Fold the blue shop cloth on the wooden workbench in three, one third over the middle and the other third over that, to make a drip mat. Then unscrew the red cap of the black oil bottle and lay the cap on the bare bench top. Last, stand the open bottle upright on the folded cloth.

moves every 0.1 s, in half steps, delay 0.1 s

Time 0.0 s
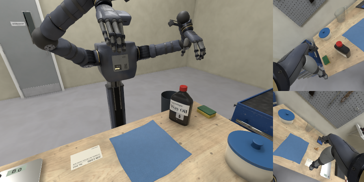C526 R478516373500600500544500410096t515488623i521606624m504606625r487607622l472604602e398510401 L572539438500600500456500590096t515512623i521394624m504394625r487393622l472396602e593531522

hold
Lm500502500
Li498500500m500519499r500511501l500502501
Li496500500m500544485r500542494l502524507
Li495500500m501554462r502563467l506554496
Lm502539457r503549448l507560467
Li498500500m501516471l504536455
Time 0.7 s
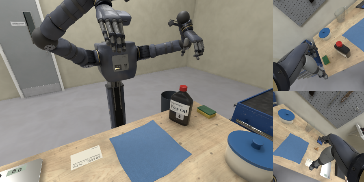C526 R478516373500600500544500410096t515488623i521606624m504606625r487607622l472604602e398510401 L572539438500600500456500590075t515512623i517395624m505449598r489452600l476440604e593531522

Lm501503489l501509467
Lm501501494l500499486
Lm500500495r500499495l501500495
Rm500498500 Ll501499497
Ri498500500m500481499r500489501l500498501 Lm500500499r500500498
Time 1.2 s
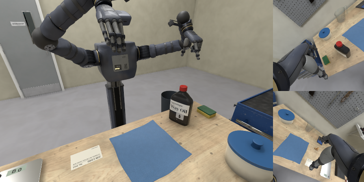C526 R478516373500600500544500410096t515488623i521606624m504606625r487607622l472604602e398510401 L572539438500600500456500590072t515512623i515394624m506457575r490460568l479462561e593531522

Ri496500500m500456485r500458494l502476507 Lr500500499
Ri495500500m502446462r502437467l506446496
Rm502461457r503452448l507440467
Ri498500500m502484471l505464455
Rl501491466
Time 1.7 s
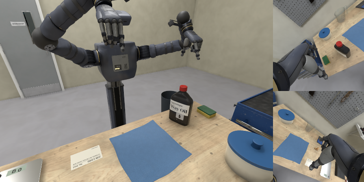C526 R478516373500600500544500410072t515488623i516604624m506545584r490540579l478540584e398510401 L572539438500600500456500590072t515512623i515394624m506457575r490460566l479461560e593531522

Rm500499494l500501485
Rt500501500i500499500m500500495r500500495 Lt500499500i500501500
R498508500500498500500t500509501i500491501l500501498 L493500496500504500500t500491502i500509502
R498520500500494500500t500514501i500488501 L485500489500510500500t500487501i500512501
R493544498500488500500t500515501i500485501 L467500477500518500500t500486501i500515501
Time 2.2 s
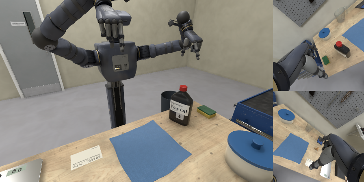C526 R478517374500600500545500411062t515494624i515599625m506543574r490540566l478539560e397511401 L571539438500600500458500591063t515507624i515401625m506457575r490460566l479461560e593531521

R491570496500482500500t500513500i500486500 L445498464500528500500t500489500i500512500
R486590495500478500500t500513500i500487500 L430498452500532500500t500489500i500512500
R484602494502474500500t500513500i500488500 L420498444500530500500t500488500i500512500
R486606495502472500500t500512500i500489500e448560497 L415500441500524500500t500489500i500512500e484482430
R487606497500474500500t500509500i500495500 L415500443500520500500t500490500i500505500e477476427
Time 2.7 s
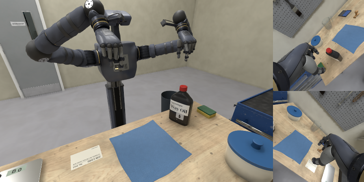C526 R475540373500600500562500422030t515516624i515577625m506543574r490540566l478539560e385527398 L554538426500600500482500598032t515487625i515422626m506457575r490460566l479461560e590528506

R487604497500474500500t500502500i500496500 L418502445498518500500t500493500i500505500
R487606497500472500500t500502500 L418508445498516500500t500494499i500510499m500500499r500500499l500500499
R487606497500472500500t500502499i500495499l501500499 L423524448500516500500t500498500i500503500m500499500r500499500l500501500
R487606497500474498500t501510498i501489498m500500497r500500498l501500498 L430546452500516500500t501492498i501508498m500500499r500500499l500500499
R487606497501474498500t500503500i500498500m500501500r500501500l501500500 L445566462499514502500t500501500i500497500m500500501r500500501l500500501
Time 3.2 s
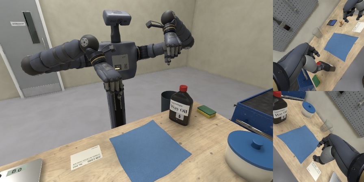C526 R471569372500600500581500441019t515523624i516570625m506543574r490540566l479539559e374542400 L531542411501600501499499600018t515477624i516431625m506456574r490460566l479461559e582527486

R489606499502474500500t500506499i500495499m500500499r500501498l500500499e474540513 L463584476499514502500e496536478
R489606499500474500500t499495501i499506501m500500502r500500501l500500501e480534511 L478594485498512500500t499504501i499495501e504540493
R489604499498472500500 L485598489498510500500
R487600497500474500500 L487600491500508500500
R486594495500476500500 L487600491500508500500
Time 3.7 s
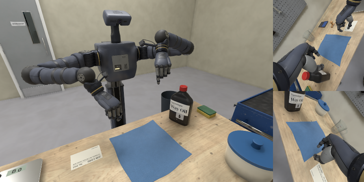C526 R468599371500600500593500463019t515523624i515570625m506543574r490540566l479539559e369553403 L522567405500600500511500599020t515478624i515429625m506457575r490460567l479461560e583539483

R491574496500482500500 L485600491500510500500
R496548499500488500500 L486600493500510500500
R498522500 L488600493498508500500e497546497
R499506502 L487598491498508500500
L488592493500508500500
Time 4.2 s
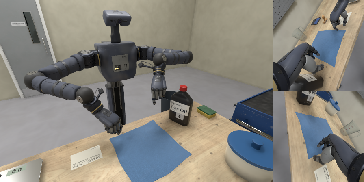C526 R466614371500600500597500475020t515522624i515571625m506543574r490540566l479539560e369558404 L518595402500600500519500598020t515478625i515429625m506457575r490460567l479461560e582553481

R500500500 L488584493500508500500
L490566494500506500500
L495542497
L498520499498502500500
L498506500
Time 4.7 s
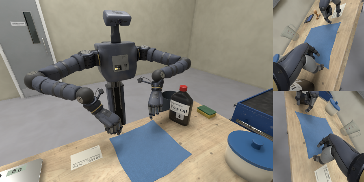C526 R466614371500600500597500475020t515522624i515571625m506543574r490540566l479539560e369558404 L516613401500600500524500597020t515478625i515429625m506457575r490460567l479461560e580562481

hold
L500500500
hold
R502506500 L502508500
R504516499500498500500 L503518497
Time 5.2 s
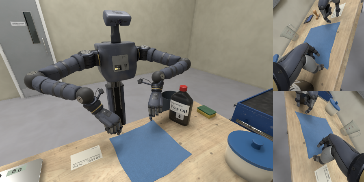C526 R466614371500600500597500475020t515522624i515571625m506543574r490540566l479539560e369558404 L516614401500600500525500597020t515478625i515429625m506457575r490460567l479461560e580562481

R506532499e509504496 L505532495499500502500
R508544498 L505544495
R506540499 L503542497
R502528500 L502526500e498506500
R498514500 L500512500
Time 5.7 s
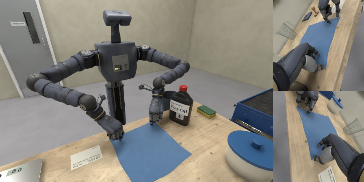C526 R468623370500600500597501476020t515522624i515571625m506543574r490540566l479539560e371561403 L517624400499600499525501597020t515478625i515429625m506457575r490460567l479461560e580567482

R499504502 L500504500
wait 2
Lt501500500
R500502500
R500504500 L500504500
R500506500t501500500 L500506500
hold
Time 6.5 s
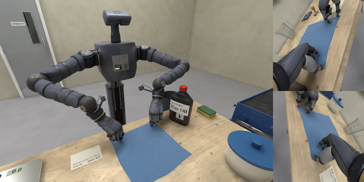C526 R467624370500600500597500476020t515522624i515571625m506543574r490540566l479539560e371561403 L517624400499600499525501597020t515478624i515429625m506457575r490460567l479461560e579567481

R500508500500500500500 L500506500
L500508500t501500500
hold
Lt502500500
Ri499500500
hold
Li500501500
R502508500t500505500i500496500 L500508498t501496500i500505500
L499508496
R503510497i500495500 L499508496i500505500
R505510497t500505500i500495500 L501508496t501496500i500506500
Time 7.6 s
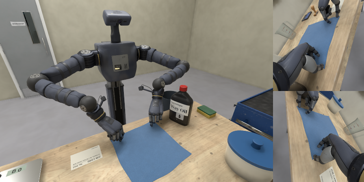C526 R468624370500600500597500476017t514525624i515569625m506543574r490540566l479539560e372561403 L516624400499600499525501597017t515476624i515432626m506457575r490460567l479461560e579567481

Ri500495500 L500508494i500506500
R503510497t501505500i501495500 L500508494t500496500i500507499
R503510497t501505500i501494500 L501510496t500496500i501507499
R503510497t501505500i501494500 L501510496t500496500i501507500
Rt500505500i500494500 L501510496t500496500
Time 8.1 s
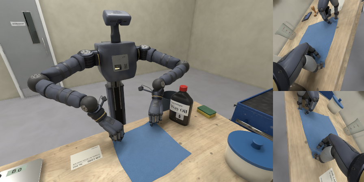C526 R469624370500600500597500476008t515530624i516562626m506543574r490540566l479539560e373562402 L516624399499600499525501597009t515473624i516440625m506457575r490460567l479461560e579567480

R501510498t500505500i500494500 L500510494t500495500i500505500
R503512497t500505500i501493500 L500510494t501495500i501506500
R503512497t500505500i501492499 L500510494t501495500i501506499
Rt500505500i501492499 L500510494t500495500i501507499
R502512500t500505500i501493498 Lt500495500i501506498
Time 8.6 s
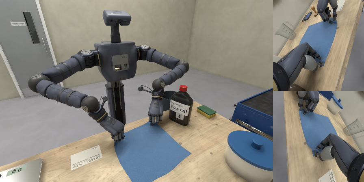C526 R471624370500600500597499476000t515537625i516554626m506543574r490540566l479539560e374562402 L516624397499600499525501597000t515467624i517448626m506457575r490460567l479461560e578567479

Rt501506500i501494499 L501510496t500494500
Rt501506498i501495498 Lt501494500
Rt502513496i502488496m500500498r500500498l500500498 Lt501493499
Rt502519493i503483493m500500497r500500497 Lt501492499
Rt502520493i503482493m500500497r500500497l501500497 Lt501492499i500501500
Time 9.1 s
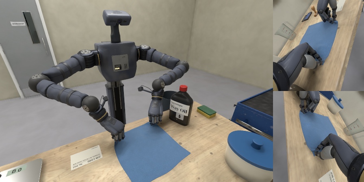C526 R471624370500600500597500476000t514537625i517551625m506543573r490540565l479539558e374562402 L516624397499600499525501597000t514462625i517451625m506457575r490460567l479461560e578567479

Rm500500497r500500497 L501510498i499497501
R503504497m500500497r500500497l501500498 L501500496t501492499
R503492497i502482492m500500497r500500497l500500498 L500490494t501494498i500504499m500500499r500500499l500500499
R505482497m500500497r500500497l500500498 L500480492501500498500t502488496i502510497m500500497r500500498l500500498
R504476499m500500497r500500497l500500498 L499474496t502483493i503516493r500500497l501500497
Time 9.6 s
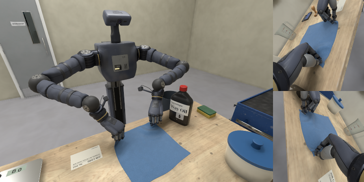C526 R471623369500600500597500476000t515537625i519549625m506544568r491540560l479539555e374561401 L516623396499600500525501597000t514459625i517448626m506456574r490460566l479461559e578566478

R502482501m500500497l500501498 L498480499t503481493i503518493m500500497r500500497
Rm500500497r499501498l500501498 Lt503482493m500500497r500500497l501500497
R500500500502502500500m500501498 Lm500500497r500500497
Rm500501498r500501499l500501499 Lt502493498i500506498m500500497r500500497l500500498
Rm500501499r500502499l500501499 Lt502495499i499503499r499499499l500499499
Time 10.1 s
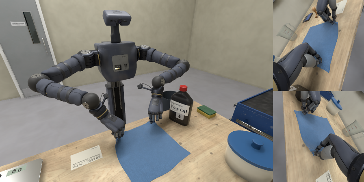C526 R472620369500600501597500475000t515537625i519549625m506544564r490541557l479540552e374560401 L516620395500600500525500597000t513458625i518450625m506456569r491460561l479461555e577564477

Lt502494498i500505498m500500501r499499501l500499501
R500500500 Lt502494498i500503499
Rr500501499 Lt502495498i501503499m500500502
Li501504499
Lt502495498
L500500502m500500499
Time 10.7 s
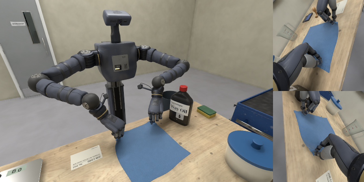C526 R472620369500600501597500475000t515537625i519549625m506545563r490543556l478541551e374560401 L516620395500600500525500597000t514459625i517448626m506456570r490459562l479460556e577564477

L501494506t501500499i500499500m500500501
L502490508t501511500i498485502m500500503r500500502l500500502
L503482514t501519500i498481501m500500504r500501503
L504478517500498502500i498481501m500500503
L504480515i499487499r500500502l500500501
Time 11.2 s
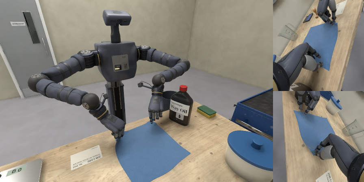C526 R472620369500600501597500475000t515537625i519549625m506545563r490543556l478541551e374561401 L516616398500600500524500597016t515475625i516433627m506456573r490460565l478460558e579563480

L503486512i499495498
L501492506t500501500l500501501
hold
hold
Lt500499500l501500501
hold
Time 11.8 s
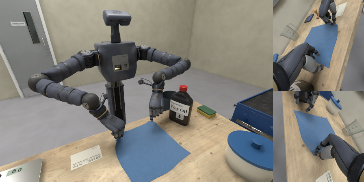C526 R472620369500600501597500475000t515537625i519549625m506545563r490543556l478541551e374561401 L517614400500600500524500597021t515478624i515428625m506457574r490460566l479461560e580562481

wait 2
L496512499498500500500
L494526500
L496538499498502499500
L498542499
L498532500498500500500
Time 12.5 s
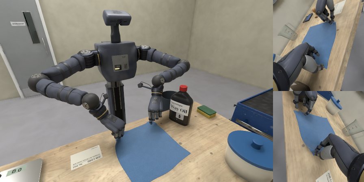C526 R472620369500600501597500475000t515537625i519549625m506545563r490543556l478541551e374561401 L516622399500600499525501597021t515478624i515428625m506457574r490460566l479461560e579566481

L500518500e500504502
L500508500
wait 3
L502504500i500501500
L500506500t501500500
hold
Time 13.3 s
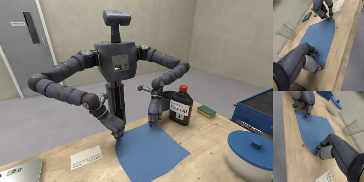C526 R472620369500600501597500475000t515537625i519549625m506545563r490543556l478541551e374561401 L515624399500600498525502597021t515478624i515428625m506457574r490460566l479461560e579567481

L500508500
L502508500
Lt501499500
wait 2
Lt501495500i500505500
L500508498
L499508496t500495500i500505500
L500508494t500495500i500505500
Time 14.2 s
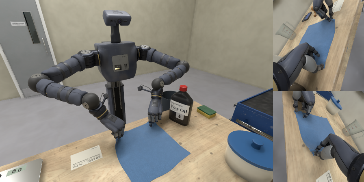C526 R472620369500600501597500475000t515537625i519549625m506545563r490543556l478541551e374561401 L515624399500600498525502597016t515476624i515432625m506457574r490460566l479461560e579567480

L500508494i500505500
L499508494t500495500i500505500
L499508496t500495500i500506500
L499510496t501495500i501506500
L499510494t501494500i501506500
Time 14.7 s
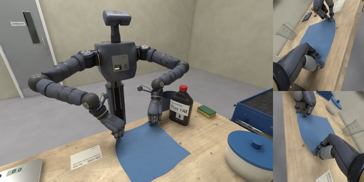C526 R472620369500600501597500475000t515537625i519549625m506545563r490543556l478541551e374561401 L515624398500600498525502597008t514472625i516440626m506457574r490460566l479461560e578567479

L499508494t501494500i501506500
Lt501494500i501506500
L501510496t501494500i501506499
L500510494t501493499i501506498
Lt500493499i500505498
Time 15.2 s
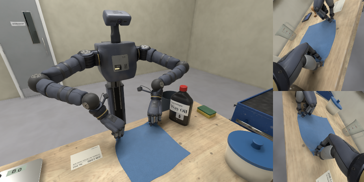C526 R472620369500600501597500475000t515537625i519549625m506545563r490543556l478541551e374561401 L515624397500600498525502597000t515466625i517449626m506457574r490460566l479461560e577567479

L499508496t500495499i500502500
Lt501490497i501508497m500500498r500500498l500500498
Lt502484494i503515494m500500497r500500497
Lt502483494i503516494m500500497r500500497l501500497
Li501516493m500500497r500500497
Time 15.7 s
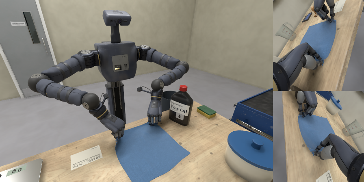C526 R472620369500600501597500475000t515537625i519549625m506545563r490543556l478541551e374561401 L515624396500600498525502597000t515463624i520450625m506456572r490460564l479460558e577567478

Lm500500497r500500497l501500498
L502508501t502482494i501516493m500500497r500500497l500500498
L500500500m500500497r500500497l500500498
L500492498t502483494i499516493m500500497r500499497l500500498
L499484496502500500500m500500497r500499497l500499498
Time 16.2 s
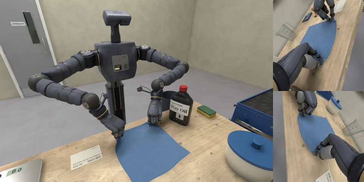C526 R472620369500600501597500475000t515537625i519549625m506545563r490543556l478541551e374561401 L515624396500600498525502597000t515463625i520450625m506456567r490460559l479460554e577567478

L499474496504498499500m500500497l500499498
L499472496m500499498r500499498l500499498
L499482496t503483494
Lm500499499r500499499l500499499
L500500500r499498499
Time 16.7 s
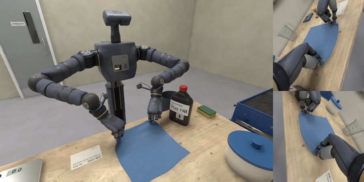C526 R472620369500600501597500475000t515537625i519549625m506545563r490543556l478541551e374561401 L514619395500600500524500597000t514463624i518450625m506455563r490459556l478459551e577564477

hold
R499500502 L499500502
R490498509 L490500509
R479496516 L480498518
R464494528 L464496530
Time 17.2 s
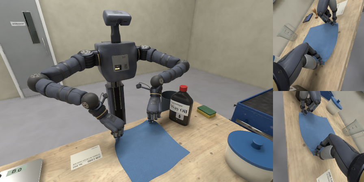C526 R470620371500600501597500475000t515537625i519549625m506545563r490543556l478541551e372560402 L512619397500600500524500597000t514463624i518450625m506455563r490457556l478458551e577565477

R450494540498498499500 L453496541
R445492545 L446496547500502500500e494504493
R447492544 L447496544e491504490
R459494533 L461498533502500500500e491506490
R474498521 L474500521e494502491
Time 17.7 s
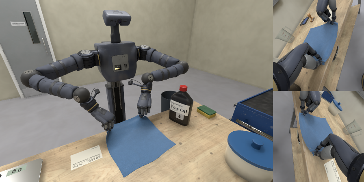C526 R456618382501600499597499476000t515537625i519549625m506545563r490543556l478541551e358557411 L499617408500600500525500597000t514463624i518450625m506455563r490457556l478458551e575567475

R490500509 L490500509
L499500502
R500500500
hold
hold
hold
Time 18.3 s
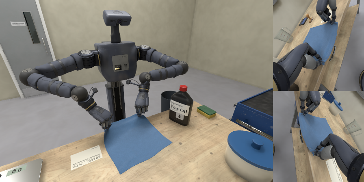C526 R455618383501600500597499476000t515537625i519549625m506545563r490543556l478541551e356557413 L498617409500600500525500597000t514463624i518450625m506455563r490457556l478458551e574566474

R501496498502506500500 L502496500500494502500
R505490495504514499500 L505492497501486506500
R508484492508524498500 L508486492501476510500
R509480487512534497500 L513480486501466512500
R511478485514542497500i501483492 L515480486503458514500
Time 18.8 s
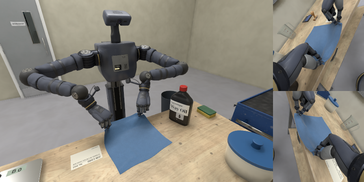C526 R456615381503600505591500459000t515537625i519549625m506545563r490543556l478541551e357556412 L500614408493600501507500600000t514463624i518450625m506455563r490457556l478458551e574567474

R512480482515546496500 L514480484503454514500
R512484482515548496500 L514484484502454514500
R512490482515548496500t502520493 L516490483502454516500e492506494
R512494482515548496500 L516494483504454515500e492506492
R512496481515548496500 L516498483504452515500e487510489
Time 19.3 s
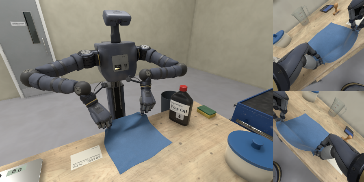C526 R460611377512598517564506423000t514538625i518550625m506545563r490543556l478541551e360557409 L503611403479598498464494593000t514463624i518450625m506455563r490457556l478458551e572570473

R513500480515548496500 L516502483504452515500
R513506478515548496500e523502484 L516504481504454515500
R512510476515548496500 L517508477502454516500
R514512474515548496500 L518514475502452514500
R516516473515548496500 L518516475503452514500
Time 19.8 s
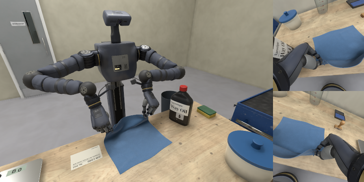C526 R464612371526594523524517404000t514538625i518550625m506545563r490543556l478541551e367559405 L508612396467594488428483567000t514463625i518450625m506455563r490457556l478458551e568575470

R513520472514546497500 L516520475504454515500
R512526476512540497500 L515526478502462514500e484516494
R510532483510532498500 L513532484502470510500
R508532490508522498500 L510530489501478506500
R504526493504514499500 L504526493501486504500
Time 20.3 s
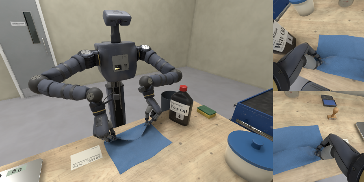C526 R468620365536590523492528404000t514538625i518550625m506545563r490543556l478541551e374563402 L511620391462590479412473539000t514463624i518450625m506455563r490457556l478458551e563580468

L501514498
R500504500 L500504500
hold
hold
R500498500 L500498500
Rt502512495i500491496m500500502r500499502l500500501 Lt502491496i500508496m500501503r500501502l500501501
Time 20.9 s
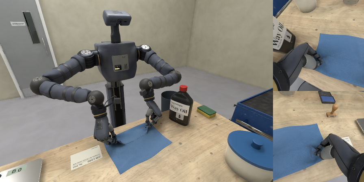C526 R468621364537590522489528405000t514538625i518550625m506545563r490543556l478541551e375564402 L511622390462590478411472537000t514463624i518450625m506455563r490457556l478458551e562581469

R498496500t501496499i498508500m500500506r500498506l500499503 L500496502t502504499i498490501m500501506r500502506l501501503
R498496500t502486499i498522501m500497509l501498507 L502496501t501514500i497479501m500502508r500501506l501503506
R498496500t502484500i499520500m500499508l500499504 Lt502516501i498479500m500501508r500501507l501502507
R500496498i499514500m500500505r500500502 L502496500t500511501i499488499m500500505
R501490496t500495500i500504500r500500502l500500502 L501490498t500504500r500501503
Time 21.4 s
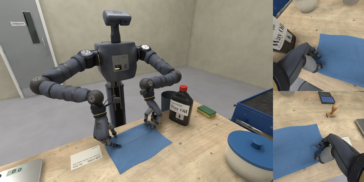C526 R467621364537590522489528405019t515523624i516571625m506543573r490541562l478540556e375564402 L512621390462590478411472537019t515477624i515429625m506457573r490459564l479461559e563581469

R505482495t500499500 L503482495m500499501
R508474492r500500502 L506474490
R511468485498502499500r500500502l501500501 L509468485
R515470471494504500500 L518470475497500495500
R522476457488506503500r500500502e531486484 L529476462495502487500
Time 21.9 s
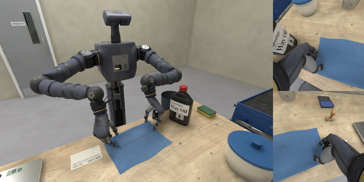C526 R470614360538591520488526404021t515522624i516572626m506544574r490541565l479540559e377562400 L514614387464590477411474537020t515478624i515428625m506456574r490460566l479461559e562577466

R526488442481508505500 L543486450491504482500
R530496432476510504500 L550496444490506478500e496474485
R532502432476512504500 L550502444490506478500e497474486
R529500437476512504500 L546500447490504478500e493484487
R521500453482508503500 L536502462494504483500
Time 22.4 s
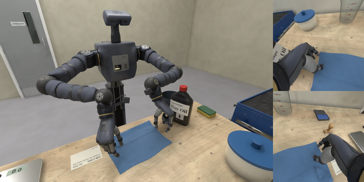C526 R477612341534594498478506403021t515522624i516572626m506544574r490541566l479540559e390562395 L527612371481594471410495543020t515478624i515428625m506456574r490460566l479461559e561571462

R513500472488506501500 L521500478496502491500
R505502488 L508498492497500495500
L501500498
R498500500
hold
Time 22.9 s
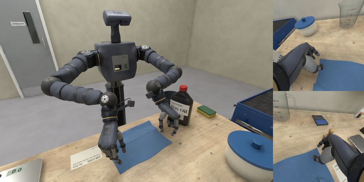C526 R479612337534594492475500403021t515522624i516572626m506544574r490541566l479540559e393563395 L530612368485594469410500544020t515478624i515428625m506456574r490460566l479461559e560571462

hold
R500508500 L496508501
R500518500502498500500 L494518501500500502500
R501532498504498499500 L492532502501498504500
R501540498506498499500 L492540500
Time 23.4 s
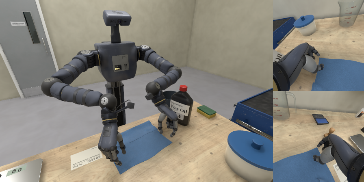C526 R479616337534594494476502403021t515522624i516572626m506544574r490541566l479540559e394565395 L529616368484594469410499543020t515478624i515428625m506456574r490460566l479461559e559573462

R502538500 L496538499
R500530500 L498530500
R498520500 L500520502
R500512500 L500512502
L500504500
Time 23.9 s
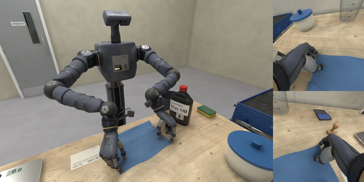C526 R479624337534594495477504403021t515522624i516571626m506544574r490541566l479540559e395568396 L529624368484594469410498543020t515478624i515428625m506456574r490460566l479461559e558577462

Ri499500500
Li500501500
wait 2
R500504500 L500502498
R500506500i500500499 L500504498
R500508502 L500506498
Li499500500
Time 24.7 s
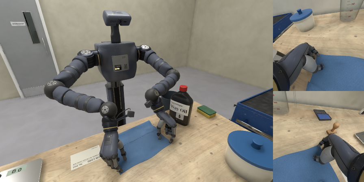C526 R479624337535594495477503403021t515522624i515572625m506544574r490541566l479540559e395568396 L529624368484594469410499543020t515478624i515429625m506456574r490460566l479461559e557577462

R502508500i499499500 L498508499502500501500i499500501
R502508500
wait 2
R500508500502500501500i500499501
hold
Rt500504500i500497500 Lt500496500i500507499
R502510501t500505500i500495500 L498510500t500495500
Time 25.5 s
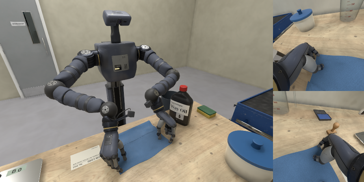C526 R479624336534594495477503403020t515522624i515571626m506544574r490541566l479540559e395568396 L528624368484594469410499543020t515477624i515429626m506456574r490460566l479461559e557577462

R503510503t500505500 L496510501
R502510508t500504500i500495500 L494508501t500496500i500505500
R502510508t500504500i500494500 L494508501t500496500
R501510506t500504500 L494510501t500496500i501504500
R501510506t500504500i500494500 L494512501t500496500i501505500
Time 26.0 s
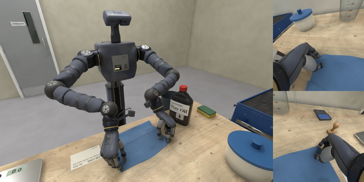C526 R480624337534594494477503403010t515529624i516565626m506544574r490541566l479540559e395568396 L528624368484594469410499543009t515470624i515436625m506456574r490460566l479461559e557577462

R501510506t499504500i500494500 L492512502t500496500
R503510505t499504500i500494500 L492510502t500496500i500505500
R503512503t500504500i501494500 L492512500t500496500i500505500
R503512505t500505500i501494500 L494512500t500496500i500505500
R501512506t500505500i500494500 L494512501t500496500i501506500
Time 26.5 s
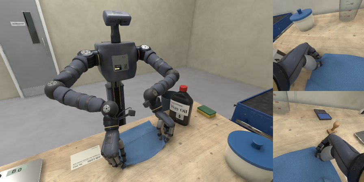C526 R480624338534594495476503403000t515535625i516556626m506544574r490541566l479540559e395569396 L527624369484594469410499543000t515464624i516442626m506456574r490460566l479461559e556577462

R501512506t500505500i500494499 L495512503t500496500i501506500
R501512506t500505500i501494498 L494512501t500496500i501507499
R501512506t500503499i501496499 L494512501t500495500i501508498
Rt501508497i502490496m500500499r500500499 Lt499499499i500505498
R502514501t501513495i502483494m500500497r500500497l500500497 Lt500493497i501512496m500500499r500500499l500500499
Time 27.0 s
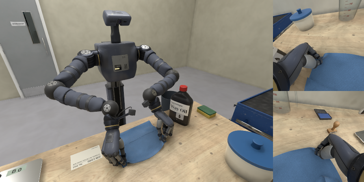C526 R480624340534594495477503403000t515540625i517554626m506544574r490541566l479540559e395569396 L526624369484594469410498543000t516460625i517445627m506456574r490460566l479461559e556578462

Rt501517493i503480492 L498514500t501487495i503518493m500500497r500500497l501500498
Rm500500497r500500497 Lt501482494i503520492l501499497
Rm500500497r500500497l501500498 Lm500500497r500500497
Rm500500497l501501498 Li500519492m500500497r500500497l501500498
Rt501517494m500500497r500500497l500501498 L500512498m500500497l500500498
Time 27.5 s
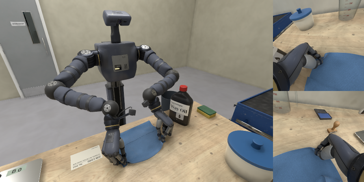C526 R480624340534594495477503403000t516539624i517552626m506544569r491541562l479540555e395569396 L525624369483594469410498543000t517461625i520447626m506456570r490460562l479460556e556578462

R500506502500500502500m500500497l500500498 L500506498m500500497r500500497l500500498
R501496506499500502500m500500497r499500497l500500498 L498494500501500498500m500500497l500500498
R503482505497500503500m500500497l500501498 L497482503m500500497r500499497l500499498
R503470505496498501500t501515495i502484494r500501498 L496470501499500496500t501485494i502518493m500500497l500499498
R501472506t500510497i501488496m500501498r500501498l500501499 L497472503t500490497i501513496m500500497r500499498
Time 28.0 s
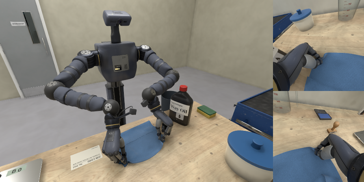C526 R481622340533594494477501403000t516539625i518552626m506544564r490541558l479541552e395568396 L525622369484594470410499543000t516461625i518447626m506456565r490459558l478460553e556576461

R499486502498500500500t500509497i500490496r500501499 Lt499491497i498511496m500499498r500499499l500499499
Rm500501500r500502499 Lm500499500r500498499
Rm500500501r500501500 Lr500499500
Rt501511497i501490497
hold
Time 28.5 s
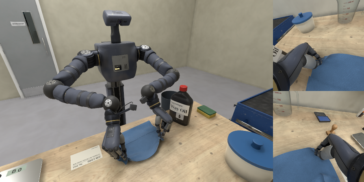C526 R481619341533594493477500403000t515538625i517551625m506545564r490542557l478542551e394567396 L524619369485594470410500543000t512462625i517449626m506455564r490458557l478459551e556576461

Ll501500501
Rl500500501 L500500500
hold
R499496502500494500500 L499496502500504500500
R496490507500486500500 L498490507500508500500
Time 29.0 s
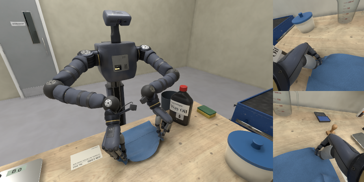C526 R481619341533594493479500402000t514539625i516552626m506545564r490542557l478542552e394567396 L524619369485594470410500544000t512462625i517449626m506455564r490458557l479459552e557576461

R490482511500476500500 L495482512500516500500
R489476515500466500500 L492476517500524500500
R486474518500458498500e453476508 L493474520500530500500e535484522
R485476520500452498500 L493476520498532500500e538482525
R485478520500450500500t501511497i502488496 L491482521499534502500
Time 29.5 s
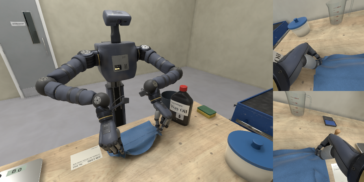C526 R478613345534594504513500401000t514539625i516552626m506545564r490542557l478542552e383562398 L522613374479594473423500564000t513462625i517449626m506455564r490458557l479459552e564572466

R485486520502450500500t501510497i502489496 L489486521500534502500
R485490520502452500500t502511497i502488496 L491490521500532500500t503489497
R483492521500452500500t502513496i502487495l501500499 L491494521500532500500t503490497
R483498523500450500500t502511497i502490497 L489498523500534500500
R486502524500450498500 L488502524500534500500
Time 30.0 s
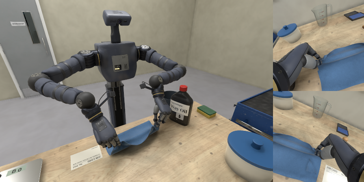C526 R473610352528594520556501417000t514539625i516552626m506545564r490542557l479542552e375559401 L519611380471594482447500585000t513463625i517449626m506455564r490458557l479459552e572571473

R484506525500450498500i502489496 L486506526500534502500
R482510527500450500500t501512496i501487495 L484510527500532502500e518496522
R483516529500452500500t501510497i501489496 L482514527500532500500e518492520
R485520529500454500500 L484518527500532500500e513498517
R486526526500460500500l500500501 L487524522500528500500
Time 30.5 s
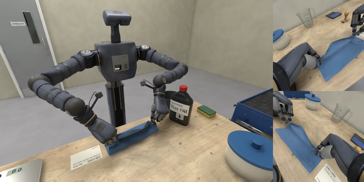C526 R468614360517594530587500451000t514539625i516553626m506545564r490542557l479542551e374563402 L514614388467594492476500597000t513463625i517449626m506455564r490458557l479459552e577570479

R488530519500468500500 L488530518500522500500
R493530512500478500500 L493530512500514502500
R496524507500486500500 L496524507500508502500
R497514505
L500504502
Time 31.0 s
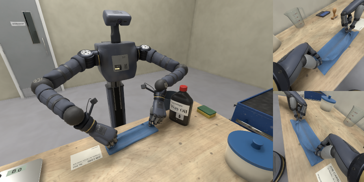C526 R466620363511594533595500468000t514539625i516553626m506545564r490542557l478542552e375566402 L512620391465594496488500599000t513463625i517449626m506455564r490458557l479459552e577573481

hold
hold
Rm500500501 L500498500i502509497
R500498500t502503498i501496498m500499503r500499502l501499501 L500496500t503496498i501502499m500501503r500501502l501500501
Rt501492499i499509500m500499507r500499504l500499502 Lt502507499i498487501m500500506r500501504l501501504
R500496498t501484500i498521501m500499508r500498507l501498506 L500496500t501514499i497480501m500500506r500502507l501502506
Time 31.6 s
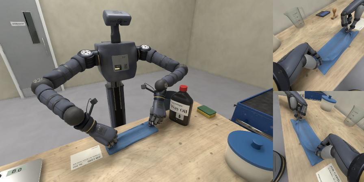C526 R466620364511594533595500468000t514538624i517554625m506544568r490541559l479541553e375566402 L512620391466594496488500599000t514464624i517447626m506456567r490459559l479459554e577573481

Rt501484500i498518500m500499504l500499503 Lt501514500i498482499m500500506
R500496500m500500502r500499505 L500496502i499490499m500500502r500501504l500501503
R499488504i500502499m500500502r500500502l500500502 L499488504m500500502l500500502
R496480507t500499500l500499503 L496480507
R495472512 L492472510
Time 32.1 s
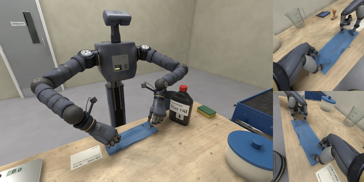C526 R466618364511594533595500468020t515522624i515571625m506543574r490540566l479539559e374565402 L512617392465594496488500599020t515478624i515429626m507456573r490460566l479461560e578572481

R493468512e488480501 L492470510m500501501
R494470510 L492472508
R496478509 L496478507m500501501
R497488505 L497488505
hold
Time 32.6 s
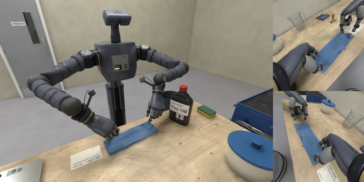C526 R464611366511594532595500468020t515522624i515571625m506543574r490540566l478539560e371562403 L511611394466594496488500599020t515478624i515429626m507457574r490460566l479461560e579569481

hold
hold
hold
hold
hold
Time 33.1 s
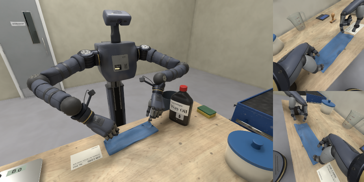C526 R464611366511594533595500468020t515522624i515571625m506543574r490540566l478539560e371562403 L510611394465594496488500599020t515478624i515429626m507457574r490460566l479461560e579569481

L500500498503500497500
L499502494509500494500
L497506488515500492500
L496512485522498488500
L495514481527498485500
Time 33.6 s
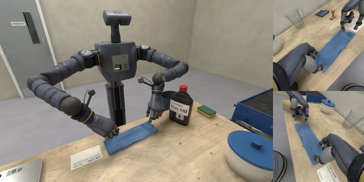C526 R464611367511594533595500468020t515522624i515571625m506543574r490540566l478539560e371562403 L510613392472596506487489599020t515478624i515429626m507457574r490460566l479461560e575567475

L495514479529498484500
L493516481525498485500
L495520487520498489500
L499524496513500493500e480492478
L501528506505500497500e495502495
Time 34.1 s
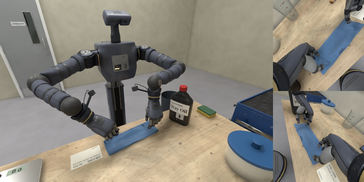C526 R464611366511594533595500468020t515522624i515571625m506543574r490540566l478539560e371562403 L509618389483595527484471594020t515478624i515429626m507457574r490460566l479461560e565563463

L504518522
L505506534
L506498538
L506494540
L507494542
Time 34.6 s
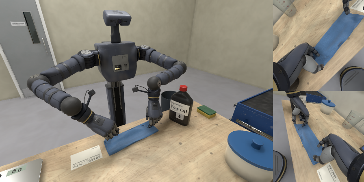C526 R464611366511594533595500468020t515522624i515571625m506543574r490540566l478539560e371562403 L511620398483595527483471594020t515478624i515429626m507457574r490460566l479461560e570564468

L505492542
L505490542
L505488544
L506484546
L505476544
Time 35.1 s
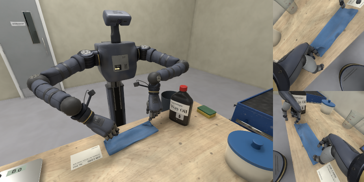C526 R464611366511594533595500468020t515522624i515571625m506543574r490540566l478539560e371562403 L512617410483595526483471594020t515478624i515429626m507457574r490460566l479461560e576564476

L505460534e517476516
L504448522e513468509
L501454512e507476504
L500470508e502482500
L499484504
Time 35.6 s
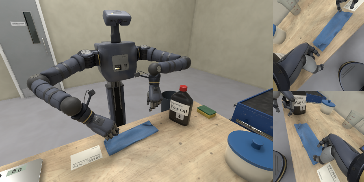C526 R464611366511594533595500468020t515522624i515571625m506543574r490540566l478539560e371562403 L513606416483595527483471594020t515478624i515429626m507457574r490460566l479461560e580558478

hold
L500500500
hold
hold
L499504488
L495508474
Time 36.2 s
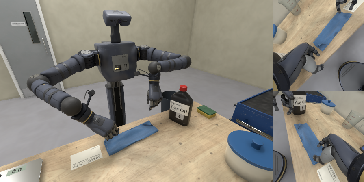C526 R464611367511594533595500468020t515522624i515571625m506543574r490540566l478539560e371562403 L513606415483595527483470594020t515478624i515429626m507457574r490460566l479461560e579557478

L492514454
R500500500 L490520437
L487524427
L488526431
L492534453
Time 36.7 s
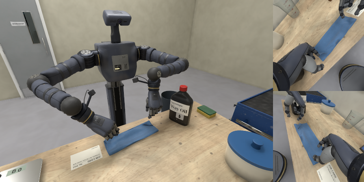C526 R464611366511594533595500468020t515522624i515571625m506543574r490540566l478539560e371562403 L510611398483595528484470594020t515478624i515429626m507457574r490460566l479461560e570560467

L497542474
L500542492
L501534506
L503520518
L503506528e517498516
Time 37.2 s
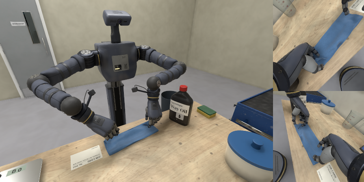C526 R464611366511594533595500468020t515522624i515571625m506543574r490540566l478539560e371562403 L510621396483595527483470594020t515478624i515429626m507457574r490460566l479461560e569565467

L505500534
L505498536
L505498534
L505498534
L503494534
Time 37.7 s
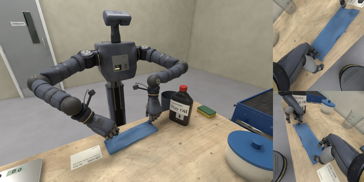C526 R464611367511594533595500468020t515522624i515571625m506543574r490540566l478539560e371562403 L511621406483595527483471594020t515478624i515429626m507457574r490460566l479461560e574565473

L503486534
L504470532
L505456528
L504444522
L502438514e506464500
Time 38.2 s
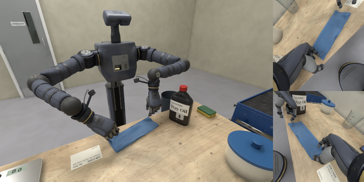C526 R464611367511594533595500468020t515522624i515571625m506543574r490540566l478539560e371562403 L512611414483595526483471594020t515478624i515429626m507457574r490460566l479461560e578561477

L501450510e506466500
L500468506
L501484504
hold
hold
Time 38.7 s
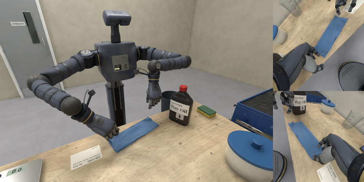C526 R464611367511594533595500468020t515522624i515571625m506543574r490540566l478539560e371562403 L512603415483595527483470594020t515478624i515429626m507457574r490460566l479461560e579556478

hold
R499488502t500492500i500508500 L498490500t500508500i500492500
R497472505t500483500i500517500 L497476503t500516500i500483500
R496450509t500477500i500523500 L496456507t500523500i500477500
R495428512t500478500i500521500 L494440510t500522500i500479499
R491410515t500483499i500515499 L492430510t500517499i500484498
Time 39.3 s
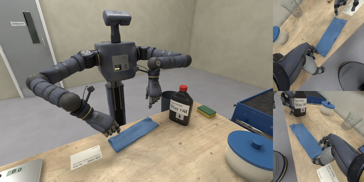C526 R464603368511594532595500468051t515502625i515593626m506543574r490540566l478539560e369558403 L512596416483595527483470594050t515498625i515408626m507457574r490460566l479461560e579552477

R492402517t500489498i500509498e490458501 L492432510t500511498i500490498
R492400517 L496450507
R492400517 L497470505
R492400517 L500486502i501500500
R492402517
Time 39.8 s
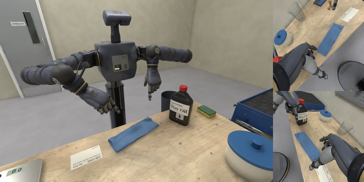C526 R461576372511594532595500468071t515488623i515604624m506543574r490540566l478539560e367549404 L510583418483595527483471594072t515512623i515394624m507457574r490460566l479461560e579546476

R494410516
R495422514
R496442509
R497466505
R499484502
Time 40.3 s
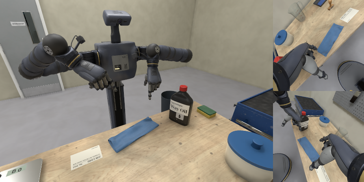C526 R460555376511594532595500468071t515487623i515604624m506543574r490540566l478539560e369543403 L511582418483595527483470594072t515512623i515395624m507457574r490460566l479461560e579546476

R498496500e502490500
hold
hold
hold
hold
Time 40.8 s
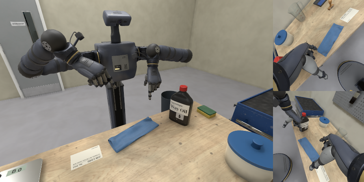C526 R459554376511594533595500468071t515487623i515604624m506543574r490540566l478539560e369542403 L511582418483595527483470594072t515512623i515395624m507457574r490460566l479461560e579546476

Li501500500m499499510r500500503
Li503500500m498492529r499501521l501504510
Li505500500m498465546r497478548l499494535
Lm498446537r497447551l495463547
Lm500453518r498436529l490436529
Lr500461507l494449507
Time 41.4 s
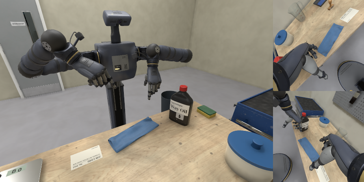C526 R459554376511594533595500468071t515487623i515604624m506543574r490540566l478539560e369542403 L511582418483595527483470594093t515512623i520395624m504414625r487424622l476440607e579546476

Lm500487499r501483498l499474495
Lm500493499r500492498l501489495
Lm500495500l500494497
Ri501502500m500500502
Ri502502500m499501515r500499506l501500502
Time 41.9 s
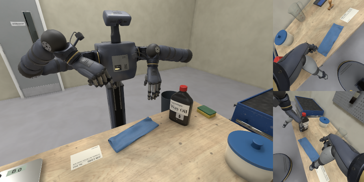C526 R459554376511594533595500468071t515487623i515604624m506543574r490540566l478539560e369542403 L510582418483595527483470594096t515513623i521395624m504394625r487393621l472396603e579546476

Ri504501500m498518538r499505532l502497517
Ri505500500m498550545r497535553l498515542
Rm499558531r492560545l493550544
Rm500536511r498552521l492562522
Rm500517500r502528502l494544500
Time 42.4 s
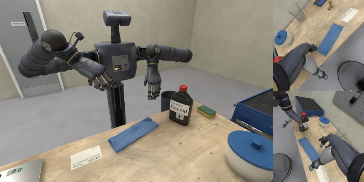C526 R459554376511594533595500468096t515487623i521602625m504595626r484585623l474571610e369542403 L511582418483595527483470594096t515513623i521395624m504393625r487393621l472396602e579546476

Rm500508499r503514498l500519494
Rm500506500r502509498l500509496
hold
hold
Rr500501500l500502499
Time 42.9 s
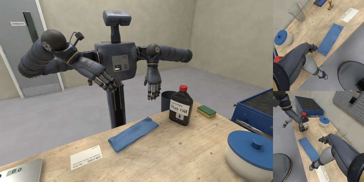C526 R459554376511594533595500468096t515487623i521601626m504607626r488607621l472604603e369542403 L511582418483595527483470594096t515513623i521395624m504393625r487393621l472396602e579546476

hold
L499502502500502498500
L497504505501506496500
L498506507502512491500
L498508509503520487500e494490491
L497512511504528484500e494486491
L496516516506534482500e488486486
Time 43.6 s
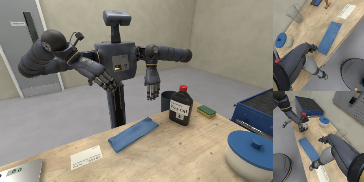C526 R459554376511594533595500468096t515487623i521601626m504607626r488607621l472605602e368542403 L511584420494595530493470595096t515513623i521395624m504393625r487393621l472396602e577544474

L496518517507538478500e488490485
L499518519508544475500e485486483
L501520520511550472500e485482483
L505518521513554470500e483480482
L507518521516560467500e480482478
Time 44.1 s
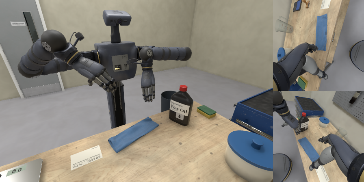C526 R459554376511594533595500468096t515487623i521601626m504607626r488607621l472605602e368542403 L512589425530590533524460589096t515513623i521395624m504393625r487393621l472396602e573540470

L511518520518564466500e478480479
L513516519522566465500e476476479
L517514516524570463500e472472478
L520510513527572462500e472474478
L522506513531572461500e470474479
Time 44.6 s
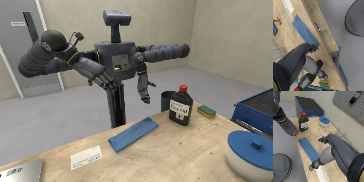C526 R459554376511594533595500468096t515487623i521601626m504607626r488607621l472605602e368542403 L517593429574566514552432552096t515513623i521395624m504393625r487393621l472396602e567533464

L521504511533572461500e468472479
L523502509537572460500e466474480
L524500504541570460500e466474482
L523498502545566459500e469474483
L523496500545564459500e467474484
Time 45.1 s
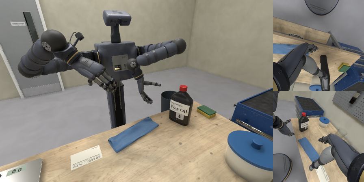C526 R459554376511594533595500468096t515487623i521601626m504607626r488607621l472605602e368542403 L524592430590535474533406490096t515513623i521395624m504393625r487393621l472396602e558526459

L522494498548562461500e465474486
L520494499550556462500e466474488
L520492499552552462500e466476490
L520492497552548462500e466476490
L518492497551542464500e469478491
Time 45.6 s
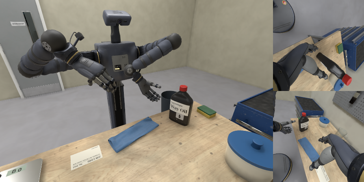C526 R459554376511594533595500468096t515487623i521601626m504607626r488607621l472605602e368542403 L530590428576524440479421442096t515513623i521395624m504393625r487393621l472396602e548519456

L516492498549536467500e471480493
L516492500548532469500e472482495
L516492500544526470500e474484494
L515492500541522473500e476484496
L515492500537518476500e479486497
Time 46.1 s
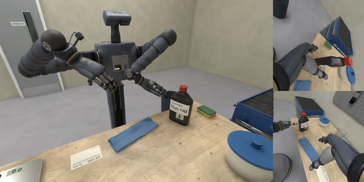C526 R459554376511594533595500468096t515487623i521601626m504607626r488607621l472605602e368542403 L534588427564532430439465429096t515513623i521395624m504393625r487393621l472396602e541514454

L513494503532516479500e481488499
L511494503527512483500e485488500
L509494502521508486500
L506496500518506489500
L504498501513504493500
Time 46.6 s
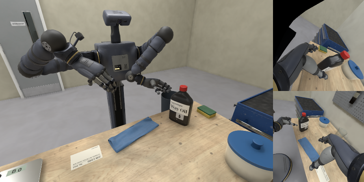C526 R459554376511594533595500468096t515487623i521601626m504607626r488607621l472605602e368542403 L537587428561540432427495432096t515513623i521395624m504393625r487393621l472396602e537511454

hold
hold
hold
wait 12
R500490508500502502500t500507502i500496500m500493500r500493500l500495503 L506508490500498498500t500494502i500505502m500505500r500506500l500503502e511516495
R501476518499508502500t500512502i500491500m500488500r500488500l500491505 L513518480500494498500e523536492
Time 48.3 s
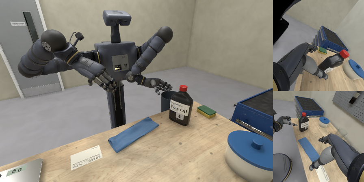C526 R459554376511594533595500468096t515488623i521601626m504606626r488607621l472604602e368541403 L537587427562541432426500433096t515512623i521395624m504393625r487393621l472396602e538513453

R503454534497516505500t500512501m500489500r500488500l501491504 L525528467500492500500m500505500l501503502e520538491
R500434549497522505500t500510500i501495498m500490500r500495500l501492504 L532534455500492500500t500495501i500503501m500499500
R499420560497526505500t500502500i500500499m500495500r500495500l500498501 L538532453500494500500t500500499i501500500m499500500
R498416565498530507500t500503500i500498500m500496500r500496500l500498501 L542524456t500497500i500502500m500502500
R500414566496530507500t500504500i500498500m500499500 L545520458t500493501i500504500m500504500
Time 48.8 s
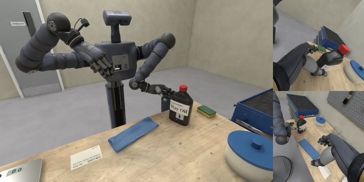C526 R459538388513595528587503450074t515502625i521591625m504591626r488592621l472594608e367532405 L546595417566540437431500428091t515505625i521400626m504398625r487399621l472400604e542521452

R507414568496532509500t500501500m500499500 L545518459t500502500i500499500m500501500
R522422569496536509500t500502500i500498500m500498500r500499500 L538514470e519520503
R541432570496538509500t500508500i500495500m500497499e555416505 L526510479e526522504
R564450566496540509500t500501500i500499500m500499500 L512504491e517516504
R582470562494542510500t500498500i500502500m500501500 L504500499e509508502
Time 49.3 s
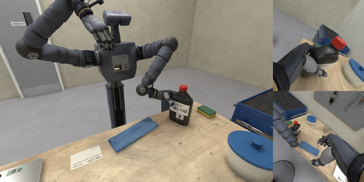C526 R466517406513597519564506424063t515508625i521586625m504587625r488590621l472592608e380512406 L555599408566540437431500428092t515507625i521400626m504400625r487399621l472400604e547526452

R594488552494540510500 L500500500500500500500
R600502543496540509500m500501500
R601518530496542509500e610430534
R599532514494544510500e605436545
R589548494494544510500e602464536
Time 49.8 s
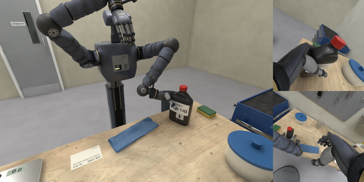C526 R492517417509599510529507404069t515505625i521589626m504589625r488590621l473592608e411491413 L555599407566540437431500428092t515507624i521400626m504400625r487399621l472400604e547526452

R578564474494540508500e592482528
R566574458494538508500e581490525
R555574451496536507500e579506517
R550570452495534505500
R545564459495530505500
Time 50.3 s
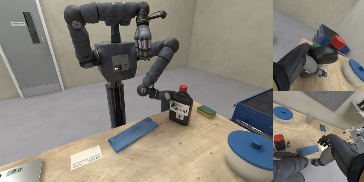C526 R511535408502600503491503400069t515505625i521589626m504589625r488590621l473592608e435491418 L555599408566540437431500428092t515507624i521400626m504400625r487399621l472400604e547526452

R534546473497520505500
R520528482497512503500
R506512492
hold
hold
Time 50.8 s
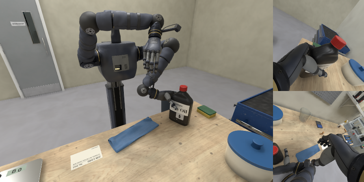C526 R518544402499600500477500403069t515505625i521589626m504589625r488590621l473592608e443495419 L555599408566540437431500428092t515507624i521400626m504400625r487399621l472400604e547526452

hold
Lt500496500i500503500m500504500r500505500l500501501
Lt500495500m500505500r500506500l500502501
Li500503499m500505500r500506500l500503502
Lt500496500i500503499m500505500r500506500l500505502
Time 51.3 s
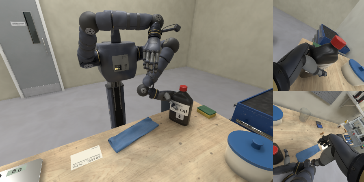C526 R518544402499600500477500403069t515505625i521589626m504589625r488590621l473592608e443495419 L555599408566540437431500428084t515502625i521403626m504404625r487404621l473402606e547526452

Lt500496500i500503500m500505500r500506500
Lt500496500i500505500m500505500r500506500l500501501
Lt500496500i500505500m500505500r500506500l500506502
Lt500496500i500504500m500505500r500506500l500510502
Lt500496500i500505500m500505500r500506500l500506501
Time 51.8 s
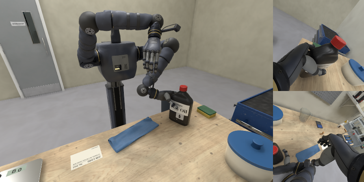C526 R518544402499600500477500403069t515505625i521589626m504589625r488590621l473592608e443495419 L555599408566540437431500428071t515497625i521410625m504412625r488413621l473411609e547526452

Lt500496500i500505500m500505500r500505500l499500499
Lt500496500i500505500m500505500r500505500l499497498
Lt500496500i500505500m500505500r500505500l499497498
Lt500496500i500505500m500505500r500505500l499497498
Lt500496500i500505500m500505500r500499500l499497498
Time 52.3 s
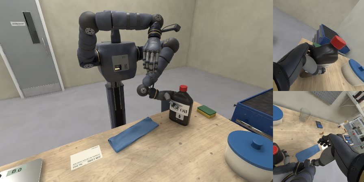C526 R518544402499600500477500403069t515505625i521589626m504589625r488590621l473592608e443495419 L555599408566540437431500428057t515491625i521418625m504419625r488421621l473418611e547526452

R500500500 Lt500501500i500505500m500501500l499492498
Li500505500m500499500
Lt500493500i500503500m500502500r500501500
Lt501479498i500509499m500506499r500502500
Lt502467494i500516497m500510498r500504500l500501500
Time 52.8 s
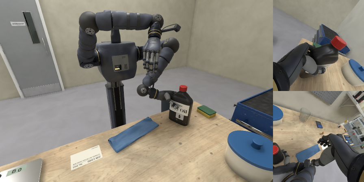C526 R518544402499600500477500403069t515505625i521589626m504589625r488590621l473592608e443495419 L555599408566540437431500428054t515490625i521421626m504421626r488420621l472410609e547526452

Lt502465492i500519496m500511497r500504500
Lt503465491i499521496m500513497r500505500
Ll500502500
hold
Lm501512497r500505499l500502500
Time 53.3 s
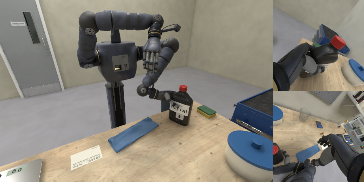C526 R518544402499600500477500403069t515505625i521589626m504589625r488590621l473592608e443495419 L555599408566540437431500428050t515487624i521422625m503422625r487422622l472413609e547526452

hold
Lt502465491l500502500
hold
hold
L500486502t501465491l500502500
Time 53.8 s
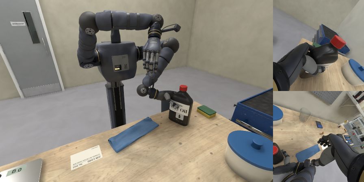C526 R518544402500600500477500403069t515505625i521589626m504589625r488590621l473592608e443495419 L555599408566540437431500428050t516487624i520422625m504422625r487423621l472416609e547526452

L499472502
L496450501498502500500
L490440501498506500500
L474446503500516498500t507465492l500501500
L459464500500528498500
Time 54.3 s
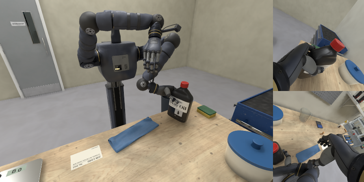C526 R518544402499600500477500403069t515505625i521589626m504589625r488590621l473592608e443495419 L553588408562541433427500432050t512488624i520423625m504422625r487422621l472418609e548518456

L450478498498534500500
L448490497498536500500
L448496497500538500500t507464491l500501500
L448496499500538500500
R499498502 L450494498500538500500
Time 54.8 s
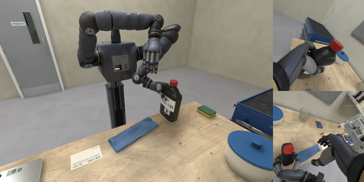C526 R518544401499600500477500403069t515505625i521589626m504589625r488590621l473592608e443495419 L538586406535541416408500461050t513488624i520423625m504422625r487423621l472419609e545512457

L450496496500538500500e509502504
L448496497498536500500t507464491l500501500e517514502
L450496496498536500500e524518504
L453496495500536500500e518510506
L460496498500532500500l500502500e517504508
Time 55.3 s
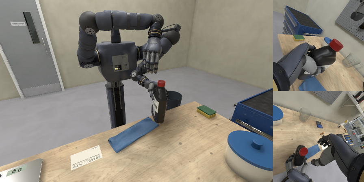C526 R518544401499600500477500403069t515505625i521589626m504589625r488590621l473592608e443495419 L523586404504541409400500496050t514488624i520422625m504423625r487423621l472420609e549514458

L469496500500522500500e516508506
L480496501500514500500e514512505
L492494500
L498494500498502500500m500511497l500502500
hold
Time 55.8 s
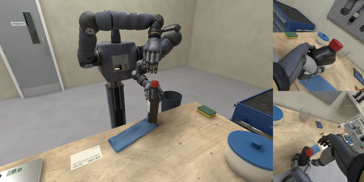C526 R518544401499600500477500403069t515505625i521589626m504589625r488590621l473592608e443495419 L518586403493541409400500508050t514488624i520422625m504423625r487423621l472422609e551516459

hold
Lt506464491l500502500
hold
hold
hold
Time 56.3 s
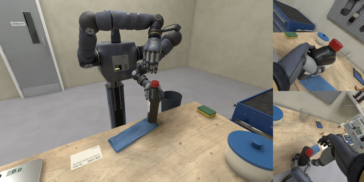C526 R518544401499600500477500403069t515505625i521589626m504589625r488590621l473592608e443495419 L518586403493541409400500508050t515488624i520422625m503423625r487423621l472424609e551516459

hold
R500510500t500503500i500496500m500495500r500495500l500496501
R502524500500502500500
R503544497i500496500m500495500r500495500l500494500 L499496502
R503556497t500503500i500495500m500495500r500495500l500495500e507518488
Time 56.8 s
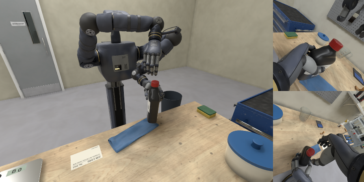C526 R518550401499600500476500403062t515507625i521585625m504584625r488585621l473586609e444497417 L518586404493541409400500508050t515488624i520422625m503423625r487423621l472425609e551516459

R501556498i500495500m500495500r500495500l500496500e505516488
R500548500500500498500t500503500i500495500m500495500r500495500l500495500e504514491
R499536502t500503500i500495500m500495500r500495500l500495500
R499526502t500503500i500495500m500495500r500495500l500495500
R499512502t500504500i500495500m500495500r500495500l500495500
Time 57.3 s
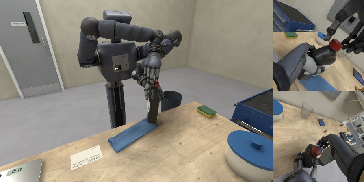C526 R519562400500600500476500403050t515512625i521577626m504576625r488577621l473578609e446501415 L518586404493541409400500508050t515488624i520422625m503423625r487423621l472425609e551516459

R499504502t500504500i500495500m500495500r500495500l500495500
Rt500505500i500495500m500495500r500495500l500495500
Rt500505500i500495500m500495500r500495500l500495500
Rt500506500i500494500m500501500r500495500l500495500
Rt500506500i500494500r500495500l500495500
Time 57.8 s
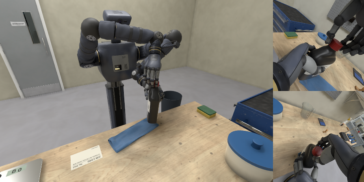C526 R519563400500600500476500403036t515519625i521569626m504570626r488569622l472570609e446501415 L518586404493541409400500508050t515488624i520422625m503423625r487423621l472425609e551516459

Rt500506500i500499500r500495500l500495500
Rt501511498i500493498m500495499l500497500
Rt502521494i500487496m500492498 Li501520496l499502500
Rt503530490i499480494m500490497
Rt502526492i499483495m500492498
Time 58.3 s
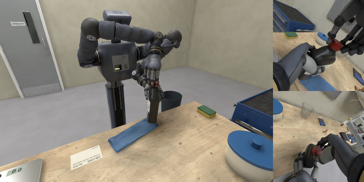C526 R519563400500600500476500403031t515523624i521569626m504570625r488564621l472566609e446501415 L518586404493541409400500508050t515488624i520422625m503423625r487423621l471425609e551516459

Rt502522494i499484496m500493498
Rt502521494
hold
hold
hold
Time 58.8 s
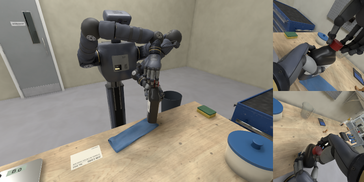C526 R519563400500600500476500403032t515523624i521569626m504570625r488564621l472566609e446501415 L518586404493541409400500508050t515488624i520422625m503423625r487423621l471425609e551516459

R499498502
hold
hold
R499498502500460500500
R499498502500420500500
R494498501500408500500t499523493i499483495e419508459
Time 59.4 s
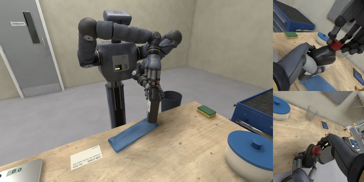C526 R519563401500600500506500400031t521523624i521570626m503569625r488564621l472566609e439502411 L518586404493541409400500508050t516488624i520422625m503423625r487424621l471426609e551516459

R494498501502406500500t494526491i499481494m501494498 Lt503464491m500510498l501502500
R499498502502404500500t489529490i500479493
R500498502500404498500t487529490i500478493m501494498e428540461
R500498502500404498500t484527490m502493498
R496496501500406500500t487523491i501482494m502488496r500496499
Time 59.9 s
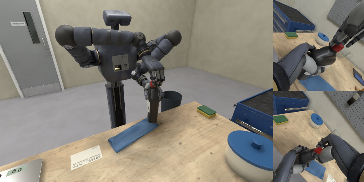C526 R519563401500600500581500442018t522532622i520561624m503570625r487565622l472566609e419511400 L518586403493541409400500507050t514489625i521424625m503424625r487424621l472426609e551516458

R496496499500408500500t497526489i500485495m501487496l500496500
R497496497501408498500t498523490i500492498m500487496r501492497l500495500 L501498506
R499496496502410500500t498521491i500497500m500487496r502491497l500495500
R499496496500410500500t496520491i500492497m500489497r501495499l500497500e530552488
R500496500500408500500t496517492m500490497l500497500
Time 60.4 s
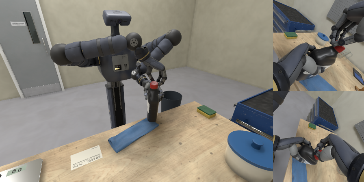C526 R519563401500600500597501525000t522545619i521554623m504559623r488560620l472560609e418528394 L517586403493541409400500508050t514489625i521424626m503424625r487424621l473426609e551516458

R500496500502408500500t497515493i499487495m500493498r500499500l500497500 Lt506463491i500518496m501508499l498503500
R498498500502406501500t497516493r500498500l501497500
R498500500500408502500i499485495m501496500l501497500e590510520
R499500502500438500500t498516492i500483494m500497500r500498500l500497500 Ll500501500
R499498504502474500500t498516492i500482493m500497500l500497500
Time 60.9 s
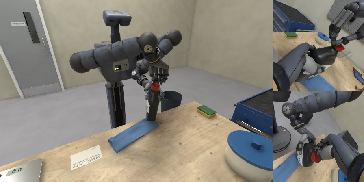C526 R519562400501600500551500586000t521548619i521556625m504551622r488557621l473555609e436534396 L518586403493541409400500508050t516488625i521423626m503424626r487424621l471427609e551516459

Rt498517491i499481492m500497499r500498499
R496498501500500502500m500497499l500497500 L497494503
Rt498516492i494483493m500497499
Rt501502499i494495497m500502501r500503501l499503501
Rt500479507i497513502m500512502r500511502l497515502
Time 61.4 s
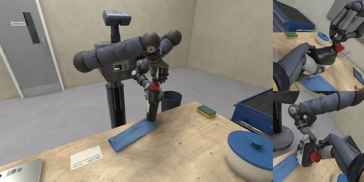C526 R519562401500600500548500588000t515557615i523547622m504551622r488556620l472552610e437534397 L518586403492541409400500508050t515488625i521423626m503423626r487424621l472426609e551516459

Rt500462509i500527504m499523503r500516502l498524501
Rt500463509i500525503m500520502r500518501l501519499
Rt501465510i500526504m500516503r500513500 Lt503463491m500509498r501503500l500502500
Rt502474502i499511500m501510500l502508498
Rt502478501l501506499
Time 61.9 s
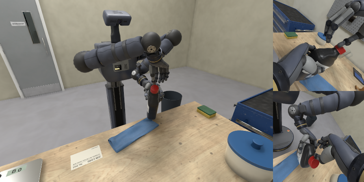C526 R519562401500600500548500588035t515526623i522576626m504575625r488579622l472578610e437534397 L518586403492541409400500508050t513489624i521423626m503423626r488423621l472425609e551516459

Rt501478500 Lt507463491l499504500
Rt501481500
R496498499500504500500i500501500
R496498499498534500500t500485500
R497498497499572502500 Lt509462491i499517496r500503500
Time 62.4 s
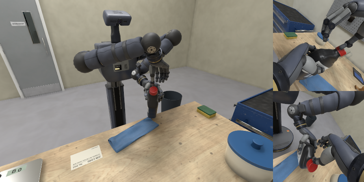C526 R519563401500600500557500582050t515514624i521579625m504579625r488579622l472581609e435535396 L518586403492541409400501509050t512489624i521425626m503424626r488424621l472424609e551516459

R493496496500590502500e413480483
R494496501500594498500t499498500
R499498504500594498500t500509501 Li500519496m501509497r500504499l500501500
R501498506500590500500t500512501e455444509
R501498504500588500500t500510500
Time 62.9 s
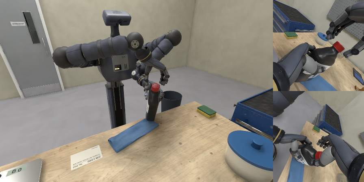C526 R519562401499600500600501510054t515510625i521579625m504579625r488579622l472581609e417525395 L518586404493541409400500508050t516488625i520423625m503424626r488425621l470426609e551516459

R500498502500590500500
R499498502500592500500
R499498504500594498500e529430534
R500498502500594498500 Lt505463491r500503500l501502500
R500500502500594500500m500500501r499498500e562448540
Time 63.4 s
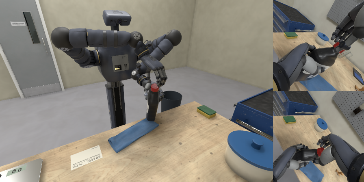C526 R519562401500600500571500430049t515515624i521579625m504579625r488582622l472581609e421507403 L517586404492541409400500509050t513489624i521424625m503424626r488424621l471425609e551516458

R499500502502596501500m500499501 Lt508463491i500518496l501504500
R498500500500596500500r499497500e578468546
R498500500500594500500m498497500r500499500 Lt512461491i500515497m501508498l500504500
R496500501500594502500 Lt515460491i499513497m501507498
R495500503500570502500r501501500
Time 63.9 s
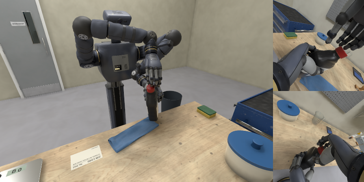C526 R519562400501600500490500400049t515515624i521579625m506579626r487579622l472581609e442500414 L517586404492541409400501510050t506492624i522429625m504426625r488423622l472422609e551516458

R495502503500532502500e527498516 Lt521458491i499509498m500505499l498505500
R492504502502510501500m497500499 Lt523458491l497505500
Lt524457490r499504499
Rt500501500i500499500m497499500r500499500l500498500 Lt525457490
Rt500505500i500495500m498496501r500495500l500494500 Lt526457490l497506500
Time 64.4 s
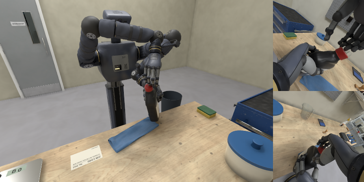C526 R519562400501600499476499403048t515515624i521579625m506577624r488579622l472581609e446500416 L517586404492541409401502510050t506493624i521429625m505426625r487423622l472422609e550516458

Lm499505498r499503499
Rt500504500i500495500m498496500r500495500l500494500
Rt500504500i500495500m498496500r500495500l500494500 Ll497506500
Ri500495500m498496500r500494500l500495500
Rt500504500i500495500m498496500r500494500l500495500 Lm500504499
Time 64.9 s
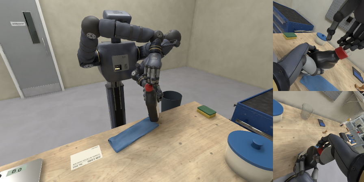C526 R519561400500600499476499403034t515522624i521570625m506571625r488573622l472571609e446500416 L517586404492541409401503510050t508493624i521429625m504426625r486424621l470423609e550516458

Rt500504500i500495500m498496500r500494500l500495500 Ll498505500
Ri500495500m498496500r500494500l500495500 Lt509459491i499512497m500507498r501504500l502505500
Rt499504500i500495500m498496500r500494499l500495500
Rt499504500i500495500m498496500r500493499l501495500
Rt500504500i500494500m499495500r500493499l501495500 Lt515459492i500511498r501505499l501505500
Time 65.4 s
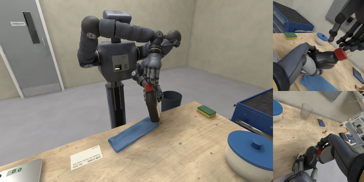C526 R519562400500600499476499403022t515527624i521563626m505567625r487567622l472563609e446500416 L517586404492540409400502510050t503493623i521430624m504426625r487423622l471421609e550516458

Rt500504500i500494500l500495500 Li500510498l501504500
Rt500504500i500494500m499495500r500494500l500495500 Lt517458492l500505500
Rt500504500i500494500m499495500l500495500
Rt500504500i500494500m499495500r500494500l500495500 Lt519458492r500505499
Rt500504500m500494499r501494499
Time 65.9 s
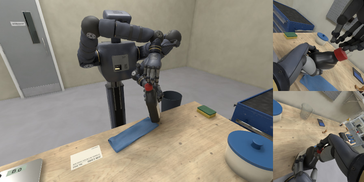C526 R519561400500600499476499403009t515533624i521553626m504561626r487561622l472555609e446499416 L517586404492540409400501509050t503493623i521430624m504426625r487423622l471421609e551516458

Rt500504500i500497499m500494499r501493499
Rt500504500m500494500r500494499 Lt520458492l499505500
Rt500505500m499495500r500494500
Rt500505500m499495500r500494500 Lt521458492
R498508507504474499500t500505500m499495500 Lt513459492i499511497l502505500
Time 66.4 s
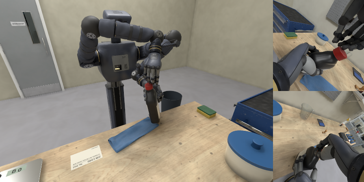C526 R519561400500600499476499403000t515539625i521551625m504555626r487554622l472553609e446499416 L517587404492540409400502509050t504493623i521430624m504426625r487423622l470421609e550516458

R498508507504436501500t500505498i499497499m500498499
R496508507504412501500t502516494i499491497m500495498e426508459
R495506505502404500500t502517493i499490496m500495497e416516455
R495504505501404498500t501506498i499495498m500497499
R498504507504404499500t501501500i499496499m500499500
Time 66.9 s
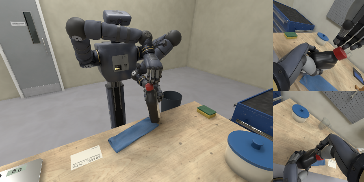C526 R519562400500600499549500413000t514544623i521552626m504553625r488549621l472553609e427503406 L517586404492541409400501509050t504492623i520429624m503426625r487423622l471421609e551516458

R499504504502404500500t501500500r500498501l500496500e431550458
R499502502502404500500t501501499m500498499
R499502502502404500500t501503499
R499502502501406498500 Li500514497m501509498l500504500
R498502500501408498500t502514494i499490496m500495497e500590469 Lt509461492m501509497
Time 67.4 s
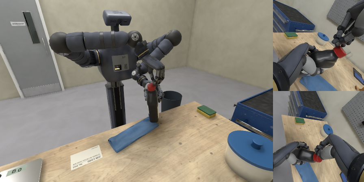C526 R519562401498600499599501483000t514543624i521551626m504552625r488544620l472549609e416518397 L518586404493541409400500508050t507491624i520427625m503425625r487423621l471423609e551516458

R500502500503406497500t504526488i498484493m501492496r499507501l500504500
R500502500503404497500t505530484i498481491m501492496 Lt506462492i500517496m501510497
R500502500501404498500i496481491r499503502l500499500
R500500502501404498500t505524487e572530508 Lt503463492
R500498502501404498500i497485492m500491496r500502501l501501500e581510518
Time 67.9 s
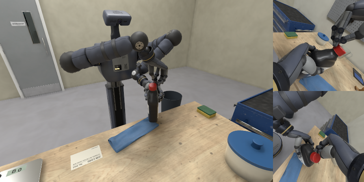C526 R518562400499600500575501567000t513550621i521548625m504552625r487548621l472550609e428535394 L518586403493541409400500508050t509490624i520426625m504425625r487424621l471423609e551516459

R500498502501426498500t506523487r500503500
R500498502502466500500 Lt503463492
R499498502r500499500l499500500
Rr500501500l499500500
Rt505516492i498490495m501493497r500501500 Lt502463492i501517496r501505499
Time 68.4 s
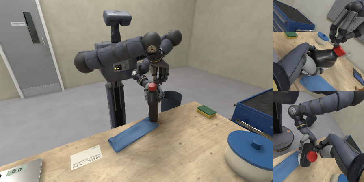C526 R519562401500600501548499588000t513551621i522547624m503552625r487550621l472552609e438535397 L518586404493541409400500508050t507490624i520426625m504425625r487423621l471423609e551516459

Rt503508496i499495498m501495498r500501500
Rt502499499i500499500m500498499l501500500
Rt501494501i501501501m500499500
hold
Ri500501500
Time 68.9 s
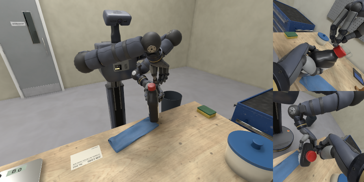C526 R519562401500600501549500587000t513547621i523549625m503552625r487551621l473553609e438535397 L518586404493541409400500508050t506491623i521427625m504425625r487423621l471422609e551516459

Rt500497500i500501500
Rm500501500
Ri501503501
R500496500t500498500
R500492500i502504501 Lt502463492r501505500l499505501
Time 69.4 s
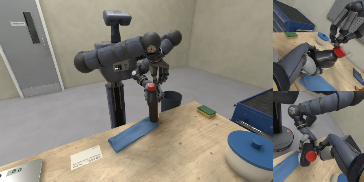C526 R519562400500600501549500587000t512545621i523547625m503553626r487551621l473553609e438535397 L518586404493541409400500508050t505491623i521427625m504425625r487423621l471422609e551516459

R499488502m500499500e500486502
R499488502
R499490502t501498501 Ll500504500
R499492502
R499494502
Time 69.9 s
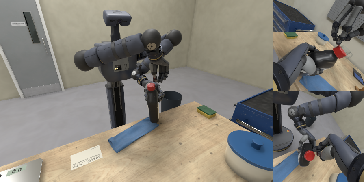C526 R519559400500600500549500587000t511544621i523546624m503553626r487551621l473553609e438533397 L518586404493541409400500508049t503490623i521427625m504425625r488422622l470421609e551516459

hold
Rm500499499
hold
Lt505463493i500515496r500506499
Rm501499500
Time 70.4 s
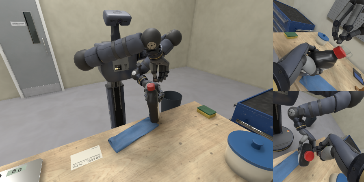C526 R519559401500600500549500587000t511544621i523546624m503553625r487551621l473553609e438532397 L518586404493541409400500508049t503491623i521427625m504425625r488422622l470421609e551516459

hold
Rt500499500
Rm500498499
hold
Lt506462492
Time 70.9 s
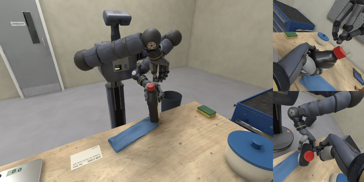C526 R519559401500600501549500587000t511544620i523546624m503552626r487551621l473553609e438533397 L518586404493541409400500508049t503491623i521428625m504425625r488422622l470421609e551516459

hold
R499492502500504500500t500495501i502508502m500502500r500503501l499503501
R499480502500510500500t500481503i503520504m500510501r499513502l496514503
R498464500500522500500t500466503i503535505m500528502r499530501l497527502
R498446499500538500500t501467501i501534502m501529500r500531499l501529499 Lt507462493l499504500
R498446492502550501500i499524499r501521498 L499494502500502500500
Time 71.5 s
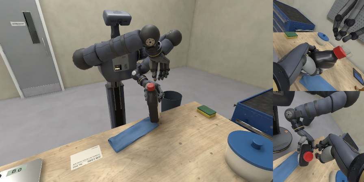C526 R519553400500600501560500580037t511519624i526571629m503572627r486573623l469574612e434529397 L518586404493541409400500508049t503491623i521428625m504425625r488422622l470421609e551516459

R497462482509558502500t502491500i498513498m500510499r501510499l502511497e460474496 L498492500499504502500e518508508
R497480474513560503500i498509497m500505499l501505499 L500488494493510506500e536516518
R498490469515560502500i498506498r500501500 L505484486490516509500e542510526
R498494468516560504500i499505497 L507484478490518511500
R498494468516560504500t501501500i499500498 L507486469490518511500
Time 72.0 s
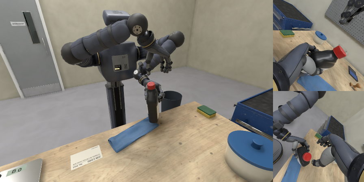C526 R518546394500599511593496536068t513505624i522589627m504587625r487588622l472590609e424524396 L518584401482535408402495517050t504491623i521428625m504425625r488423622l470421609e560518463

R496494470517560502500 L505488462490516509500
R494496470517560502500i499498499e463484501 L503494456492512508500
R494498469515560500500t501501501 L503498454496508507500
R494500470514560498500 L503500454495508505500
R495502472514560497500 L505498453495508503500
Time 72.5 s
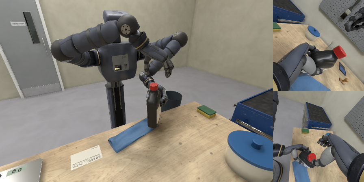C526 R518545385509597525598496478066t515506624i521587625m504587625r487588622l472590609e414521396 L519583389468527409405489530050t504491623i521428625m504425625r488423622l470421609e563520465

R495504474511560495500e465478507 L505500455495506505500
R494506477510560491500e466470511 L503500456495506505500
R493510479510560489500 L503498454495508505500
R493512479507560488500 L503500456495508505500
R495514479507560488500 L504504458495508505500
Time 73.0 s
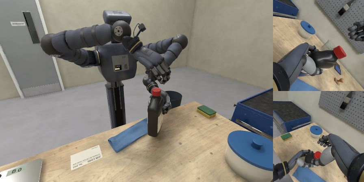C526 R517548378531592523570495428066t515507625i521588625m504587625r487588622l472590609e405514399 L519584375461521411408486537050t504491623i521428625m504425625r488423622l470421609e563524464

R495514481507562488500 L502512467497506503500
R495514481507562488500 L503524479497504503500
R495512481507560488500e516470514 L502528491
R496512483507560488500 L500522498l499505500e503528495
R496512483505560488500 L499512502e506526499
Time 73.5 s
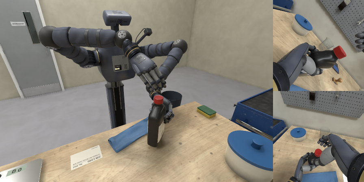C526 R516551370550586505518495402066t515507625i521588625m504587625r487588622l472590609e408506402 L520590368456518412410485542050t504491623i521428625m504425625r488423622l470421609e563532461

R498512484505556488500 Le504512501
R499508488506544490500 L501498504
R498506492504528493500
R497502497501516496500
hold
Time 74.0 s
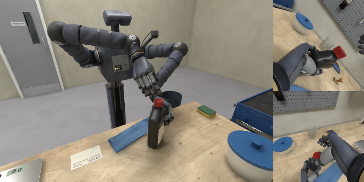C526 R516554366556582487478500402066t515507625i521588625m504587625r487588622l472590609e415504403 L520592368456518412410485541050t504491623i521428625m504425625r488423622l470421609e564533461

L499494502
hold
hold
hold
R499500502
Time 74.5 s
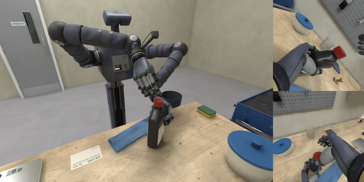C526 R516554366556582486477500403066t515507625i521588625m504587625r487588622l472590609e415504403 L520592368456518412410485541050t504491623i521428625m504425625r488423622l470421609e564533461

L499498502
L499502502
L500506502
L500506502
L499504502
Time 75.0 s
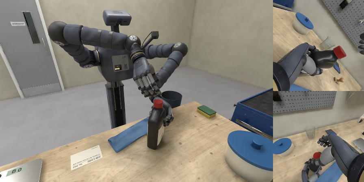C526 R516554366556582486477500403066t515507625i521588625m504587625r487588622l472590609e415505403 L520593368456518412410485541050t504491623i521428625m504425625r488423622l470421609e563535461

L499504502
L499504502
L501504504
L501506504
L500508502
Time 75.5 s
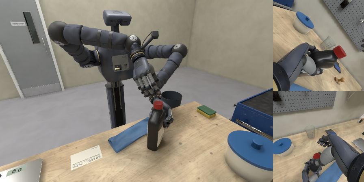C526 R516554366556582486477499403066t515507625i521588625m504587625r487588622l472590609e415504403 L520595368456518412410486542050t505491623i521428625m504425625r488423622l470422609e563536460

L500496500
hold
hold
hold
hold
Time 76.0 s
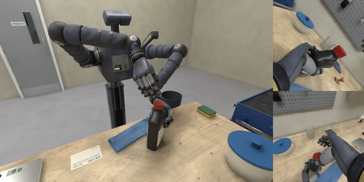C526 R516554366556582486477500403066t515507625i521588625m504587625r487588622l472590609e415505403 L520595368456518412410485541050t506491623i521428625m504425625r488423622l470422609e563536461

hold
hold
Rt500497500i500503501m500501500r500498500
Rt500491500i501507501m501506501r500482495l502491502
Rt500486500i502514500m502513501r502458475l505465496 Lt504462492l499505501
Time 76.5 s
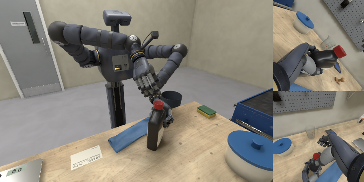C526 R516554366556582486477500403069t515505625i521590626m504588625r487586622l472589609e415505403 L520595368456518412410485541050t506491623i521428625m504425625r488423622l470422609e563536461

Rt500485498i502514498m502516500r502459456l507450473
Rm501512499r505476456l506464455
Rr501494472l503490460 Lt503462492l500504500
Rl500501479
Rr500500495l501501495
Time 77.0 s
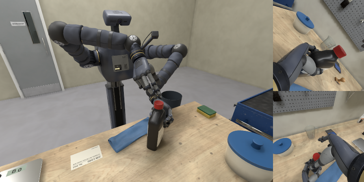C526 R516554366556582486477499403096t515488623i523602626m506606625r490540569l478539565e415505403 L520595368456518412410485541050t505491623i521428625m504425625r488423622l470422609e563536461

Rr500500498l501500498
Rl501500498
Rl500500498
hold
hold
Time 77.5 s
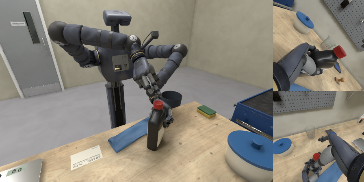C526 R516554366556582486477499403096t515488623i523602626m506606625r490540566l479539560e415505403 L520595368456518412410485541050t505491623i521428625m504425625r488423622l471422609e563536461

Rt500510502i501498500m500495500 L499500502t502473496i500511497m501507498r500503500l500503500
R499498502t500517502i501491500m500488500 Lt500492500i500503500m500502500r500501500l500501500
Rt500515501m500488500 Lt500501500i500499500m500499500r500499500l500499500
R498498500t500510500i500495499m500488500 L500500500t500501500i500497500m500498500r500498500l499498500
Rt500502499i500493499m500490500 L500502500t501502500i500496500m500496500r500496500l499497500
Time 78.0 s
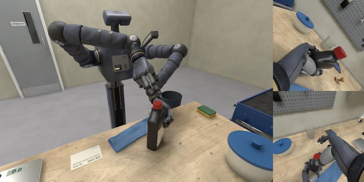C526 R516554366556582486477499403072t515505625i524592626m506592625r490540566l479539560e415504403 L520595368456518412410485541055t504495623i521426625m504424625r488422622l471420609e563536460

Rt500503500i500498500m500495500 Lt502502500i500495500m500495500r500495500l500495500
Rt500502500i500497500m500497500 L500504500501500496500t507502500i500491500m500492500r500493500l501492500
Ri500501500 L500506498501498489500t511499501i500492500
Rt500508500i500496500m500496500r500500499l500501498 L495508497502498483500t512496501r500498500l502498500
Rt500499500i500502500m501500500r500501500l500500499 L492512494503500481500t510495501e487504489
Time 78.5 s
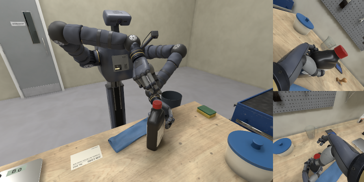C526 R516554366556582486477499403062t515510625i524588626m506585625r490540566l478539559e415504403 L519596368459522412409492541067t514497624i521416625m504415625r488414622l472411609e561536459

Rt500507500i500497500m500496500r500500499 L495510495504500483500t506494501e494514493
Rt500497500i500498500m500501500r500500501 L497508497503498487500t503494501e500512498
Rl501500501 Le500510498
Lt499495500
Lt497496500
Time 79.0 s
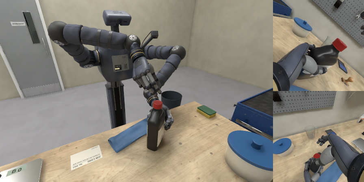C526 R516554366556582486477499403061t515509625i524585626m506585625r490540566l479539560e415504403 L518598367461527412408500540063t520493625i521415625m504415625r488414622l473412609e560538458

Lt496496500
Lt496497500
Lt496497500
R502500500 Lt496498500
R504500499
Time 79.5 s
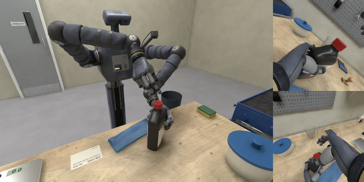C526 R516554366556582486477499403062t515509625i524585626m506585625r490540567l479539560e415504403 L518598367461527412408500540062t516492625i521415625m504415625r488414622l473412609e560538458

Lt497498500
hold
hold
hold
hold
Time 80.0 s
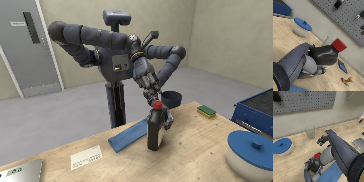C526 R516554366556582486477499403062t515509625i524585626m506585625r490540567l479539560e415504403 L518598367461527412408500540062t515493625i521415625m504415625r488414622l473412609e560538458

hold
R500512500 L498500500t499499499i500504500m500503500r500503500l500503500
R500530502 Lt500501500i500506500m500505500r500505500l500505500
R499548502 L496502501i500506500m500505500
R499558502500502502500 L496500501t501501500i500505500m500505500r500505500l500504500
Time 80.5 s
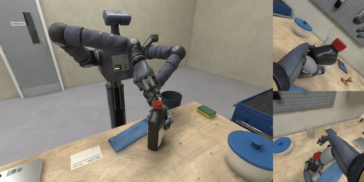C526 R516560366556582486477499403062t515509625i524585626m506585625r490540567l479539560e416507402 L518598367462527412408500540058t514493624i521421625m504419625r488419622l473417609e560538458

R500556502e510518491 Li500501500m500505500r500505500l500504500
R500546502e509514494 Lt501499500m499500500r500506500l500506500
R499536502e505514495 Lt501490500i499504500m500501500r500502499
R499526502e503512495 Lt501477498i499510499m500504499r500503499
R499516502e501506498 Lt502466494i499516497m501508498r500505499
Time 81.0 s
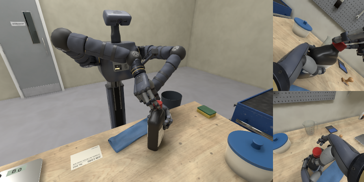C526 R516572367555582486476500403062t515509625i524585626m506585625r490540567l479539560e418512400 L518598367461527412408500540053t515490624i521423625m504422625r487422622l473422609e560538458

Lt502467494i500517497m500508498l500502500
Lt502465492i500520496m500512498
Lr501506499
Ll500502500
Ll500502500
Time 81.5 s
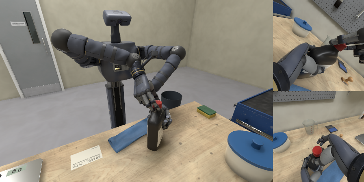C526 R516573367555582486476500403062t515509625i524585626m506585625r490540567l479539560e418512400 L518598367461527412408500540050t515489625i521424625m504424625r488423621l472423609e560538458

hold
hold
L502500500
hold
L502500500t501464492l501503500
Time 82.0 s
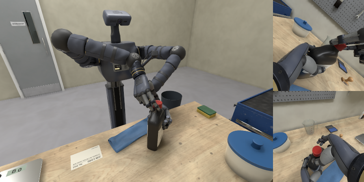C526 R516573367555582486476500403062t515509625i524585626m506585625r490540567l479539560e418512400 L518598367461527412408500540050t516489625i521424625m504424625r488423621l472423609e560539458

hold
hold
Rt500504500i500497500m500495500
hold
Rt500504500i500496500m500495500
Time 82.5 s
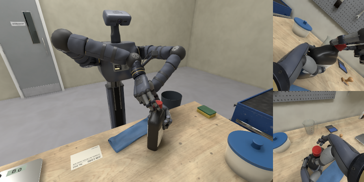C526 R516573367555582486476500403056t515511625i524583626m506582625r490540567l479539560e418512400 L518598367461527412408500540050t516489625i521424625m504424625r488424621l473424609e560539458

Rt500504500i500496500m500495500
Ri500496500m500495500
Rt500504500i500495500m500495500
Rt500504500i500494500m500495500
Rt500504500i500494500m500495500
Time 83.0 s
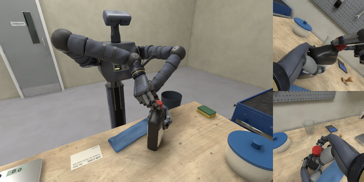C526 R516573367555582486476500403043t515517625i524576626m506574625r490540567l479539560e418512400 L518598367462527412408500540050t516489625i521424625m504424625r488424621l473424609e560539458

Rt500504500i500493500m500495500
Rt500505500i500493500m500495500
Rt500505500i500493500m501500500
Rt500506499i499495499m500497499r500500499
Rt501519496i499489497m500491497r500500497l500500498
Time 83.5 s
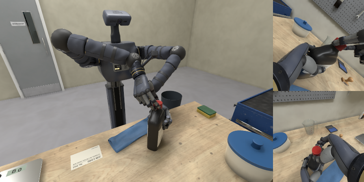C526 R516573367555582486476500403035t515520625i524570626m507570626r490540566l479539560e418512400 L518598367461527412408500540050t516489625i521424625m504424625r488424621l473424609e560539458

Rt503531490i498483494m499485494l500500497
Rt504534488i498482494m499484494r500500497l501500497 L502502501
Rt504535488i497480494m499483494r500500497l501501497 Lt499464491
Rr500500497
Rr500500497l500500498
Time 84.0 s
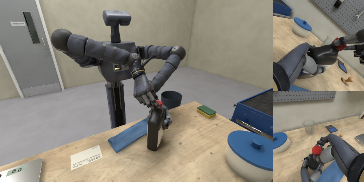C526 R516573367555582486476500403031t515522625i524569626m506569625r490540561l479540555e418512400 L518598367461527412408500540050t516489624i521425625m504424625r488424621l473424609e560539458

Rr500500497l500500498
hold
Rr500501497l500501498
hold
hold
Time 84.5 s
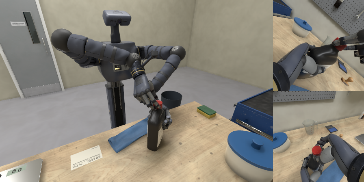C526 R516573367555582486476500403031t515522625i524569626m506568625r490541557l479540552e418512400 L518598367461527412408500540050t516489624i521425625m504424625r488424621l473424609e560539458

Rr500501499l500501499
hold
hold
Rr499501499
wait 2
R502500500500490500500
R501500498500480500500
R499500496502478500500
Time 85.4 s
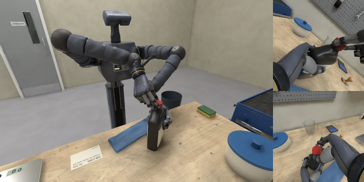C526 R516573367556582489481499402031t516522625i524569626m505568625r490542556l478542551e416513399 L518598367462527412408500540050t516489624i521425625m504424625r488424621l473424609e560539458

R500500498501476498500
R500498498500476498500
R502498500500476500500t500536487m500486495r500501500e479502499 Lt498464491r500504500l501502500
R502498500500476500500
R502496500502478500500
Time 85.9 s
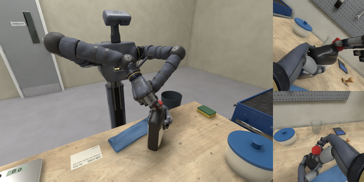C526 R516573366557582501502499400031t520521625i523568626m505566624r490543556l478542551e410514398 L518598367462527411408500539050t516489624i521425625m504424625r488424622l473425609e560539458

R500496500502486500500t496536487 L498502500
hold
hold
R500498502502488500500t494536486m501488496
R502498500502480500500
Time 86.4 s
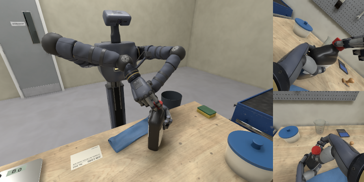C526 R516573366556582505510499401031t520521625i523568626m504565624r490543556l478542551e408515398 L518598367463527411408500538050t516490624i521425625m504424625r488424622l474425609e560539458

R500498500502478500500t493536486
R500498500502478500500 Lt497464491r500504500l500501500
R500498500502480500500
R500500500500482498500e489504499
R500500498500488498500t500535488i498481494m501484494
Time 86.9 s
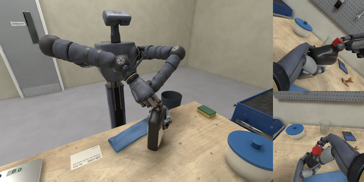C526 R516573366555582516528500404031t512522624i524568626m505569626r490543556l478542551e405517397 L518598367462527411408500539050t515490624i521425625m504424625r487424622l473424609e560539458

hold
Rt503534488
hold
R500502500500496500500
R500502498500484500500
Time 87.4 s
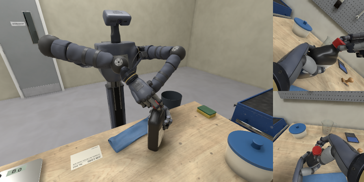C526 R516573366554582518532500405031t511523624i525568626m507569626r490543556l478542551e405517397 L518598367462527411408500540050t515490624i521425625m504424625r487424622l473424609e560539458

R501502498498470500500t505534488
R503500495498460500500
R505500495500456500500e495568481
R505500495500450498500e506596476
R503500495498442499500e526602479
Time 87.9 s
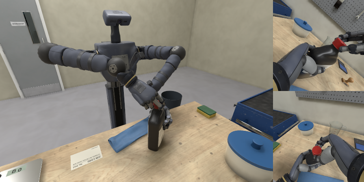C526 R517573366545582535560501420031t512523624i525568626m507569626r490543556l478542551e404532393 L518598367462527411408500539050t515489624i521425625m504424625r487424622l473424609e560539458

R503500495498436499500t506534488
R505500495500434498500
R507500494500436498500 L498504500t499464492r500506499l499502500
R505500497498448499500
R503500497498462500500
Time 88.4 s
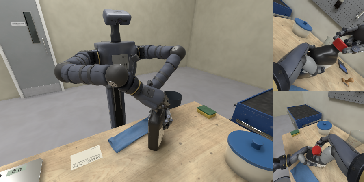C526 R517573366519582555594500467031t514522624i525569626m507569626r490543556l478542551e424545392 L519598367462527412408500540050t515490624i521425625m504424625r487424622l473424609e560538458

R500500498500480500500
hold
hold
hold
Rt503525493i497486496m499488496
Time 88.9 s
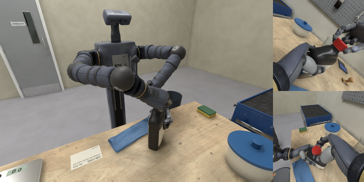C526 R517573366512582556598500480031t514522624i525569626m507569626r490543556l478542551e429545394 L518598367462527412408500540050t515490624i521425625m504424625r487424622l473424609e560538458

Rt501507499i499496499m500496499
Rt500499500i500501500m500501500
Rt500498500i500502500m500502500
Rt500497500i500503500m500503500
Rt500496500i500504500m500504500
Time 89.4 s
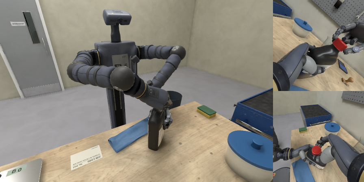C526 R517573366512582556598500479037t515520624i525572626m507572626r490543556l478542551e429545394 L518598367462527412408500540050t515490624i521425625m504424625r487424622l473424609e560538458

R500500498t500493500i499510499m500510499r500498504l500499504
Rt500495500i499507499m499507499r500499503l500499503
Rt500498500r500498507l501498505
Ri499500500m499500500l501499504
Ri499499500r500499505l501499504
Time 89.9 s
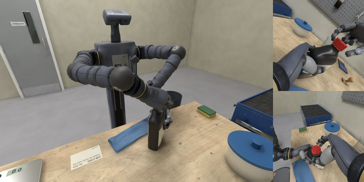C526 R517572366512582556598500479052t514514624i524581625m506580625r490540562l478539556e429545394 L518598367462527412408500540050t515490624i521425625m504424625r487424622l473424609e560538458

Rr500500502
R500500498498504500500i500499500r500500502
R498500499494524501500r500500501l500500501
R494498500489542505500
R490498502487554505500
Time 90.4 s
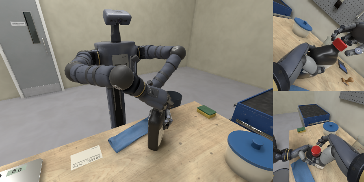C526 R517573365517584552595501467051t514514624i524579625m506580625r490540566l479539559e419544392 L518598367462527412408500540050t515490624i521425625m504424625r487424622l473424609e560538458

R495496505485562508500e424440501
R498498507486564510500
R500498508488564509500
R502500508490562511500e505418519
R501500506491566515500e530426521
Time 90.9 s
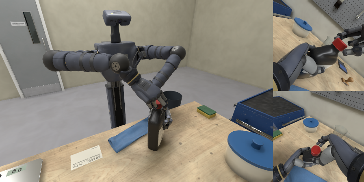C526 R516572366532591525561500421051t514514624i524579625m506580625r490540566l478539560e408525395 L518598367462527412408500540050t515490624i521425625m504424625r487424622l473424609e560539458

R501498506492578518500 Lt500464491m501509497r501505499l499503500
R505498505493588522500
R507498502498592523500
R507498502502594524500
R507500502506594525500e638498547
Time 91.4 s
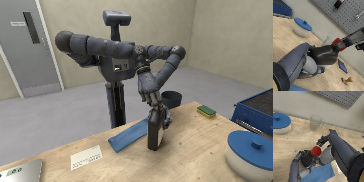C526 R516572366522597497488500401051t514514624i524579625m506580625r490540566l478539560e432512402 L518598367462527412408500540050t515490624i521425625m504424625r488424622l472424609e560539458

R509500502510590524500
R509500502511578520500t501501500e615554539 L500502498
R507504502512566514500e594574530
R502508501511550510500
R499508502510534506500e559548528
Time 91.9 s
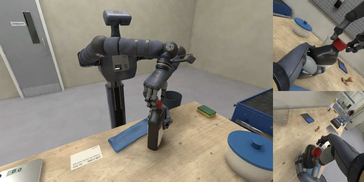C526 R517572366502600497424500435050t515514624i524579625m506580625r490540566l478539560e461524413 L518598367462527412408500540050t515490624i521425625m504425625r488424622l472425609e560539458

R499504502505516503500
R500504500
hold
hold
hold
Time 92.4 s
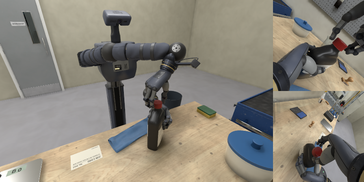C526 R517572366500600499418500443050t515514624i524579625m506580625r490540566l478539560e465528415 L518598367462527412408500540050t515490624i521425625m504425625r488424622l472425609e560539458

hold
hold
R500502498
Lt500463492m500508498l501503500
hold
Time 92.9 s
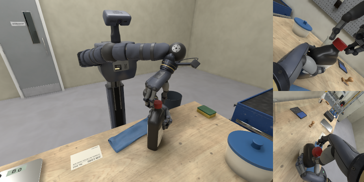C526 R517572366500600500418500443050t515514624i524579625m506580625r490540566l478539560e465528414 L518598367462527412408500540050t515490624i521425625m504424625r488424622l472425609e560539458

hold
Rt500505500i500495500m500495500
hold
Rt500505500i500495500m500495500
Rt500499500i500495500m500495500
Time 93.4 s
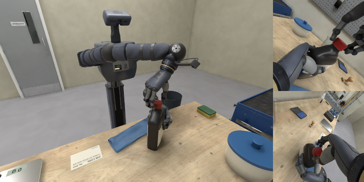C526 R517572366500600500418500443042t515518625i524575625m506575625r490540566l478539560e465528414 L518598367461527412408500540050t515490624i521425625m504425625r488424622l473425609e560539458

Rt500499500i500495500m500495500
Ri500495500m500495500
Ri500495500m500495500
Ri500495500m500495500
Ri500495500m501500500
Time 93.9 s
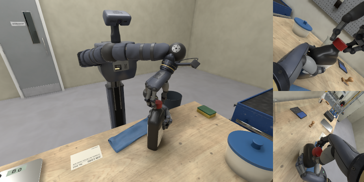C526 R517572366500600500418500443036t515517625i524567626m506568626r490540566l478539560e465528414 L518598367462527412408500540050t515490624i521425625m504425625r488424622l473425609e560539458

Rt500508499i500497499m500497499
Rt501522495i499492497m500491496r500500497l500501498
Rt502527493i498489496m499488495l501500497
R502502501500494502500t502524494r500500497l501501497
R502500500500468502500t501524494i498487496m500487495r500500497l501501498e466494472
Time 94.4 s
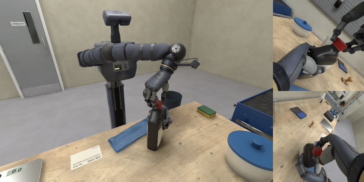C526 R516573366500600500418500443031t516520624i524566625m506568625r490540563l479539557e464528414 L518598367461527412408500540050t516490624i521425625m504425625r488424622l473425609e560539458

R500500500500444500500t501525493m500486495r500500497l501500498
R498500500501430498500t501527493i498486496m500485495r500500497l500500498
R498500500502416500500t501526493i498487496m499486495r500500497l500500498
R500500500500406500500t501529491i498486495m499485494l500500498 Lt499463492l499502500
R500500500500404500500t501533490i498484495m499484494r500501498l500501498e408490462
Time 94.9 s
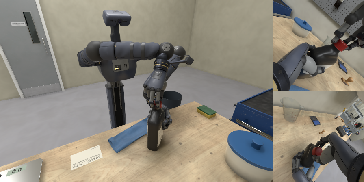C526 R517572366500600500467500405031t517520624i524565625m506567625r490540559l479540554e442524401 L518598367462527412408500540050t515490624i521425625m504425625r488424622l473425609e560539458

R498500500500404500500t500534489m500483493r500501498l500501498
R498500499500404500500
R497500497502404500500r500501499l500501499e422520477
R497502495502404500500
R497502495500406500500 L500504500
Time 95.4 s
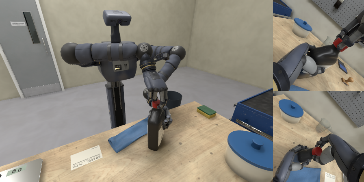C526 R517572367499600500556500417030t517520624i525565625m506566625r490541557l478542551e421527395 L518598367462527412408500540050t515490624i521426625m504425625r488424622l473424609e560539458

R497502495500410500500r499501499
R498502492502412500500
R498502492502412500500e509540494
R498504492502412500500e531532498
R499504494500410502500 Lt501463492m499508499r500504500
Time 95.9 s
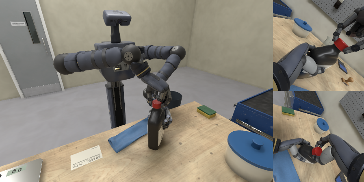C526 R517572367500600499599500488030t517520624i525565625m506567625r490542556l478542551e420538392 L518598367462527412408500540050t515490624i521426625m504425625r488424622l473424609e560538458

R497504495500408502500
R499504496502422501500
R499506494502442501500t499534489r500501500 L500506498
R497506495500452502500
R497506495500456502500
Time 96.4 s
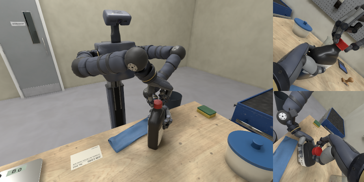C526 R517571366501600500583500556030t516521624i525565625m506567625r490543556l478542551e440539397 L518598367462527412408500540050t516490624i521425625m503425625r488425622l473425609e560538458

R499506496500468502500
hold
hold
Lt498463492m501508498r500505499l500502500
hold
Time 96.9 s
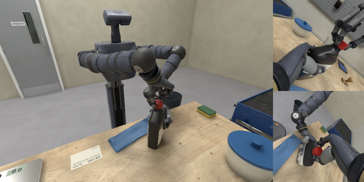C526 R517571367501600499571500570030t514521624i525564625m506567626r490543556l478542551e449537401 L518598367462527412408500540050t517490624i521425625m503425625r488425622l473425609e560538458

R499504496
R501500496
R499496496t504533489i496484494m499481492 Lt497463491
R499494496
R497492497
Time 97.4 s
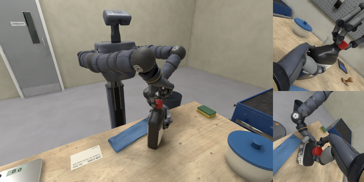C526 R517571366500600499571500570030t514521624i524564625m506567626r490543556l478542551e449536402 L518598367462527412408500540050t517490624i521425625m504425625r487425622l473425609e560538458

R500492498m500482492
R500494498t503531490i498484494m500483492
Rt503532490m500482492
Rt503531491i498485495m500483493
Rt503533489i498484494m500482492 Lt496463491l501502500
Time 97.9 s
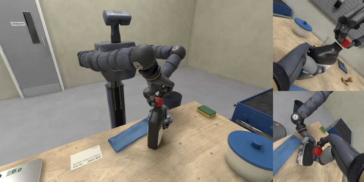C526 R517569366500600500572500570030t515521624i523565625m505567625r490543556l478542551e450536402 L518598367462527412408500540050t516490624i521425625m504425625r487425622l473425609e560538458

hold
R499492496
R499480496
R488476486500512500500i497484495
R473484474500528502500t502525494i498489497m500486495l500500499e429498466
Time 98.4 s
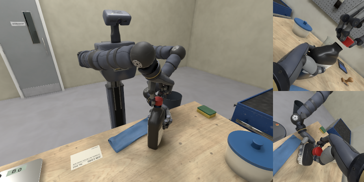C526 R516566366500600500573500569030t515520624i524564625m506567625r490543556l478542551e449534402 L518598367461527412408500540050t515490624i521425625m504425625r487424622l473425609e560539458

R457490461500540500500t502527492i498487496m500485494
R444502452502552500500t502526493i498488496m500486494
R439514446502564500500t503527493i498487496m500485494
R438526444500568500500
R440538445500566498500e393516486 Ll500502500
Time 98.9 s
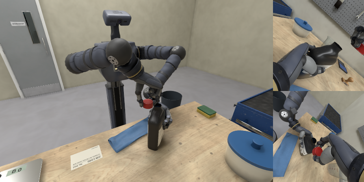C526 R502566354499600500596501527031t515520624i524564625m506567625r490543556l478542550e420537393 L518598367462527412408500540050t515490624i521425625m504425625r487424622l473425609e560539458

R446556452500566498500t502526493i498489496m499487494
R452574457500564500500t502525494m499487495
R460590465502560500500
R470598473500552500500i498489497m500487495
R479602481500544500500t503527493e468524504
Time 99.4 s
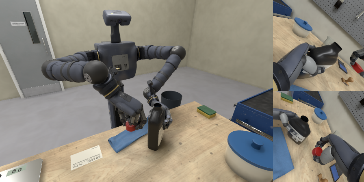C526 R489585342500600500595500468031t515520624i524564625m506567625r490543556l478542550e400544392 L518598367462527412408500540050t514490624i521425625m504424625r487424622l473424609e560539458

R484598486500536500500t502525494
R489590488500524500500
R494586491500514500500t502527493i498488496
R495582495500508500500
R498572499
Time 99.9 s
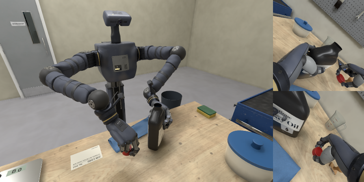C526 R485611339500600501584501445031t515520624i524564625m506567625r490543556l478542550e398553393 L518598367462527412408500540050t514490624i521425625m504424625r487424622l473424609e561539458

R500554500t502525493i498489496e508518500 Lt499463492m500508498l499502500
R500534500
R500516498
hold
hold
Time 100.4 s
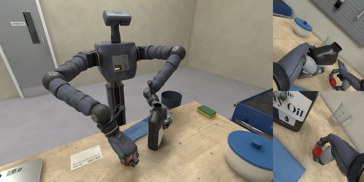C526 R485622339500600500583500445031t515520624i524564625m506567625r490543556l478542550e399556393 L518598367462527412408500540050t514490624i521425625m504424625r487424622l472424609e560539458

hold
R502502500
R500506498
R500510498
R500510500
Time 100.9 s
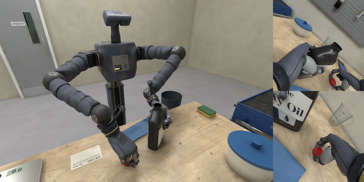C526 R485622339500600500583500445031t515520624i524564625m506567625r490543556l478542550e399557393 L518598367462527412408500540050t514490624i521425625m504424625r487424622l472424609e561539458

R502510500
R500510498
R500510498
R500510498 Lt500463492l501503500
R500512498t503528492i498488496m500486494
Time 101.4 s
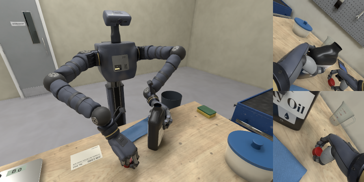C526 R485624339500600500583500445031t515520624i524564625m506567625r490543556l478542550e399558393 L518598368462527412408500540050t514490624i521425625m504424625r487424622l472424609e560539458

R500502498t503532491i498486496m500485494 L500502498
Rt503534489i498486495m500484493
Ri497485495
hold
Rt503533490
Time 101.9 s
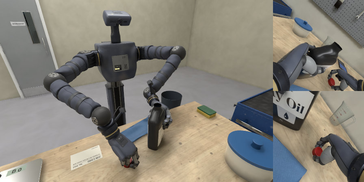C526 R485624339500600500583500445030t515520624i524564625m507567625r490543556l478542550e399558393 L518598368461527412408500540050t515490624i521425625m504425625r487424622l473425609e561539458

hold
Rt502524494i499490497m499488496
R500502498t501507499i500497499m500497499
R500500498t500499500i500501500m500501500
Rt500498500i499502500m500502500
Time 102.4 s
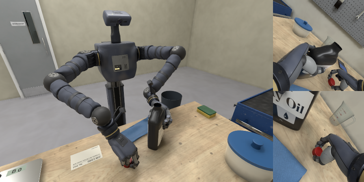C526 R485624339500600500583500445032t515519624i524565625m507567625r490543556l478542550e399558393 L518598368461527412408500540050t515490624i521425625m504425625r487424622l473425609e561539458

R502498500t500497500i499503500m500503500
Rt500497500i500505500m500505500
R500494498t500490500i500515500m500513500r500500503l500499501
R500486498t500489500i500519500m500516500r500497506l501498505 Ll499502500
R500472500t500493500i500514500r500499504l501497505 L501498496
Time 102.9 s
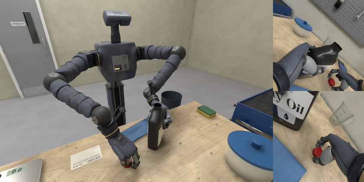C526 R485623339500600500583500445052t515511625i524577625m507578625r490543558l478541551e399557393 L518598368461527412408500540050t515490624i521425625m504425625r487424622l473425609e561539458

R500456500r500498504l501499505 L501490496
R495442497r500498503l501500504 L499478496
R481430499r500499503l501500504 L498462499
R465420501r500500502l500500502e464462505 L493448504498504500500
R449416501r500500502l500500501e454462508 L479450516498512500500t504463492r501505499l501504500
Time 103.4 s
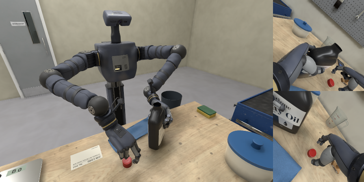C526 R483608339500600500583500445066t515506624i524587625m507587625r490540564l479539559e393549393 L518594367461528412409499540050t512490624i521426625m503424625r487424622l472424609e561534459

R438418499r500500501e450468513 L467462523498518500500
R435420498e450470515 L457480527500522500500
R437422496e454474516 L453490526500526500500
R441428496e459478517 L454494528500526500500t505463492l500503500
R450438498e469480514 L452494531500528500500
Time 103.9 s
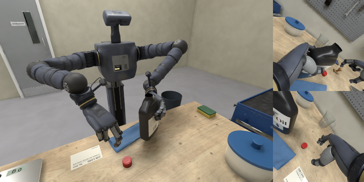C526 R466586338500600500583500445066t515506624i524587625m507587625r490540566l479539559e380541398 L507588373445527421418500558050t512490624i521426625m503424625r487424622l472424609e564530463

R465454501 L452494529500528500500
R480472501 L454496528500526500500
R492488500 L459502525500524500500
L468510519500518500500
L483516513500510500500t505463492
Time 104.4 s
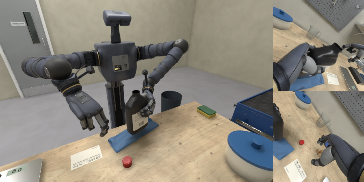C526 R459577337500600500583500445066t515506624i524587625m507587625r490540566l479539559e377539399 L494588381427528437434500576050t513490624i521426625m503424625r487424622l472424609e565530464

L493516506
L500508502
L500500502
hold
Lt506463492
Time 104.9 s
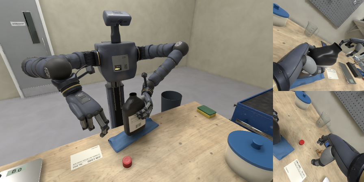C526 R459577337500600500583501445066t515506624i524587625m507587625r490540566l479539559e377539399 L493592382426528439437500577050t513490624i521426625m503424625r487424622l472424609e565533463

hold
hold
R499498502 L499496504
R497496505 L497494505
hold
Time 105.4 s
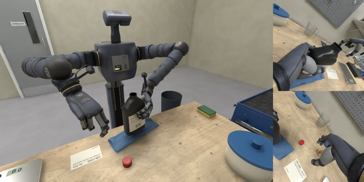C526 R459577337500600501583501445066t515506624i524587625m507587625r490540566l479539559e377539399 L492592382426528439437499577050t515490624i521425625m503424625r487424622l472424609e565533463

hold
hold
hold
L500500502
L500504502
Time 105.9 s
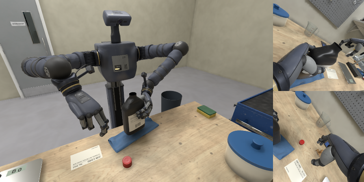C526 R459577338500600500583501445066t515506624i524587625m507587625r490540566l479539559e377539399 L492592382426528439437500577050t515490624i521425625m503424625r487424622l472424609e565533463

L500508502
L500508502
L500506502
L501506504
L501508504
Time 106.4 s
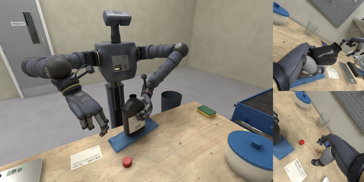C526 R459577338500600500583501445066t515506624i524587625m507587625r490540566l479539559e377539399 L492595382426528439437500577050t515490624i521425625m503424625r487424622l472424609e565535462

L500508502
L499506502
L499506502
L500508502
L500508502
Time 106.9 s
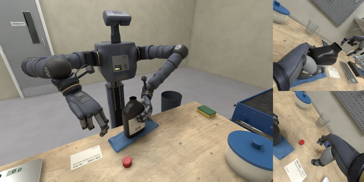C526 R459577338500600500583501445066t515506624i524587625m507587625r490540566l479539559e377539399 L492597382426527439437500577050t515490624i521425625m503424625r487424622l472425609e565538462

L499508502
L500496500
L500496500t502463491l501503500
L498498500
hold
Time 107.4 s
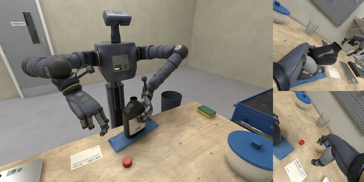C526 R459577338500600500583501445066t515506624i524587625m507587625r490540566l479539559e377539399 L493598382426528439437500577050t516490624i521425625m504424625r488424622l473425609e565538462

hold
hold
L500496502
hold
hold
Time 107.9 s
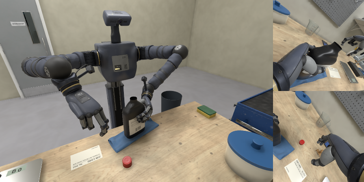C526 R459577338500600500583501445066t515506624i524587625m507587625r490540566l479539559e377539399 L493598383426528439437500577050t516490624i521425625m504424625r488424622l473425609e565538462

hold
L500500500t502468494i500516496m500507499r500504500l500502500
Lt501486499i500507499m500503500r500502500l500501500
L499500502t500501500i500499500m500499500r500499500l500499500
Lt500502500i500498500m500498500r500498500l500498500
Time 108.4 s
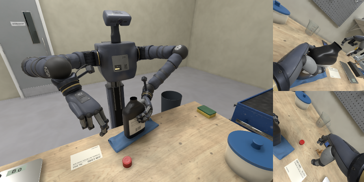C526 R459577338500600500583500445066t515506624i524587625m507587625r490540566l479539559e377539399 L493598382426527439437500577052t516491624i521425625m503424625r487424622l473425609e565538462

Lt500502500i500497500m500497500r500497500l500497500
Lt501502500i500496500m500496500r500496500l500496500
Lt501506499i500490500m500490499r500489499l500487500
Lt500512500i500483501m500483500r500484500l500483497
Lt499514500i500483501m501480500r500481499l500483494
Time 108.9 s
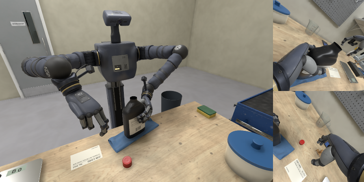C526 R459577338500600500583500445066t515506624i524587625m507587625r490540566l479539559e377539399 L492598383426528439437500577067t516497624i521415625m503415625r487414622l473412609e565538462

L500500500r500486500l500489495
Lt500503500i500494499l499492496
hold
hold
hold
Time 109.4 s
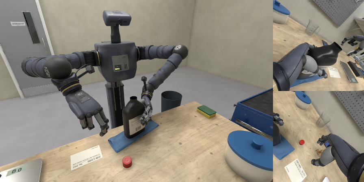C526 R459577338500600500583500445066t515506624i524587625m507587625r490540566l479539559e377539399 L492598383426528439437500577096t515509624i521399625m504398625r487397622l473399604e565538462

hold
hold
hold
hold
L502500501
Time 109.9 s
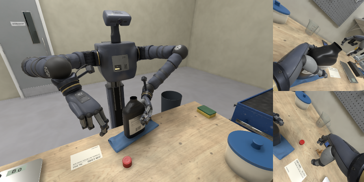C526 R459577338500600500583500445066t515506624i524587625m507587625r490540566l479539559e377539399 L492598383426528439437500577096t515509624i521398625m504398625r487397622l472398603e565538462

hold
L500498502
L508496506
L518492514
L527490524
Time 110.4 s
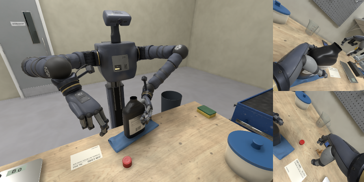C526 R459577338500600500583500445066t515506624i524587625m507587625r490540566l479539559e377539399 L494597384426528439436500577096t515509624i521398625m504398625r487397622l472398603e567537464

L532488529
L539484531
L541482533
L545472538
L550462541
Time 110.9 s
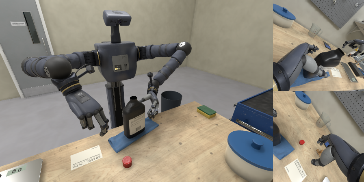C526 R459577338500600500583500445066t515506624i524587625m507587625r490540566l479539559e377539399 L504593392426528439436499577096t515509624i521398625m504398625r487397622l472398603e576532475

L550450543
L547440539
L534430528
L521424517
L511438510
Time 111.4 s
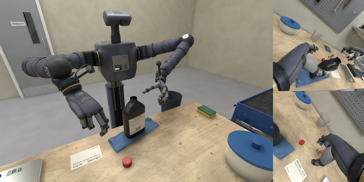C526 R459577338500600500583500445066t515506624i524587625m507587625r490540566l479539559e377539399 L516577402426528439436500577096t515509624i521398625m504398625r487397622l472398603e584520495

L505458505
L502478501
hold
hold
hold
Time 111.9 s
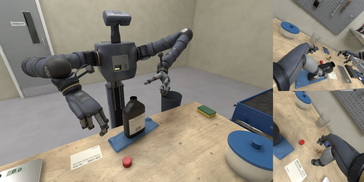C526 R459577338500600500583500445066t515506624i524587625m507587625r490540566l479539559e377539399 L517569403426528439437499577096t515509624i521398625m504398625r487397622l472398603e583516499

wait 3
L502502500
hold
L500500500
hold
hold
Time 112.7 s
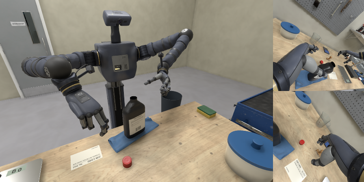C526 R459577338500600500583500445066t515506624i524587625m507587625r490540566l479539559e377539399 L517569402426528439436500577096t515509624i521398625m504398625r487397622l472398603e584516499

hold
hold
hold
hold
hold
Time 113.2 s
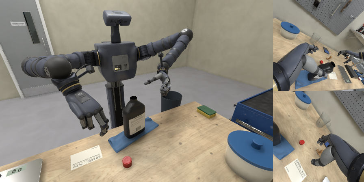C526 R459577338500600500583500445066t515506624i524587625m507587625r490540566l479539559e377539399 L517569402426528439437500577096t515509624i521398625m504398625r487397622l472398603e584516499

done
